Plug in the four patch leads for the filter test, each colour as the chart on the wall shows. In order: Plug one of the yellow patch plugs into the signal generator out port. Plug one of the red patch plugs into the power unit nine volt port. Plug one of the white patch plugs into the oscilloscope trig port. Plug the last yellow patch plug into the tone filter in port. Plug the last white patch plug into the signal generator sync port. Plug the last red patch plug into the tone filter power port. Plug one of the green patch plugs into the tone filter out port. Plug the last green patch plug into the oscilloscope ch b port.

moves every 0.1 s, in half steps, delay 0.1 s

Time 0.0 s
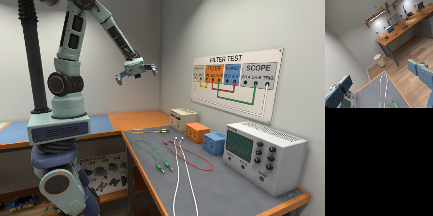C512 R470510424520531407405528488138e412430440

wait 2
R503500501
R506498504502498499500
R509498505503494497500
R512496508505492496500e486496497
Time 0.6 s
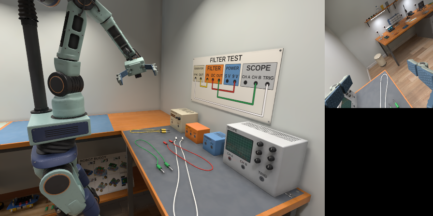C512 R471509425522532408405529487138e411430440

R515494511505490496500e485496495
R520492513506488493500e481496497
R523490519506486493500e478496498
R526488522505484491500e475496502
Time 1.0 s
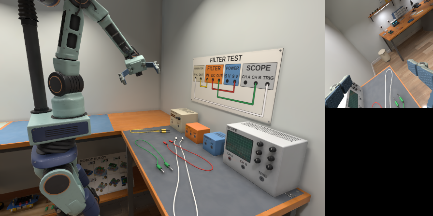C512 R475508428531535412408533480138e407429439

R530486527505482491500e472496505
R530484531505480491500e471494508
R531480535503478492500e470494510
R534480540503478490500e467496515
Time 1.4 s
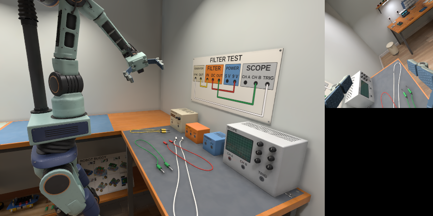C512 R481505434544535417413539471138e403428439

R536480546501476491500e467498520
R536480552497472493500e467500524
R536482557496470495500e468500528
R534488564494470496500e472500533
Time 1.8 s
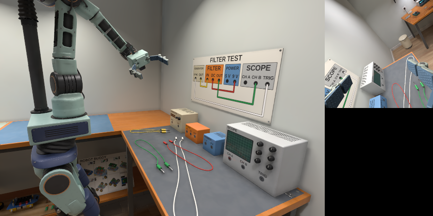C512 R488501444561532427422544455138e396428443

R535496570493470499500e478502537
R537504576489466500500e483506543
R532512580488466503500e493506537
R529520577487468505500e501506534
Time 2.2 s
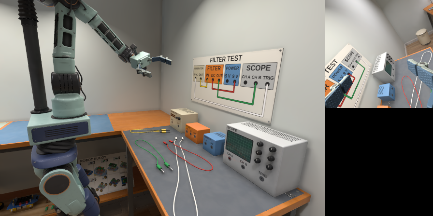C512 R496500459576527441435541436138e391428452

R527532578487468510500e508508536
R522546577486468514500e511508532
R519558574487468516500e516510534
R515566569488470518500e522510532
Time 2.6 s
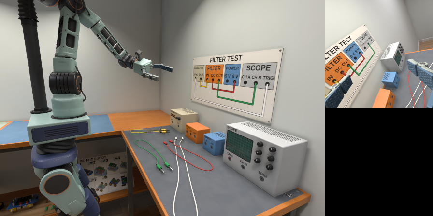C512 R501510478586529459452526417138e392431464

R510576567489472520500e527512530
R504584563489472522500e532512526
R500590558490472523500e535512523
R495590552491474525500e533512519
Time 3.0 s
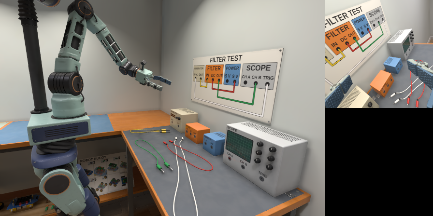C512 R503528492588539474467512406138e399434471

R490592549493476526500e537512517
R484588545495478526500e537510511
R479584539497478525500e537510507
R477580535497480525500e536510505
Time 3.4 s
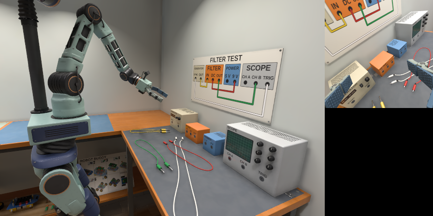C512 R499548501583554486482502402138e407437475

R476570531499484524500e533510502
R474562528500486522500e532508500
R476552525503486518500e529506497
R478546520502488516500e525506497
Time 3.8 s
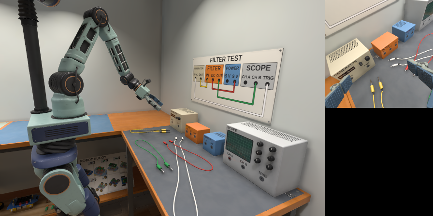C512 R494562508575566494493499400138e414439476

R481538516502492514500e520506496
R483528516501492513500e516506498
R487520510501494508500e512504497
R491512506e507502497
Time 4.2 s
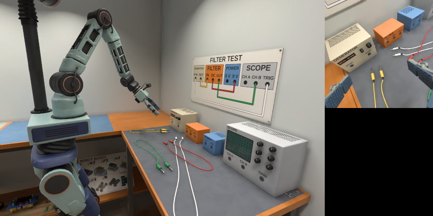C512 R490568511569573499499500400138e418441476

hold
R500502500501500502500
hold
hold
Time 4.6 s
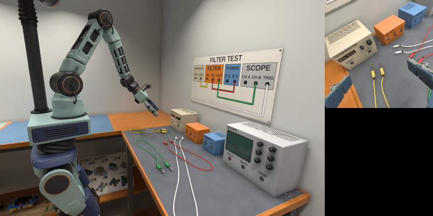C512 R489569511568573499499500400138e419441475

R500502500500500500460
R504516500500500500460
R507532501500500500460
R510544503
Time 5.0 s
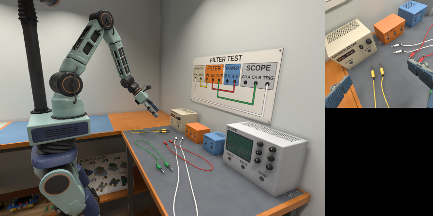C512 R490572511568573499499500400138e421443478

R509548501
R509548501500498500460
R509548501500498500460
R509542501500498500460
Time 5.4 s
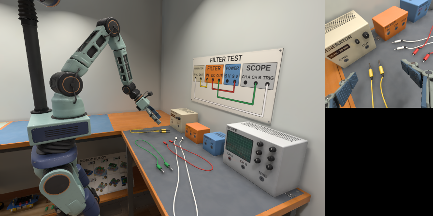C512 R492582511568573499499500400108e426448483

R507532501502500499460
R503518501502500499460
R500504500500500500460
hold
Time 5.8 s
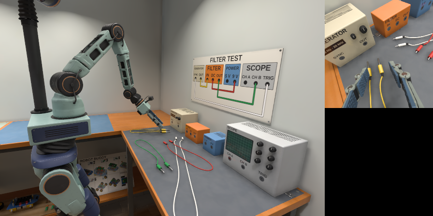C512 R493587511568573500499500400043e430453487

hold
R504512500500498500494
R510524498500496500500
R514532498500494500500
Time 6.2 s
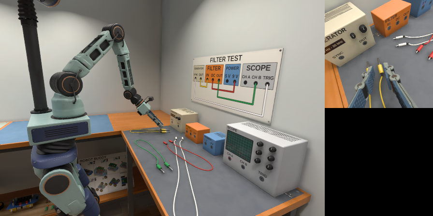C512 R494590511568573501501500400025e432455487

R514534498500494500500
R510534498500494500500
R504528500
R502520499
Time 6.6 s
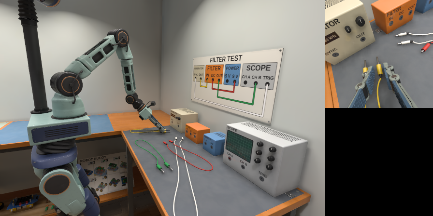C512 R496596511568573503504500400025e436460489

R500512500
R500506500
R500506500501500502490
R500506500501500502490
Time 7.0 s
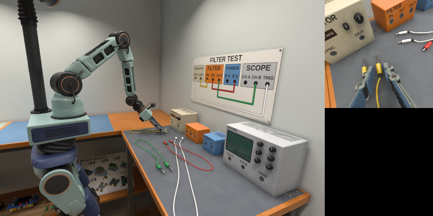C512 R497598511569573503504500400025e438462490

R500506500500500500490
R500506504500500500483
hold
hold
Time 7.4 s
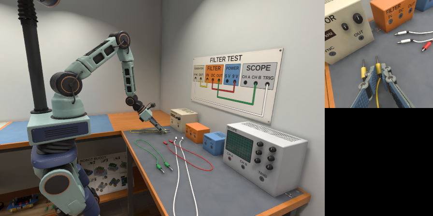C512 R497598511569572502504500400013e438462490

hold
hold
hold
hold
R498486501
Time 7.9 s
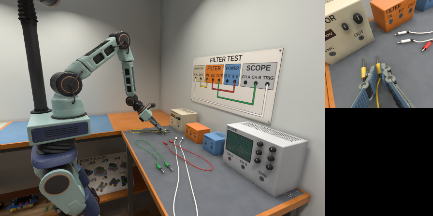C512 R497598511569572503504500400012e438462490

R499464498501496502500
R501442493500486500500
R506434493500474500500
R520454496500460500500
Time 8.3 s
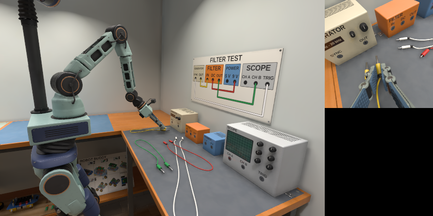C512 R497587510568573510514500401012e434453482

R534480499500454500500
R539508506500466500500
R541520511500480500500e551524471
R533522513500492500500e543526485
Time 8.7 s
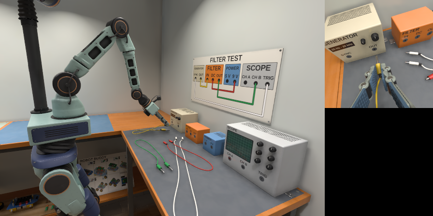C512 R505587511563573526538500408012e442453471

R525516509e529520491
R513508506
hold
hold
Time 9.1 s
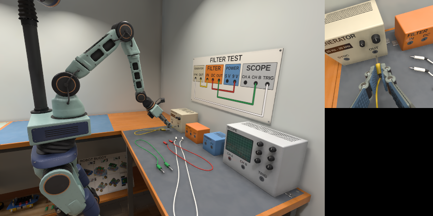C512 R508590512562573527539500408012e446456470

hold
R501500502
R506500504500502500500
R509500507499502498500
R509502507501502497500
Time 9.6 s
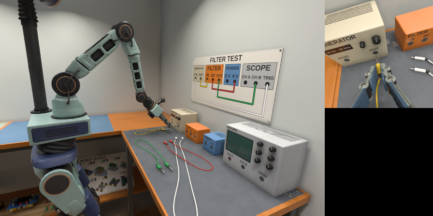C512 R509589513563573527539500408012e446456470

R509502505
R509500505500502500500
R509500505
R510500504
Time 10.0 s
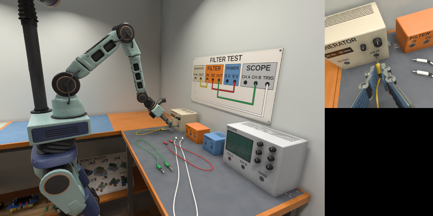C512 R511590515564572526538500407012e447457472

R510502503
R510500504
R510498504
R510498504
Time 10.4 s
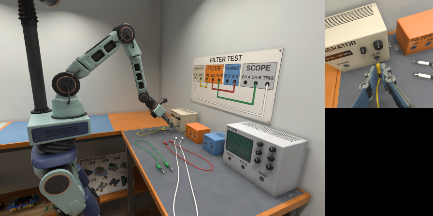C512 R513590515564573526537500407012e447457472

R510498504501500497500
R510498504
R515498505
R518496508501500497500
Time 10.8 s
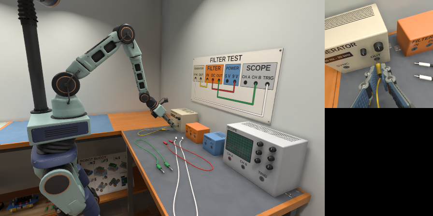C512 R515590516564573526538500407012e447458473

R518496508
R516496507502500495500
R520496507
R523496508
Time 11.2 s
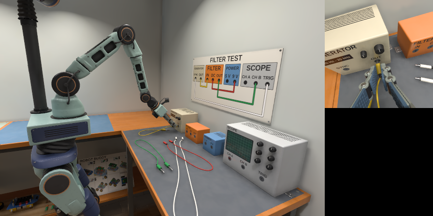C512 R516590516564572526538500407012e448459473

R525494509
R530496511
R533496513
R533494513
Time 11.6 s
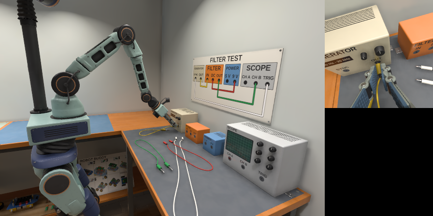C512 R517590517564573526538500407012e448459473

R528494510501502493500
R528494510503502492500
R532492511
R538490513504500490500
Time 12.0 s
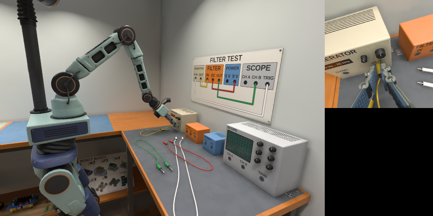C512 R518590518564572526537500407012e449460473

R542490513
R543488515504502490500
R503504501500500500500
hold
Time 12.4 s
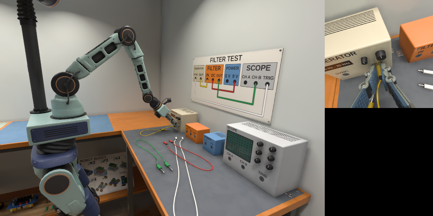C512 R519590518564572526538500408013e449460473

hold
hold
hold
R500502500
R497502499
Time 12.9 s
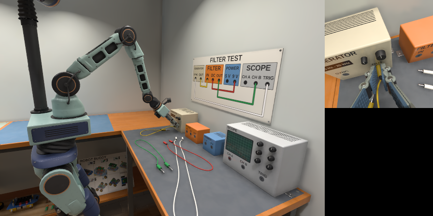C512 R519590518564572527538500407012e449460473

R495502498
hold
hold
R500500500500500500500
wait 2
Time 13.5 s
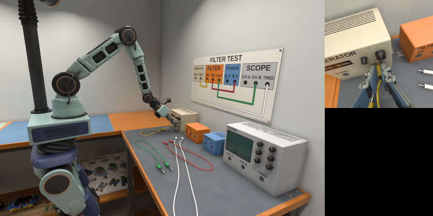C512 R519590518565571527538500407012e449460473

hold
R500500500500500500512
hold
hold
hold
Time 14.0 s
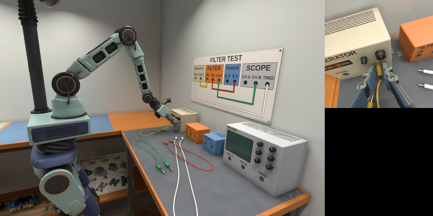C512 R519590518565572527538500407025e449460473

hold
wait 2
R487488494
R475478486499498503500
R470470469499488503500e495466444
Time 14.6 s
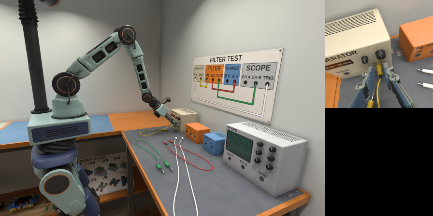C512 R517588517564572527539500408025e447457471

R473468455498476501507e515470393
R482478455498472501500e533490364
R494490470501474502500e542512358
R501494480501476502500e539526366
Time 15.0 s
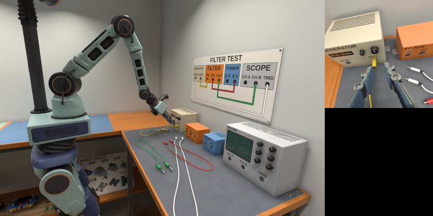C512 R512583509557573537554500416032e453454446

R503494480500476500500e529532374
R502494478500474500500e518534385
R502496473499464503500e509542373
R503496464499450503500e500548366
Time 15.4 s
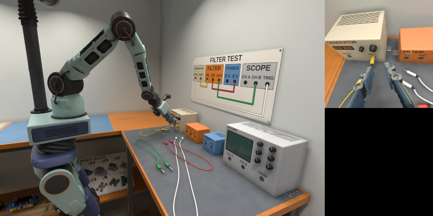C512 R512582504547574548571500430032e457461420

R504496457500440500500
R503498460500438500500
R503502464498438501500
R503504464496438501500
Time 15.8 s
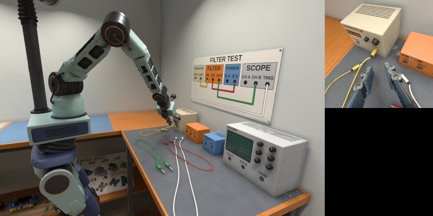C512 R513581497525574562593500462032e456467405

R502502462496438501500
R501500465498438501500
R501500465498438501500
R500502463496438501500
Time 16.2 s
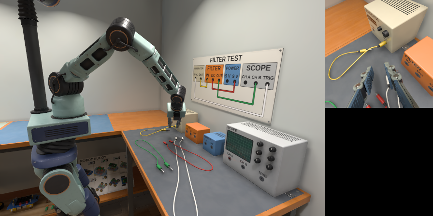C512 R514581488491575565599500514032e462472410

R500504463496440501500
R500504461496440501500
R499508460496440500500
R500510457497442499500
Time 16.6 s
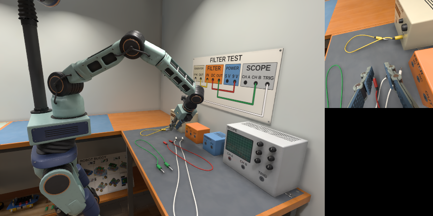C512 R515581480466576555585501552032e468477420

R497520465498450501500
R492530471498458501500
R490534485497470499500e514532546
R490532496497484499500e509520539
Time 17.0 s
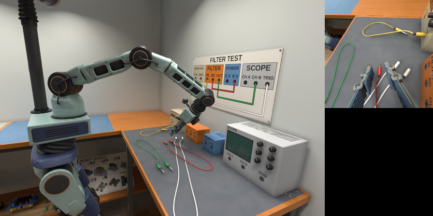C512 R514587473449577539561500579032e475489436

R493520503e503508525
hold
R500500500500500500500
R500500500
R500502500500500500489
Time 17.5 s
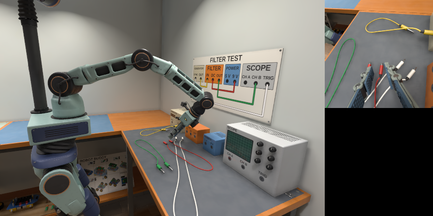C512 R513589473448577537559501581032e475490439

R497510503
R493522505501502502500e502510516
R491530506e506516521
R493534505501502502500e506520526
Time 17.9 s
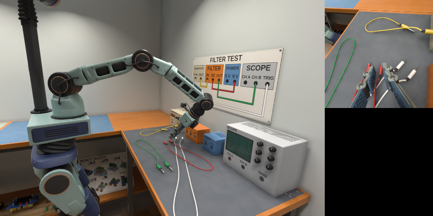C512 R512593473447576538559501580021e476492441

R497528503e505518522
R501520502e503514514
Re502506506
R499504498
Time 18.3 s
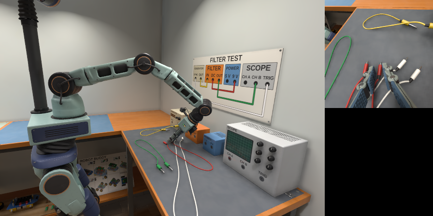C512 R512597474447576539560501580021e476495444

hold
R499504498500500500490
R499504498500500500490
R500504500500500500480
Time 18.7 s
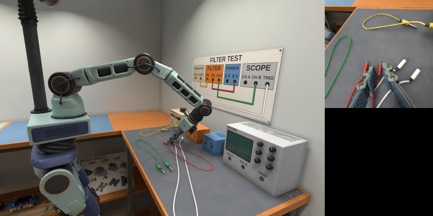C512 R512597474447575539560501580017e476495444

R503504501
hold
hold
hold
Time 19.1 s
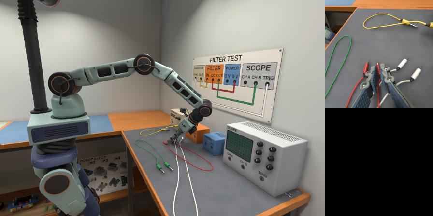C512 R512598474447575539560501580009e476495444

hold
R501484497
R503464492499504498500
R511446480500518500500
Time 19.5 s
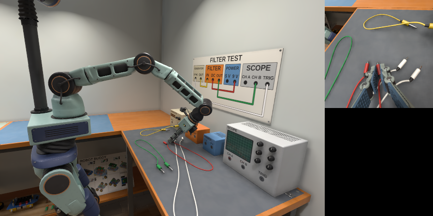C512 R512595473447576539560501580009e476494444

R518442469500536500500
R523452461500550500500
R525466460500558500500
R527480461502560499500
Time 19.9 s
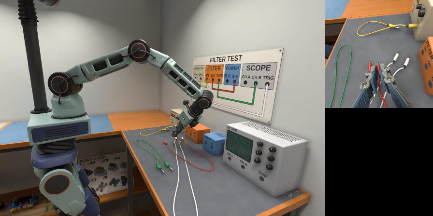C512 R516585467461576552581501559009e472482438

R526490462502560499500
R524496462500562500500
R524498464498562501500
R524500464498560501500
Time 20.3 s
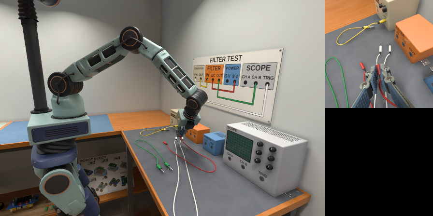C512 R522583458493576565599501510009e465470429

R524500464500560500500
R524500464499562498500
R523500465499562498500
R524500464498560501500
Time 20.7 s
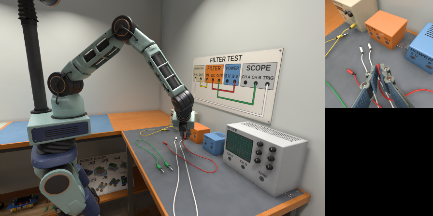C512 R528583450523576561593500464009e459462425

R526500464498560501500
R527500461500562500500
R529502460500562500500
R538506461498558501500
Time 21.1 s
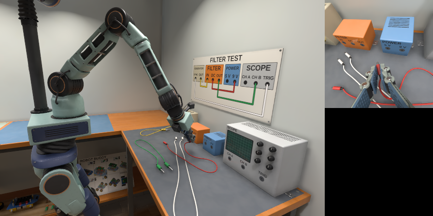C512 R534583441547577544568501426009e454457425

R546512464498554501500
R549518478500542500500
R549522493500530500500
R540520503
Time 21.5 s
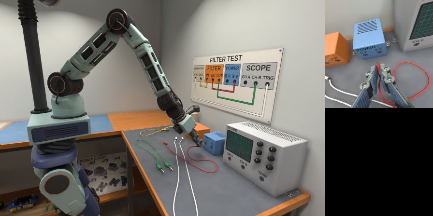C512 R543586436557577528542501409009e456458427

R529516508
R517508506
R505502502
R500498500500502500500
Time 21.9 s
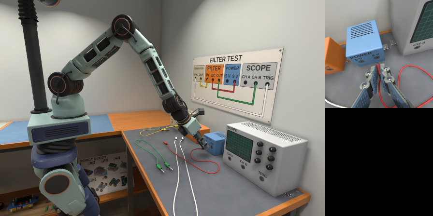C512 R548589437558577525539501408009e459462429

hold
R500500500500500500500
hold
R503500501
R507502501499502498500
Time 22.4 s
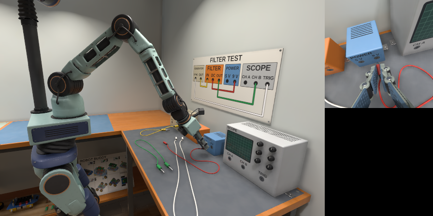C512 R548589437558577525539501408009e459462429

R508502503
R508502503502502499500
R508500503502502499500
R510500503
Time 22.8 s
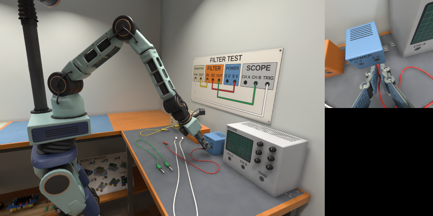C512 R550589438559577525537501407009e460462429

R510500504
R510500504
R509500507
R511500506501500497500
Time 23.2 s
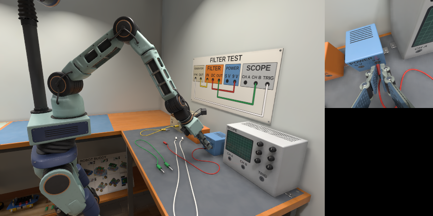C512 R552589439559577524537501407009e461463430

R512498508
R515498509501498497500
R518498512
R520498513
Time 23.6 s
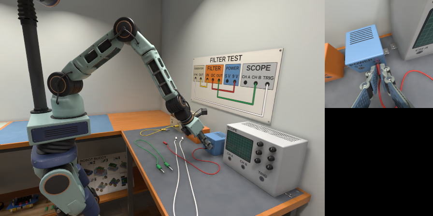C512 R553589439560577524537501407009e461464430

R519496514502498495500
R521496515
R525496518504498494500
R528494521
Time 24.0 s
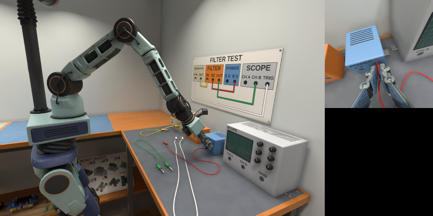C512 R553589439560576525537501407009e462465430

R503504501500500500500
hold
hold
hold
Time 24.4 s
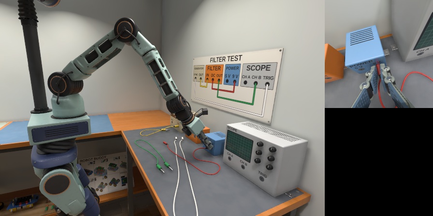C512 R553589439560576524537500407009e462464430

hold
R501504502
R498504501
R497504499
hold
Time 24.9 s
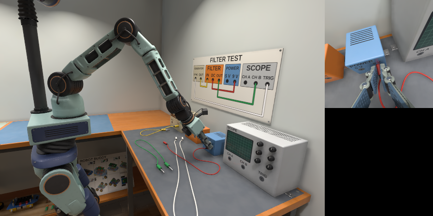C512 R553589439560576525537501407009e462464430

hold
R497504499499500503513
hold
hold
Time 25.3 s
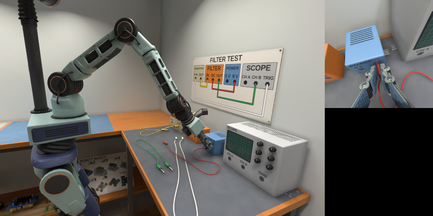C512 R553590439559577524538500407018e462464430

hold
hold
hold
R488486498
R475472497500498500500
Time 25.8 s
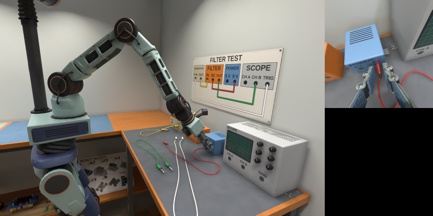C512 R553590439559577524538501407022e462464430

R460460514502490499500
R452460537501478497510
R451468561501460497500
R457484575503446497500
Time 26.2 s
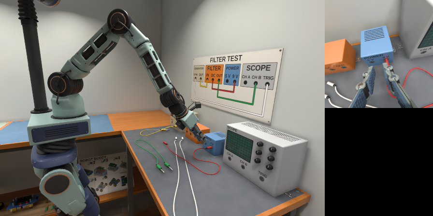C512 R542581446556576535552500415031e454456430

R466496576505440496500
R470500575505436496500
R472502570506436498500
R470504570506436498500
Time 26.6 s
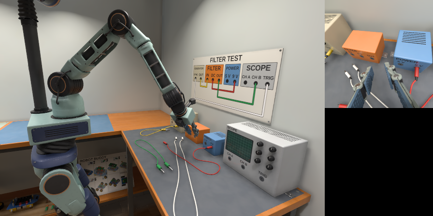C512 R535580462536572559585501447032e458459429

R471510572506440500500
R473514573506444500500
R479526565504454499500
R486534551504466499500
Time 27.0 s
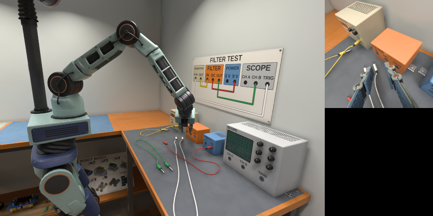C512 R530582476512570570598501482032e463466432

R493532535504482500500
R499528518503494501500
R499516507
hold
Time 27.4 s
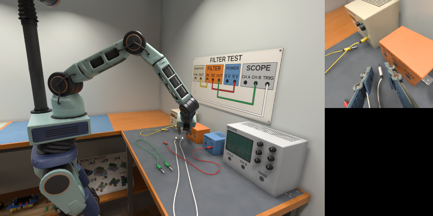C512 R528589482503569573600502495032e469475434

R500500500
hold
R500502500500500500489
R501510502
R500518506
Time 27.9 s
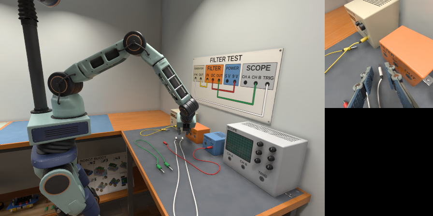C512 R528589482503569573600502494030e469475434

R499526509499500498500
R500528506
R500526504
R499522503
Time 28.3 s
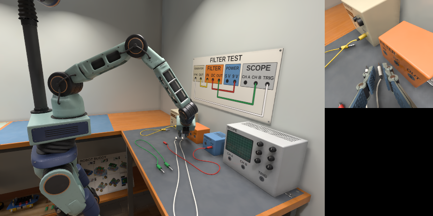C512 R528595484503569573600501494021e471479434

R498514501
R500510500
hold
hold
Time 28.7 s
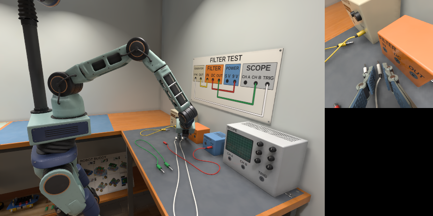C512 R528598484503569573600501494021e471481434

R500502500498500501479
hold
hold
hold
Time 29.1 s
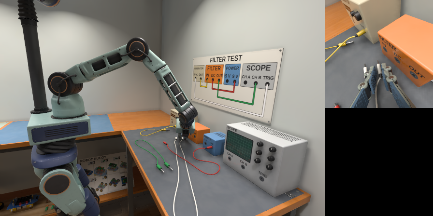C512 R528598484503569572600501495009e471481435

hold
hold
hold
hold
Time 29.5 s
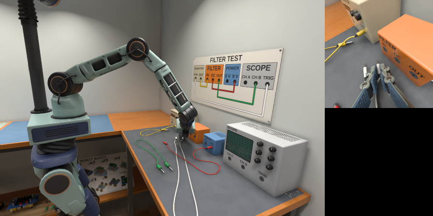C512 R528598484503569572600501494009e471481435

R501484497
R503464490
R507444474500504500500
R513436456500508500500
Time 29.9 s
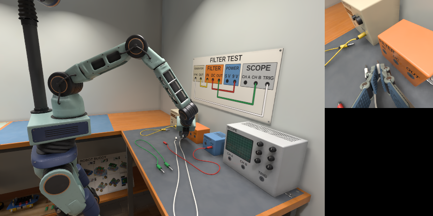C512 R529593482504569572600501494009e470478435

R519448434502514499500e479468465
R525468417503518501500e487484456
R529484406503522501500
R530494404500524500500
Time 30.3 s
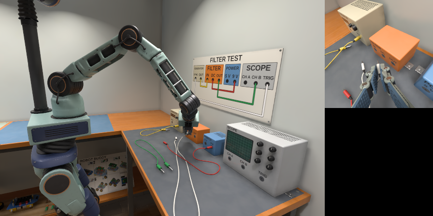C512 R534583464514569571598501480009e465471426

R528502404500526500500
R528502404500530500500
R529500406499532498500
R528500404499532498500
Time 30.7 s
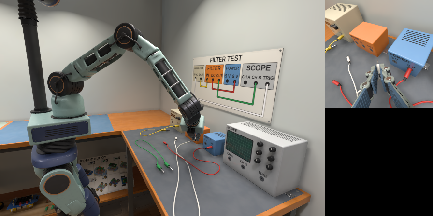C512 R541583444529568567591501459009e464471418

R528500403500534500500
R528500404500534500500
R529500406498534501500
R530500404498534501500
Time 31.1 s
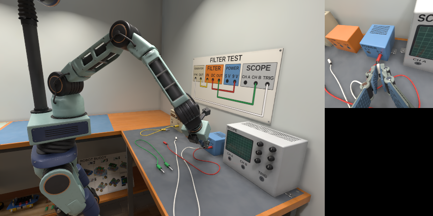C512 R548583422545569557578501437009e462472411

R529500406499534498500
R529500402499534498500
R528500403500532500500
R528500403500528500500
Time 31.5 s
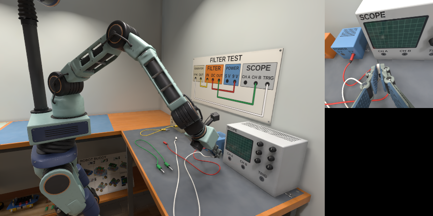C512 R554583401557569544560501420009e462474406

R528500404499526498500
R530502404497526499500
R536504412500522500500e504536473
R541510421500518500500
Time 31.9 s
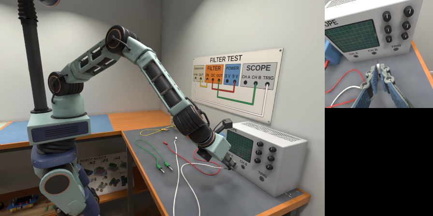C512 R561583381564569533545502411009e462481400

R546520449499512498500
R552526479497508499500
R543524500
R529518508
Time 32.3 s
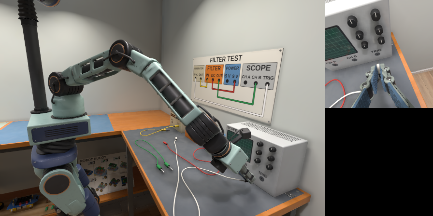C512 R570588374566569529540501408009e465490398

R514508507
R504504505
hold
R500500500502500499500
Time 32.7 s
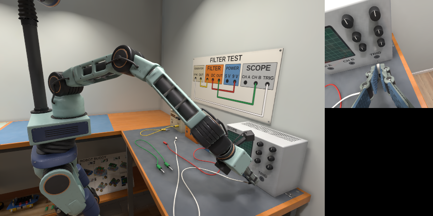C512 R573590375566569529539501408009e467494399

hold
hold
R503498501
R505498502500502500500
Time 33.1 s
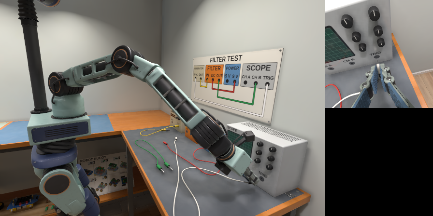C512 R573589375567569529539501408009e467495399

R508500503
R508500503
R508500503
R509500505
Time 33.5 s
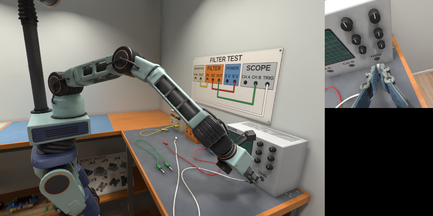C512 R575589376567569529538501408009e468495400

R510500504
R510500504
R510500504
R511500506
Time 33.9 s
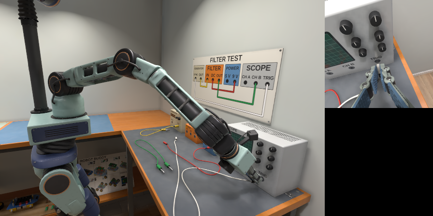C512 R577589377567569529538501408009e468497400

R511500506501500497500
R512500508
R513498510
R515498511503500497500
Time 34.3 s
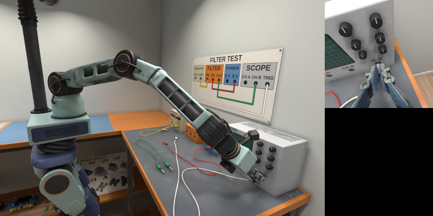C512 R578589377567569529538501408009e469498401

R516498513
R519498514
R517496515501498497500
R520496518
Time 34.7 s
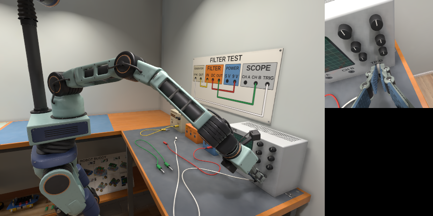C512 R579589378567569529538502408008e469499401

R523496521504498494500
R527496524
R531496529503498492500
R503504501500500500500
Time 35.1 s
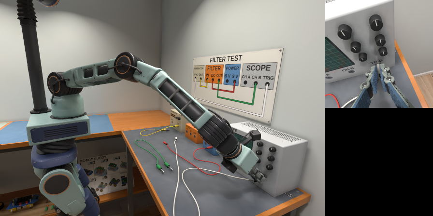C512 R579589378567568529538502408009e469500401

hold
hold
hold
hold
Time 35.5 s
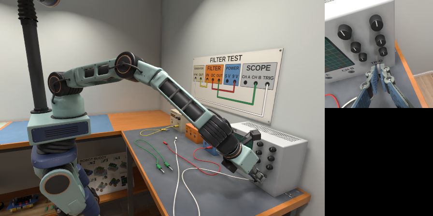C512 R579589378567569529538502408008e469499401

R501504502
R498504501
hold
hold
R496502501501500502512
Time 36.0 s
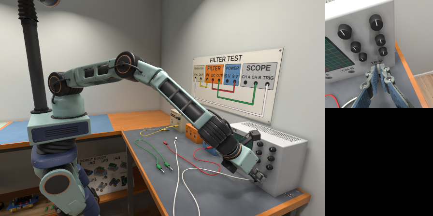C512 R579590378567568529538502408009e469499401

hold
hold
hold
R501500497
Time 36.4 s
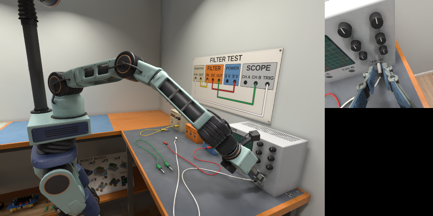C512 R579590378567568529538502408021e469499401

hold
hold
hold
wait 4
R485486495
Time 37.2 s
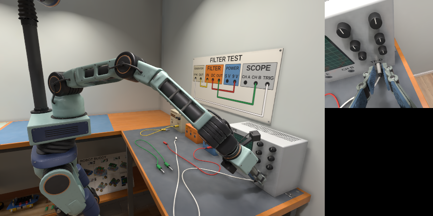C512 R579590377567569529538502408021e469499401

R469472493
R452460509
R440462537500502500511
R438474566
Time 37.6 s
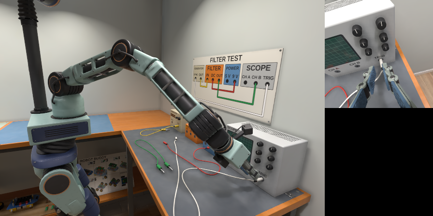C512 R569583380568568528537502407021e465484402

R442486586498504501500
R447496594499504503500
R449498598501504502500
R452500599501506502500
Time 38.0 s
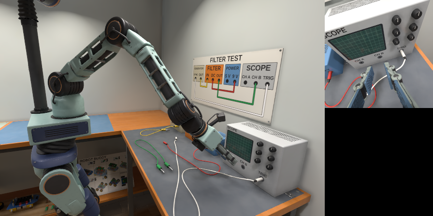C512 R557581399569568525533501406032e459467411

R450500600501506502500
R451500597501506502500
R450500600501508502500
R450500600499508503500
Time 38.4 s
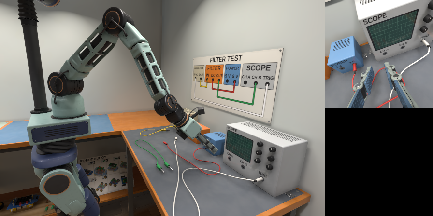C512 R545581420570569521527501404032e454457423

R451500597499508503500
R451502597501510504500
R451502597501510504500e482482611
R451500597499510503500e475488635
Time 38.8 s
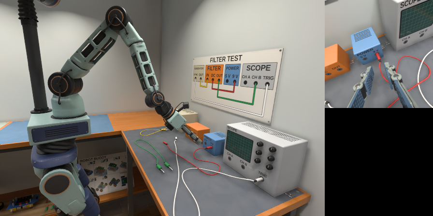C512 R534581441569570516521501402032e451452443

R452498599498510501500e464492631
R449498598500510500500e452496623
R450500596501510502500e444502618
R450500600499510503500e433504613
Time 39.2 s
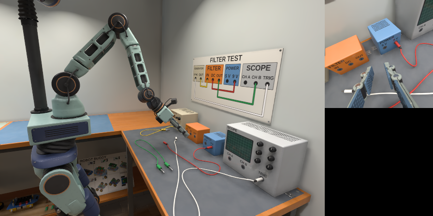C512 R523580461570571510513501401032e441451470

R449502603499510503500e425506608
R449500598501510502500e417512600
R450500600500508500500e409514590
R449500598498508501500e407516579
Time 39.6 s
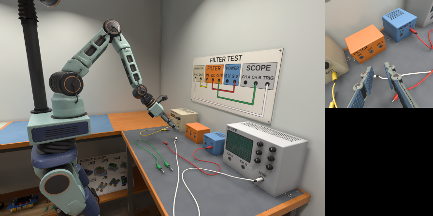C512 R512580482570572504506501400032e423453491

R448500601498508501500e400522573
R448500601498506501500e394528569
R448502596499506503500e390538564
R451504597501506502500
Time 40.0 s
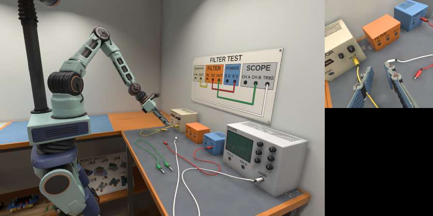C512 R501580503569573500500500400032e400459506

R456510593500506500500
R470524577
R484536556500502500500
R500538526
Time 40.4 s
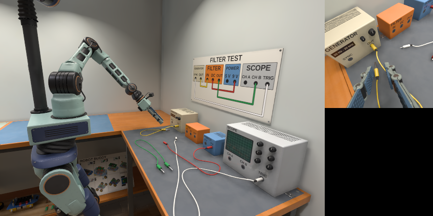C512 R494584520569572497496500400032e384472516

R506532509
R507518501
hold
hold
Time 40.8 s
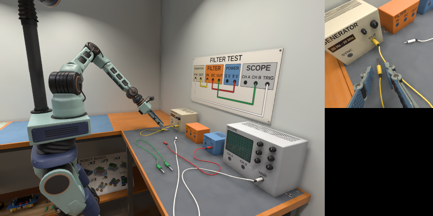C512 R495589521569572497496500400032e385476518

R504508500500500500493
R507518501500502500500
R510526503
R508528503502502499500
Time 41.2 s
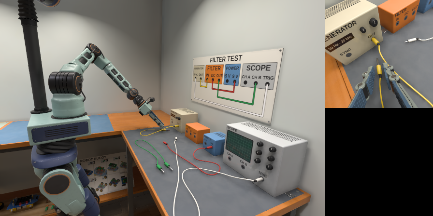C512 R496592522569573497496500400025e387478519

R506526500
R503520501
R501514502
R500510500
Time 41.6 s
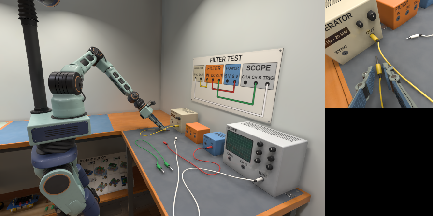C512 R497597522569572497495501400025e389482521

hold
hold
R500502500
R500502500500502500490
R500502500500500500490
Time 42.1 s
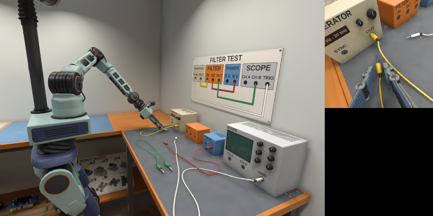C512 R497597522569572497495501400025e389482521

R498502501501500502490
R500502500501500502485
R500502500500500500500
hold
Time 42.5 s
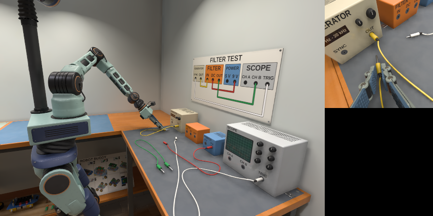C512 R497597522569573497495501400013e389482521

hold
hold
hold
hold
R499480496
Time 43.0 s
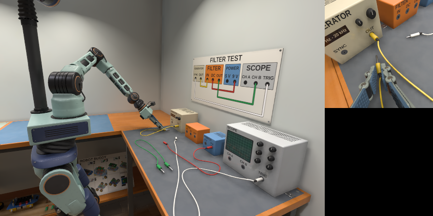C512 R497597522569572497495501400012e389482521

R499456492
R498430486500496500500
R500414478500490500500
R507414458500482500500
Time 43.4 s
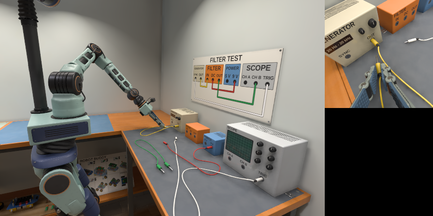C512 R496586520569572499497501400012e388469514

R514430434498478501500
R521460414499474498500
R526488403500474500500
R529504402500472500500
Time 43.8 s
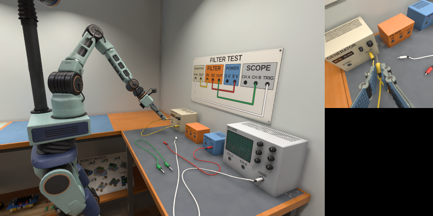C512 R499574507569572508512500401012e400452500

R534512407500472500500
R545530426500474500500e613508437
R558548451500480500500e609534465
R561554480498486501500e587548491
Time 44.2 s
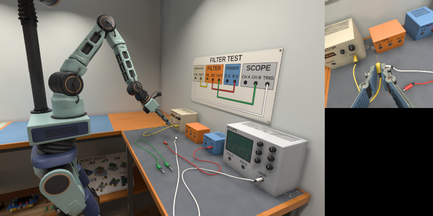C512 R508579487565572524534500406012e430450481

R553550502498492501500
R537536511
R525524509500500500500
R513512506
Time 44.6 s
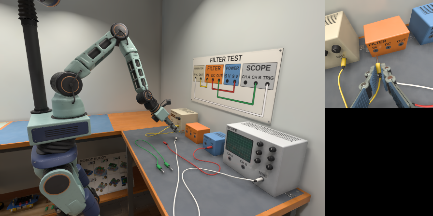C512 R518588487563573526539500408012e439457483

hold
hold
hold
hold
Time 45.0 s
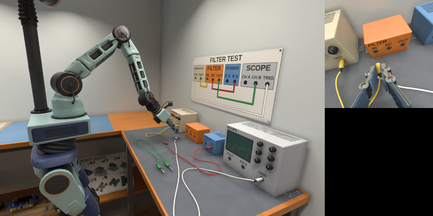C512 R519589488564573526538500408012e441459484

R504500500
R508500503
R508500503502502499500
R508500503
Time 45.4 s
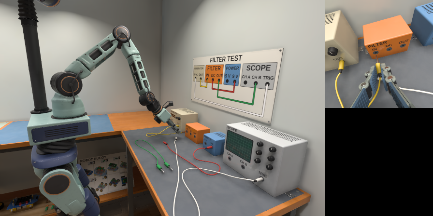C512 R521589488564572527538500408012e441459484

R508500503
R510500503
R510500504
R510500504
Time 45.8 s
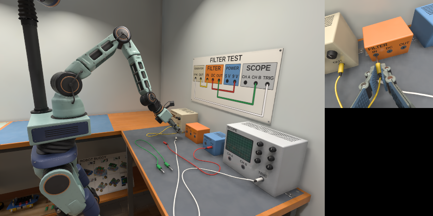C512 R522589489564572527538501407012e441460484

R508500503
R508500503
R510500504
R510500504
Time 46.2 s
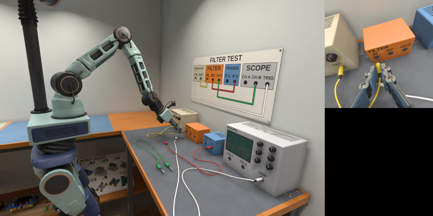C512 R525589490564572527538501407012e442461484

R510500504
R510498504501500497500
R513498506
R514498507
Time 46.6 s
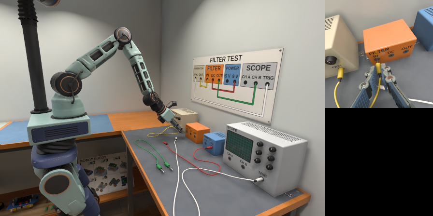C512 R526589490564572527538501407012e443461484

R514498507501500497500
R516496509
R516496509
R519496510503500497500
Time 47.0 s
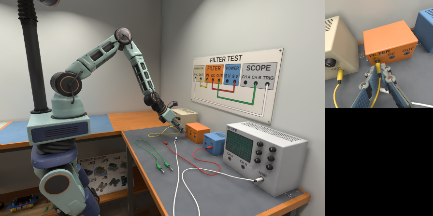C512 R528589491564572526538500407012e443462484

R522496511
R522496511
R519496510
R519494510
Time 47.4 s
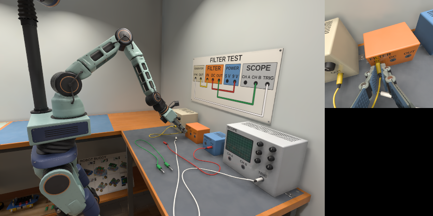C512 R529589492564572527538501407012e444462484

R522494513502498495500
R526494516
R530492516503500492500
R533492519505500491500
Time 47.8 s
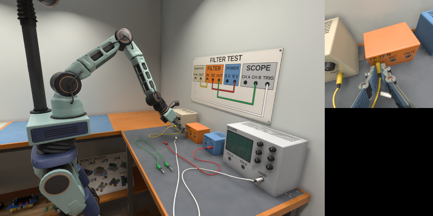C512 R529590492564572526538500407012e444463484

R503504501500500500500
hold
hold
hold
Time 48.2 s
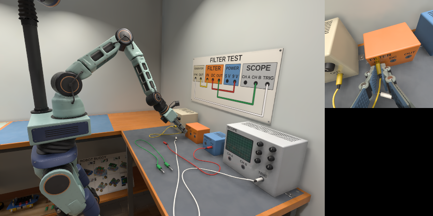C512 R530590492564572526538500407012e444463484

hold
R497502499
R495502498
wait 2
R500500500500500500500
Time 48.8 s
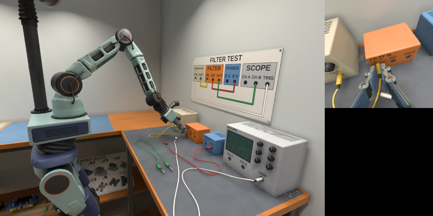C512 R530590492565572526538500407012e444463485

hold
hold
hold
R500500500500500500512
hold
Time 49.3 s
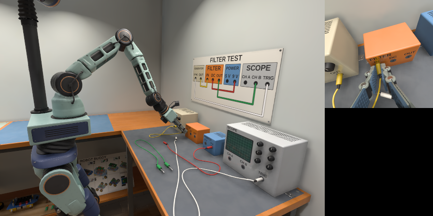C512 R530590492565572526538500407012e444463485

hold
hold
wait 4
R500498500499500503500
hold
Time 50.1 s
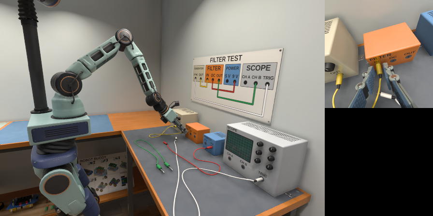C512 R530590492564572526538500407025e444462484

R501500502
hold
hold
R487490494
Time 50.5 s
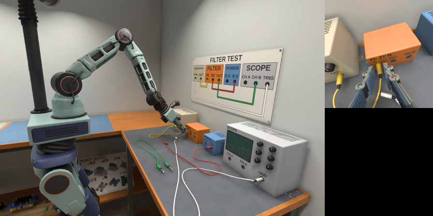C512 R530590492564572526538500407025e444462484

R473478487500498500500
R467468481502488499500
R467466477502474499507
R475472476501458497500
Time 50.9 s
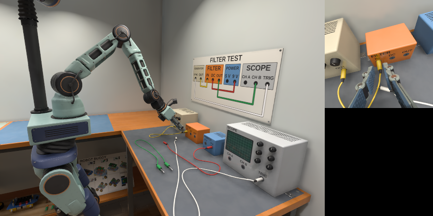C512 R524584489562572530543500410025e441456478

R481480475501446497500
R487490477502440499500
R490496476502440499500
R491502473502440499500
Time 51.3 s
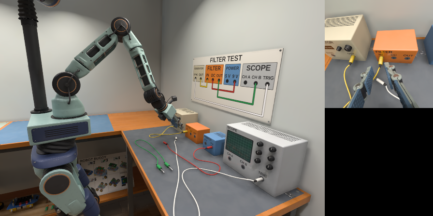C512 R521580485547571553575500434032e449455463

R494506474502442499500
R495516478503442501500
R495522487504448500500
R494528491504454500500
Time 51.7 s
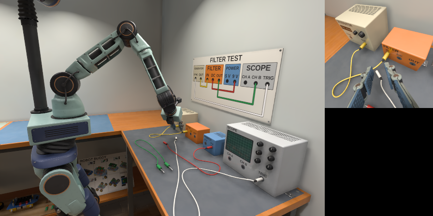C512 R519582480520569569596501471032e460465456

R497528497502464499500
R499526503502478499500
R499524507500490500500
hold
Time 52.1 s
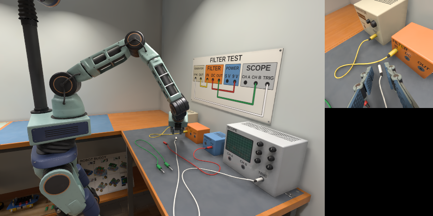C512 R519588480504568574600501494032e466474454

R500504500500500500500
hold
hold
R501508508500500500488
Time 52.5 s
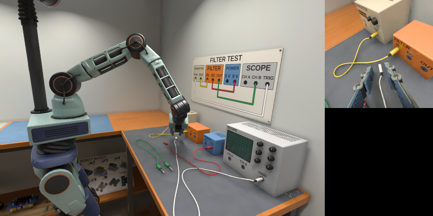C512 R519589480503568573600501495032e467474454

R502516514
R502524516499498498500
R502526516
R501524513
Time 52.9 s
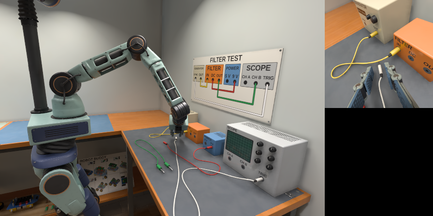C512 R519593483503568573600501496032e468478456

R500522506
R501516502
R500510500
R500504500
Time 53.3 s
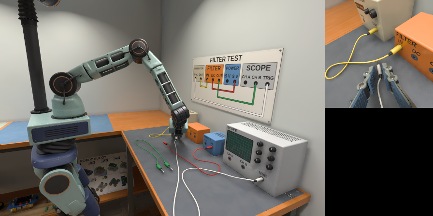C512 R519597484503568573600501496020e469480456

hold
R500504500500500500480
hold
hold
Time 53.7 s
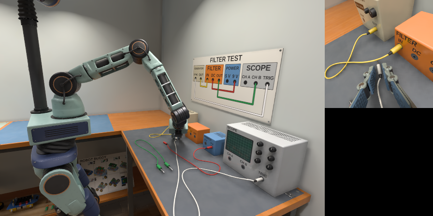C512 R519598484503568574600501496018e469480456

hold
hold
hold
hold
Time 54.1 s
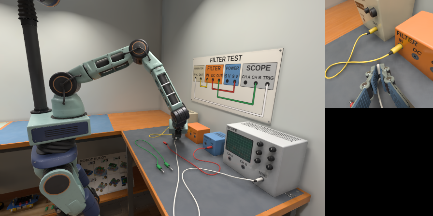C512 R519598484503568574600501496009e469480456

hold
R501494480
R498482462
R496458452
R494438457
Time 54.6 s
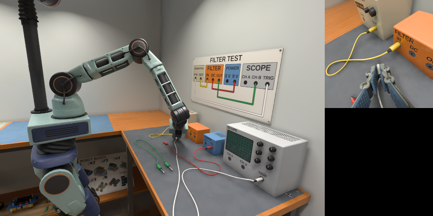C512 R519596480503568573600500496009e469479454

R488432498501502502500
R479442543501506502500
R469466577500518500500
R466486591500534500500e444442553
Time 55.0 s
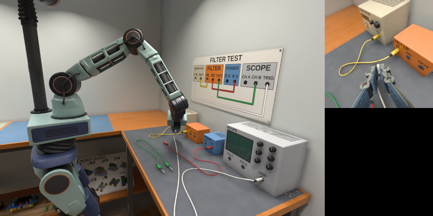C512 R515582482506568573600500491009e460465456

R465498596500548500500e436446556
R465502596500558500500e432450556
R463502586500560500500e431458560
R465502579501558502500e424474584
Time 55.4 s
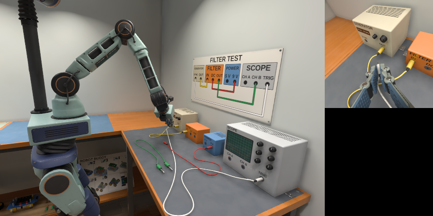C512 R507581502533568566589501455009e446454469

R470502575500556500500e415488599
R472502576500554500500e406496598
R475502577500554500500e401504596
R479508586500552500500e393520599
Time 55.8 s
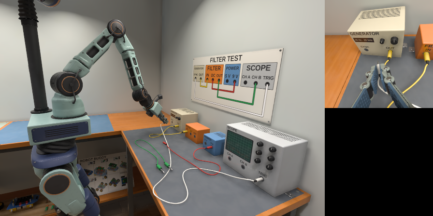C512 R500582517556569547564501423009e426453489

R488514587500544500500e396540600
R508522574500530500500e422556590
R527524552501518497500e456558567
R533522528e488546539
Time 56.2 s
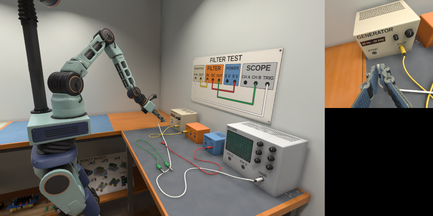C512 R499586534566569529540500408009e410463507

R525514514e506528519
R513506506
hold
hold
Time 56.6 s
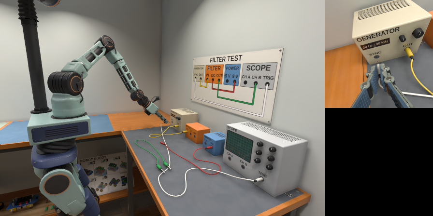C512 R503589536567568528538500408009e410467510

hold
hold
R503500503
R506500504
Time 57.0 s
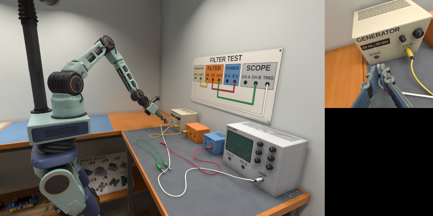C512 R503589536567568529539500408009e410467510

R508500503
R508500503
R510500504
R510500504
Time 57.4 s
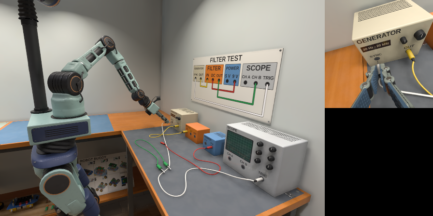C512 R505589537567568529539500408009e412467510

R510500504
R510500503
R510500504
R510500504
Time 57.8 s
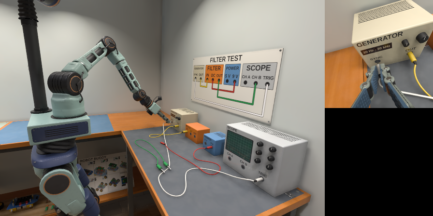C512 R507589538567568529539500408009e413468510

R511500506501500497500
R514498507
R516498507503500497500
R518496508
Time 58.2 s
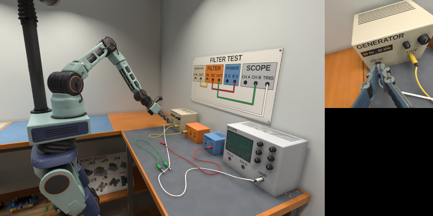C512 R508589539568568528539500408009e414469510

R519496510
R523496510502500495500
R527496513
R526494511504500494500
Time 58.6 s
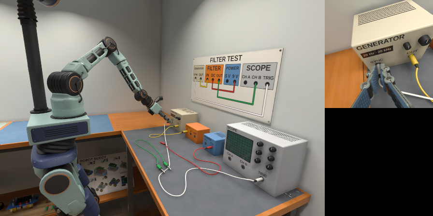C512 R510589539568568529539500408009e414469510

R503502501500500500500
hold
hold
hold
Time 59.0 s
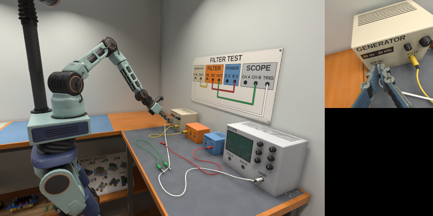C512 R510589539568568529539500408008e414469510

hold
R499502498
R497502497
hold
hold
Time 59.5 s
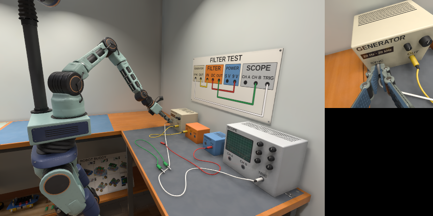C512 R510589539568567529539500408008e414469510

R500500500500500500500
hold
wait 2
R500500500500500500512
hold
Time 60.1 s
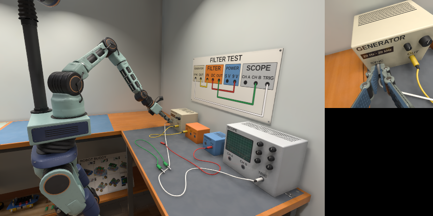C512 R510589539568567529539500408012e414469510

hold
hold
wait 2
R484488493
R468474480498498501500
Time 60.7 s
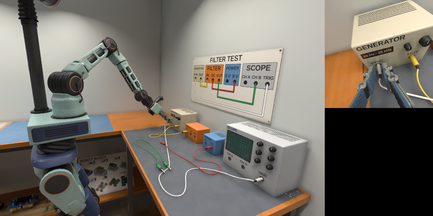C512 R510589539568567529539500408021e414469510

R463464457498486501500
R470464432499470503511
R486476422499454503500
R495486422499442503500
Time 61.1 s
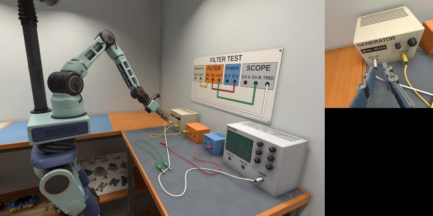C512 R503582530564568535549500413021e416458501

R499494429498438505500
R502498435498436505500
R504498436497432503500
R502502436497432503500
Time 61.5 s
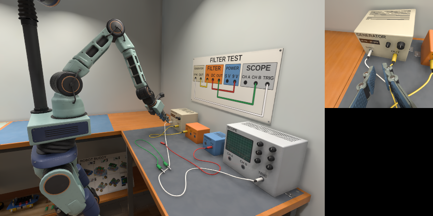C512 R502580514537570561585500448026e440453475

R502502436496434501500
R502502436494434502500
R501502439494434502500
R502502441496434501500
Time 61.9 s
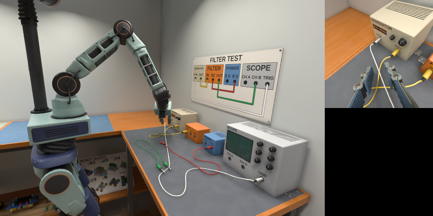C512 R503580501503572569600500495032e452460468

R501502439496434500500
R502502436496434500500
R502500436497436499500e543556489
R504502434497436499500
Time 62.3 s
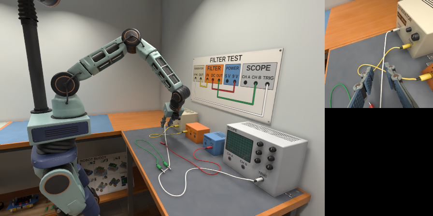C512 R503580489474574562592500539032e460469464

R503504428497436497500
R502510426497440497500
R497522434497448499500
R492534447499458498500
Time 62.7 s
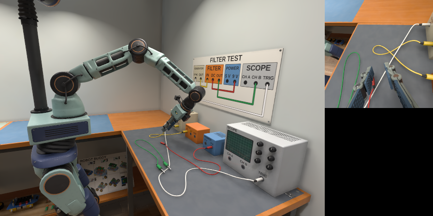C512 R504581474450576542564500576032e468480462

R488538470499474498500
R488530492500490500500
R493520503
hold
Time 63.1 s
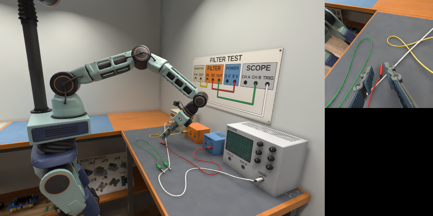C512 R502589467442576530547500588032e471487461

R500500500499500498500
hold
hold
R497514503500498500488
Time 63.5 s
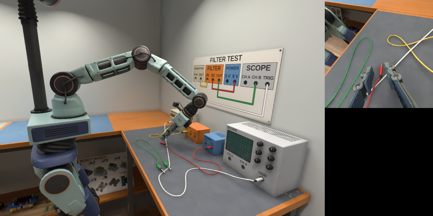C512 R502589467443577530547500588032e471487462

R495528504
R493534505499496503500
R497532503
R498526501
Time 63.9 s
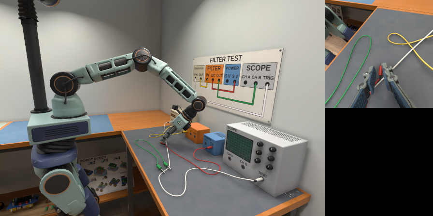C512 R501594467442576528545501589020e472491462

R500516500
R500506500
hold
R500502500500500500490
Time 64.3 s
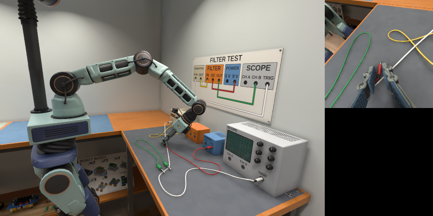C512 R501597467442576528545501589020e472492462

R500502500500500500490
R500502500500500500482
hold
hold
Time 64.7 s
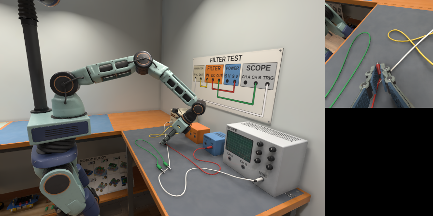C512 R501597467442576529545501589010e472493462

hold
hold
hold
R503482501
R508464503500504500500
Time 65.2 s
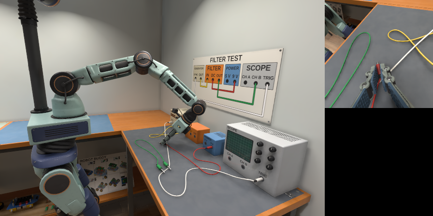C512 R501597467441576529545501589009e472492462

R512456508500522500500
R515458509500544500500
R516466509500558500500
R516472509502562499500
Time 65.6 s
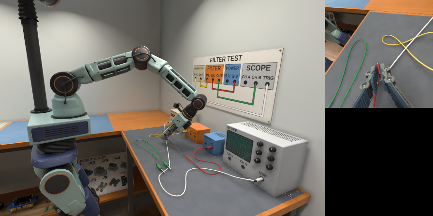C512 R504588469450576541564501577009e470482459

R517480510502564499500
R519484510500564500500e476454494
R521486509500566500500e474456500
R520490511500564500500
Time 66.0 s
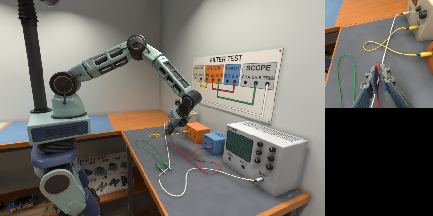C512 R508584471475576560593501538009e464472457

R520494511500562500500
R522496511500564500500
R523498510500564500500
R522500511500564500500
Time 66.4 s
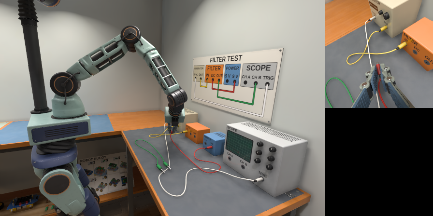C512 R512583473506576565599501490009e458462458

R522502511500562500500
R523502510500564500500e464470529
R523502510498564501500
R524506512498564501500
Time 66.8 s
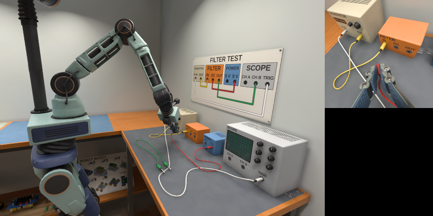C512 R517583475535576555583501445009e450456463

R526508511499564498500
R530510510499562498500
R533512513500550500500
R535516516500534500500
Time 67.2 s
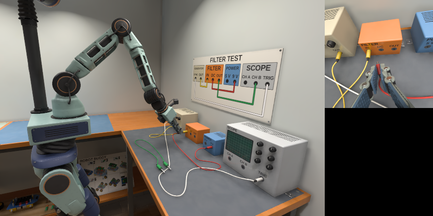C512 R523586477555577533550501413009e445456473

R534518514500520500500
R529516512
R516508507
hold
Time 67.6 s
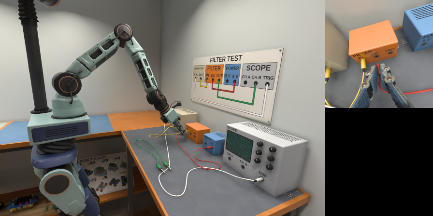C512 R529589480559577525539501408009e446460477

hold
hold
R504500500
R508500503500502500500
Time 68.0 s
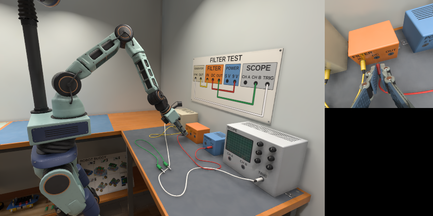C512 R529589480559577525539501408009e446460477

R508500503
R506500504499502498500
R508500503499502498500
R510498504
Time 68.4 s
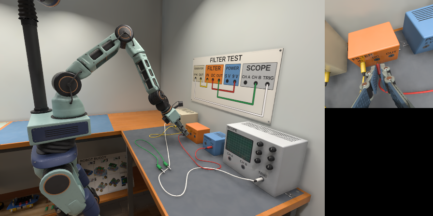C512 R531589481560576525538501407009e446460478

R510500504
R510500504
R510500504
R511500506501500497500
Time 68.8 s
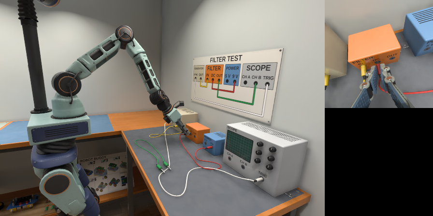C512 R533589482560576524537500407009e447461478

R514500507
R516498509503500497500
R519498510
R522498511
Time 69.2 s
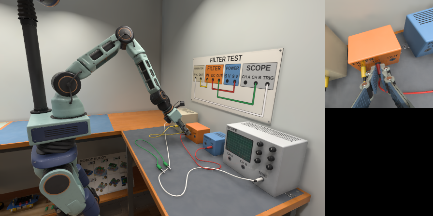C512 R534589482560576524537501407009e447461478

R520496513
R523496514502498495500
R526494516503498492500
R531494518505500491500
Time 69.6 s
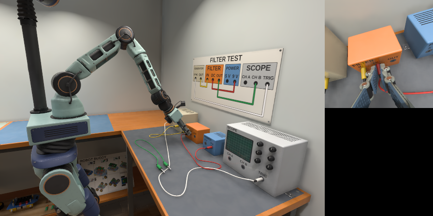C512 R534589482560576524537500407009e448462478

R503504501500500500500
hold
hold
hold
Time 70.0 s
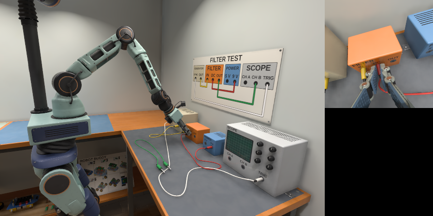C512 R535589482560576525537500407009e448461478

hold
R500502500
R497502499
hold
hold
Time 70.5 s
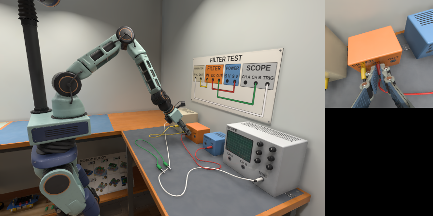C512 R535589482560576525537500407009e448462478

R496502500499500503512
hold
R497502499500500500500
hold
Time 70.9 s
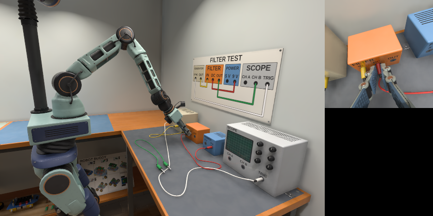C512 R534589482560576524537500407022e448462478

hold
hold
R489486494
R475474486500502500500
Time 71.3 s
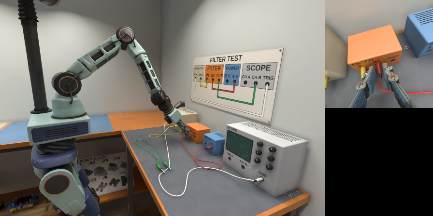C512 R533589482560576524537500407022e447461478

R462462470500508500500
R452462455500518500510
R449472437500534500500
R449482421500550500500
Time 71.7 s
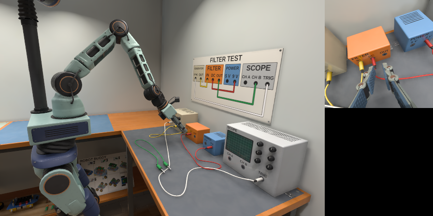C512 R525581474562576518528500404025e440454477

R454492417499558498500
R458498422499562498500
R462502427499564498500
R465500430499562498500
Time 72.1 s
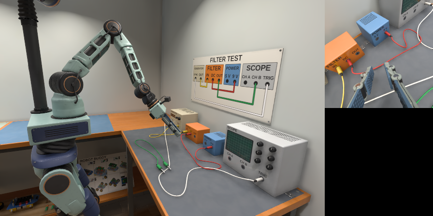C512 R514580455565575487480501402032e428454489

R465502428498564501500
R465502428498564501500
R463502429497562499500
R462502427497562499500
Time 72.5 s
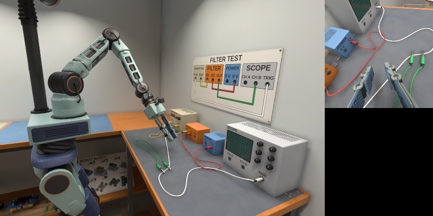C512 R506580439552575459437501422032e422462501

R462506422497558499500
R463516420497554499500
R474526431499542498500
R485534446500528500500
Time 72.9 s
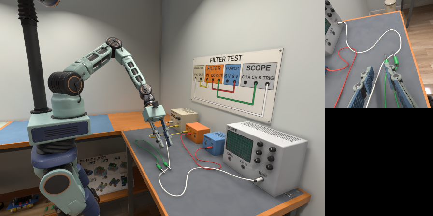C512 R499583423533574441412501452032e427472506

R495532467498514501500
R500526483498506501500
R500514496500502500500
hold
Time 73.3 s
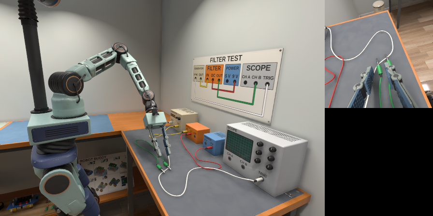C512 R499588418528574439409501459032e433477506

hold
R501510497500498500488
R504520494500494500500
R506526493500492500500
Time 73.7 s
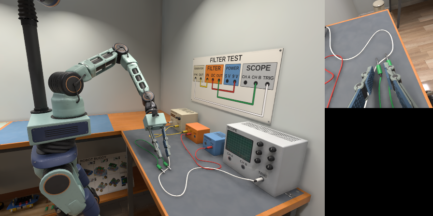C512 R499591417530574439410501457019e435478505

R504528494500490500500
R501528497500492500500
R501522497
R502514499500498500500
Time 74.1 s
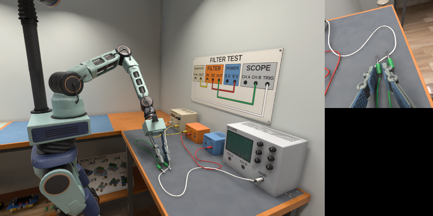C512 R499596416532574441412501453020e438480504

R500510500
hold
hold
R498504501501500502490
R498504501501500502490
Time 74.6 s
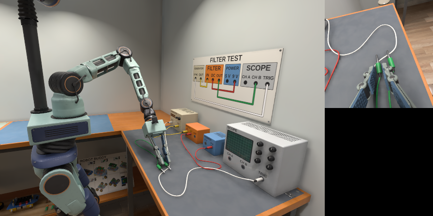C512 R500597416533573441412501452020e439482505

R498504501501500502490
R497504499501500502486
hold
hold
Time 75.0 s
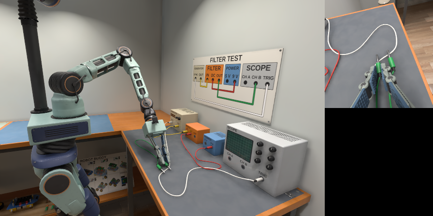C512 R500597417533574441412501452013e439481504

hold
hold
R499482503
R503458512500498500500
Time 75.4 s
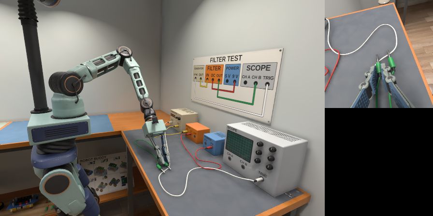C512 R500597417533574441412501452013e439481504

R513440532500484500500
R522434549500466500500
R527450562500450500500
R530474570500440500500e479440463
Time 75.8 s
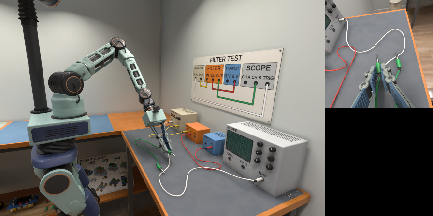C512 R504583426545574451426501433013e429467501

R531490572499434498500e500448452
R529496566499434498500
R526500565500434500500
R526500565503434501500
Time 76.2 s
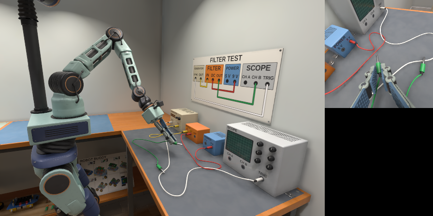C512 R509582440562573473461500408013e429459494

R527500567503434501500
R528502569502434499500
R535506572500436500500
R542512572500440500500
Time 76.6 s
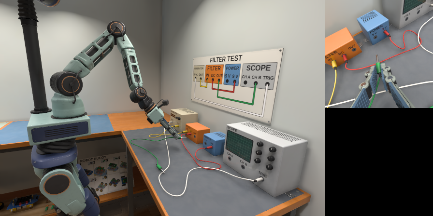C512 R516583457567574510515500401013e439455480

R547520559500454500500
R548526543500472500500
R541524527500488500500e531526492
R529520514e522520495
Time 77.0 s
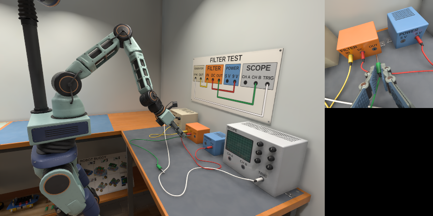C512 R526587467562574525538500407013e447460477

R514510503e511512500
R504502500e503506503
R500500500e501502502
hold
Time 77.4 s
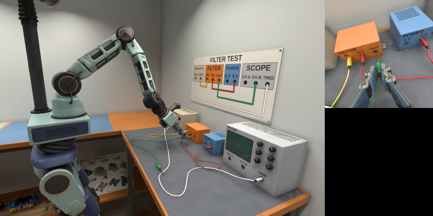C512 R528589468563574525538500407013e448462477

hold
hold
R502500499500498500500
R505500502503496501500
R508502503503496501500
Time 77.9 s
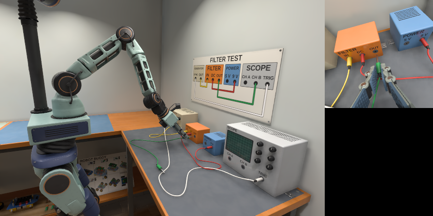C512 R528589468562574527539501408013e449462476

R508502503502496499500
R508502503
R510502503500498500500
R510500504
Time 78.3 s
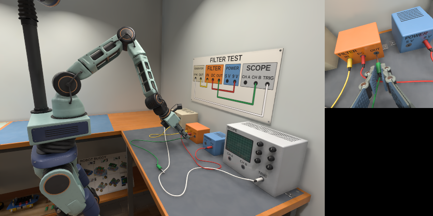C512 R530589469561573529541501409013e451463475

R510498504
R509498505
R508500503
R510500504
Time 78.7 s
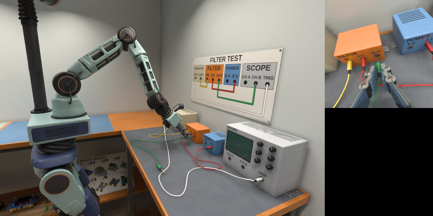C512 R532589470561574529541501409012e451463475

R510500504
R510500504
R510500504
R511498506501500497500
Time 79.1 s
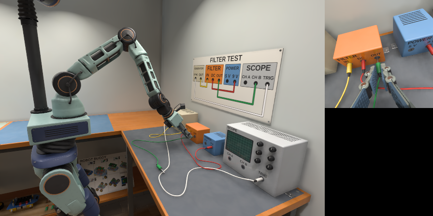C512 R534589470561574529541501409012e451464475

R514498507
R514498507
R514498507501498497500
R516498509
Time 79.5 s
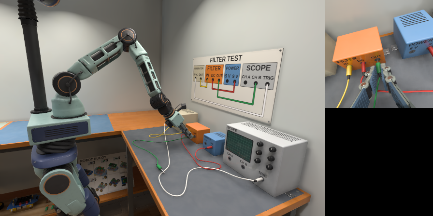C512 R535589471561574529541501409012e452464475

R517498510503500497500
R520498513
R525498514
R525498514
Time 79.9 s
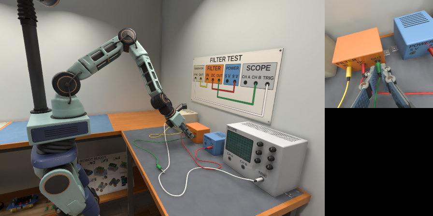C512 R537589472562573528541501409012e452465475

R520498511
R520496513502498495500
R521496515
R526496517504498494500
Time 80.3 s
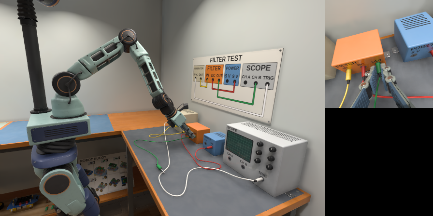C512 R538589472562573528541501409012e452465475

R529494518505498491500
R503504501500500500500
hold
hold
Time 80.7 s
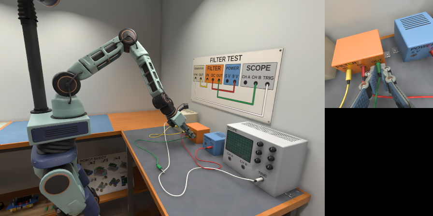C512 R538589472561574528541501409012e452465475

hold
hold
R500504500
R497504499
hold
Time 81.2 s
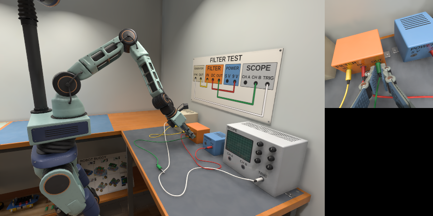C512 R538589472562573528541501409012e452465476

hold
R497504499499500503512
hold
R497502499500500500500
hold
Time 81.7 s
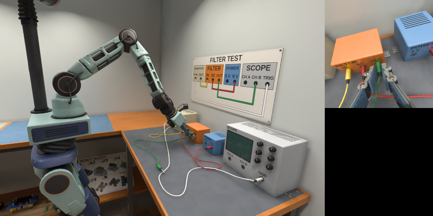C512 R538590472561574528541501409025e452465476

hold
hold
R490488496
R475474486
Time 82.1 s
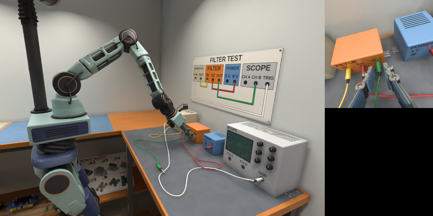C512 R537590472561574528541501409025e452464475

R458464472500508500500
R447462454500518500507
R440470442500534500500
R437482430500548500500
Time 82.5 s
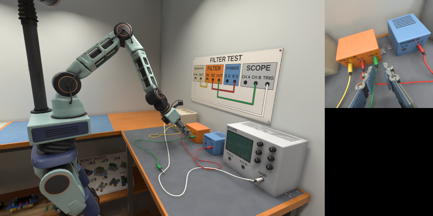C512 R527582464564573522531501405027e443455475

R441492429500556500500
R446498429499560498500
R448500430497564499500
R452500435498564501500
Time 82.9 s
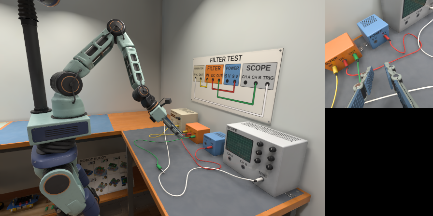C512 R515580448568573494490501400032e433454485

R450500436500564500500
R450502436499562498500
R449502432497564499500
R448502430498564501500
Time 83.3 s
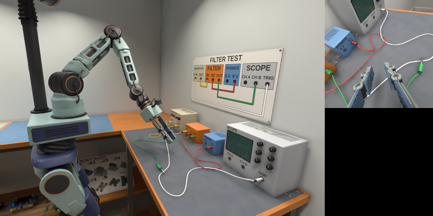C512 R504580434559573464446501416032e425460498

R447506427498560501500
R449514426498554501500
R461526436498542501500
R478534451498528501500
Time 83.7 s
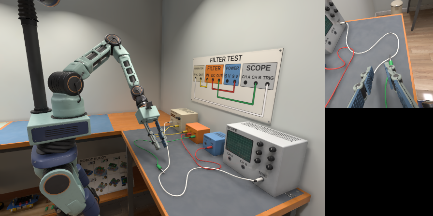C512 R493582418538572443416501445032e427470505

R492532469500514500500
R500526483500506500500
R501516493
hold
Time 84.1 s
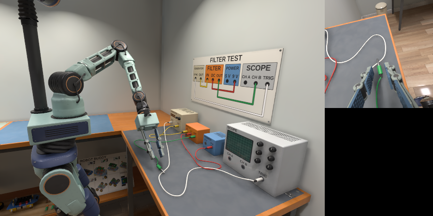C512 R491588412532572439411501454032e433475504

hold
hold
R502508499500500500493
R504518494500498500500
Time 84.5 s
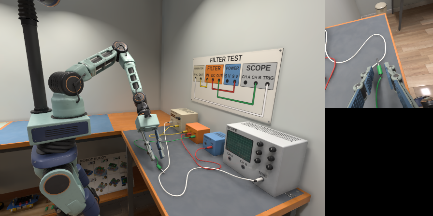C512 R491589412532572439411501454029e434476504

R506526493
R504528494500496500500
R503526497
R501522497
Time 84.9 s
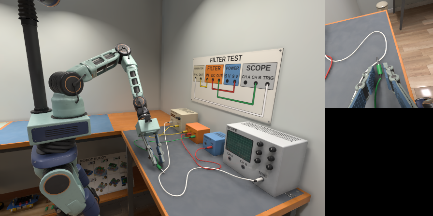C512 R492594411533572439412501452025e437479504

R500516500
R500510500
hold
R500504500500500500475
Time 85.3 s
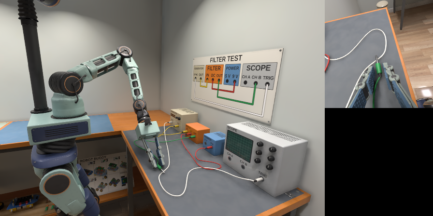C512 R492597411534572439412501452025e440481504

hold
hold
hold
R502502499
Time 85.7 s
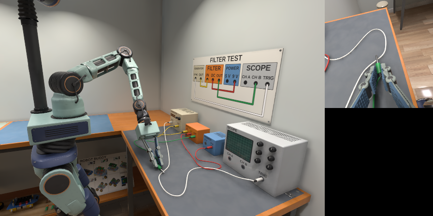C512 R492597411534572439412501452013e439482504

hold
hold
hold
R506482498
R511460496501498502500
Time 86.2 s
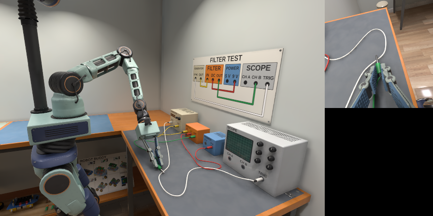C512 R492597411534572439412501452012e439481504

R526444490500488500500
R544440480500476500500
R564450472500462500500e529422406
R580468463500450500500e549428377
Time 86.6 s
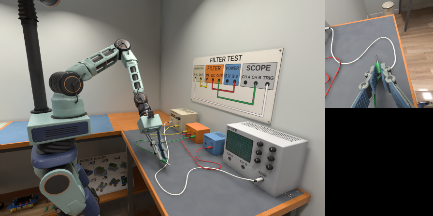C512 R500585408540572444419500441012e441466491

R586484463499442498500
R582494469501438497500
R577498471502436499500
R576500469502436499500
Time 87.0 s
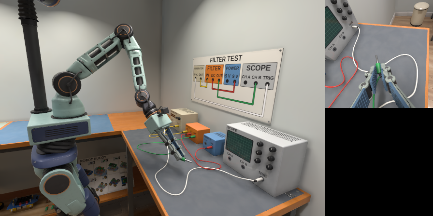C512 R518582400560572466451500413012e453458462

R574500470502438499500
R572500471502436499500
R576502469500436500500
R580504468500440500500
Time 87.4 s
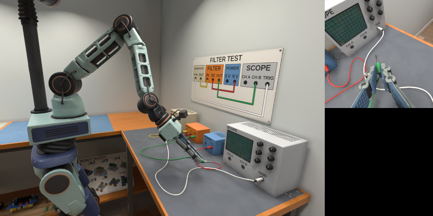C512 R535582394569572497496500400012e459461435

R584510473500444500500
R582518480500454500500
R573524494500468500500
R559526507502484499500
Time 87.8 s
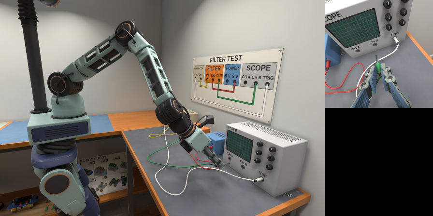C512 R551584389565572522532501405012e466472423

R544524513501494497500
R530520511
hold
R504504505
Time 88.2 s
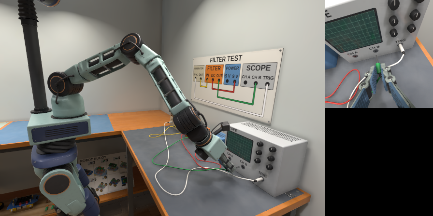C512 R561589391564572528539501408012e470482420

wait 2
R500500500
hold
R502500499
R505500502
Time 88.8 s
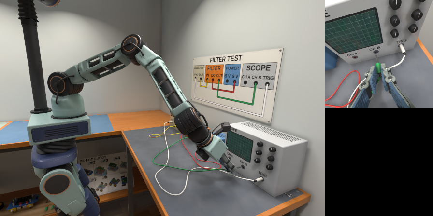C512 R561589391564572528539501408012e470482420

R507502501500502500500
R508502503
R508500503
R510500504
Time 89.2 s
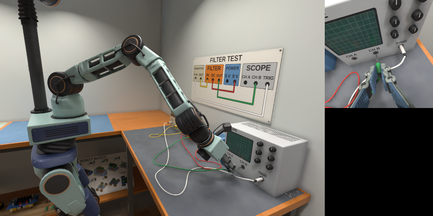C512 R563589392564572527538501408012e471483421

R510500504
R510500504
R508500503
R510500503
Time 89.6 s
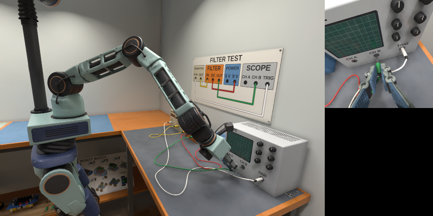C512 R565589393564572527538501408012e471484421

R510500504
R509500505
R509500505
R509500507502500499500
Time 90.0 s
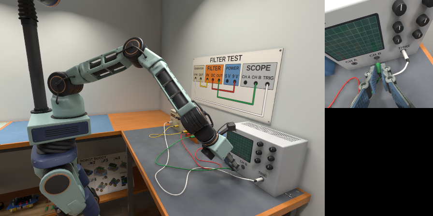C512 R567589394564572527538501408012e472485422

R511500506
R512500508501500497500
R513498510
R513498510
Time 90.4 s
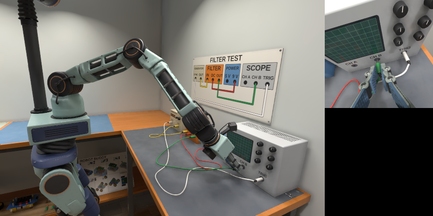C512 R568590394565571527538501407012e472486422

R515498511501498497500
R518498512
R519498514
R521498515
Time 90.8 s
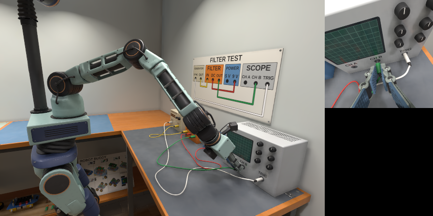C512 R569590395564571527538501408012e472486422

R521498515
R521498515
R519498516
R520498518502498495500
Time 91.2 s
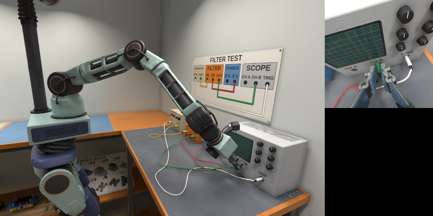C512 R571590396564572527538501407012e473487423

R523498521504498494500
R527496524
R531496529504498494500
R503504501500500500500
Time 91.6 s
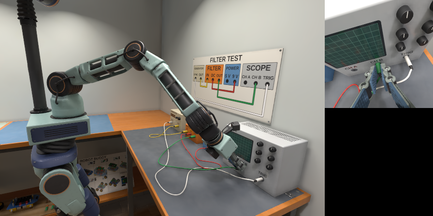C512 R571590395564572527538501407012e473488422

hold
hold
hold
hold
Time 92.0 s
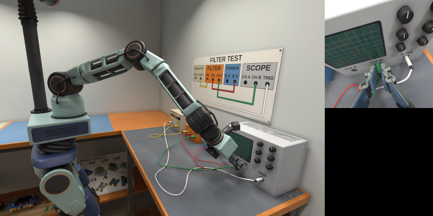C512 R571590396564572527538501407012e473488423

hold
R501504502
R498504501
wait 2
R497504499501500502512
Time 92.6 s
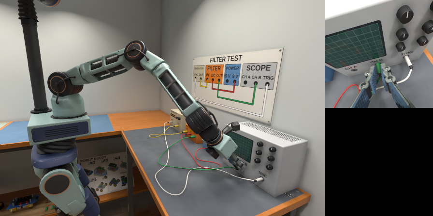C512 R571590395565571527538501407012e473487422

hold
hold
hold
R500498500
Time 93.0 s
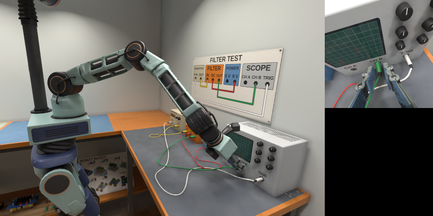C512 R571590395564572527538502407025e473488422

hold
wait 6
R490490496
R477478492
R466462486
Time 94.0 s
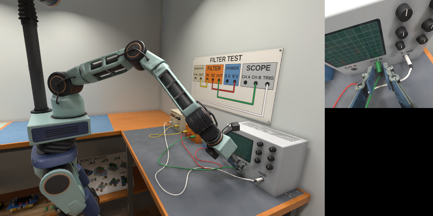C512 R569589395564572527538501407025e472485422

R458450482
R451440479498500501500
R448432478
R451432479498498501500
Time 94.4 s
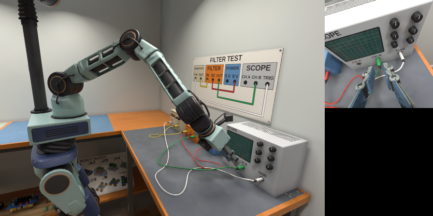C512 R560577391565572526537500407025e466472423

R455438479
R462448485
R470456489500500500500
R479466491
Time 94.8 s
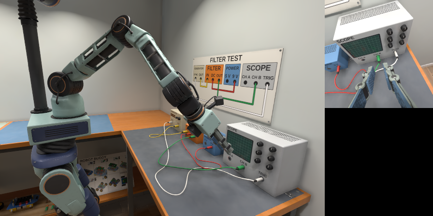C512 R551564387565572526538500407025e459462424

R486478493
R492490497
hold
hold
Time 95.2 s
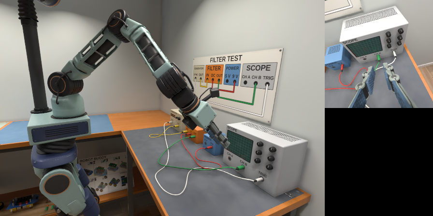C512 R548560386565572526538500407025e457460424

hold
hold
hold
hold
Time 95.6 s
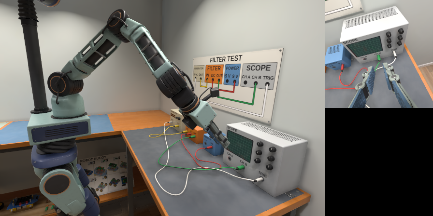C512 R548560386565572526538500407025e457460424

hold
hold
hold
hold
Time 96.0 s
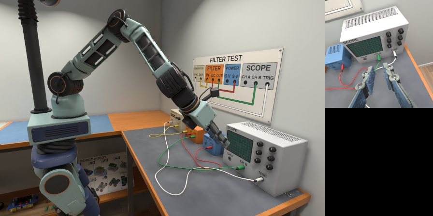C512 R548560386565572526538500407025e457460424

done
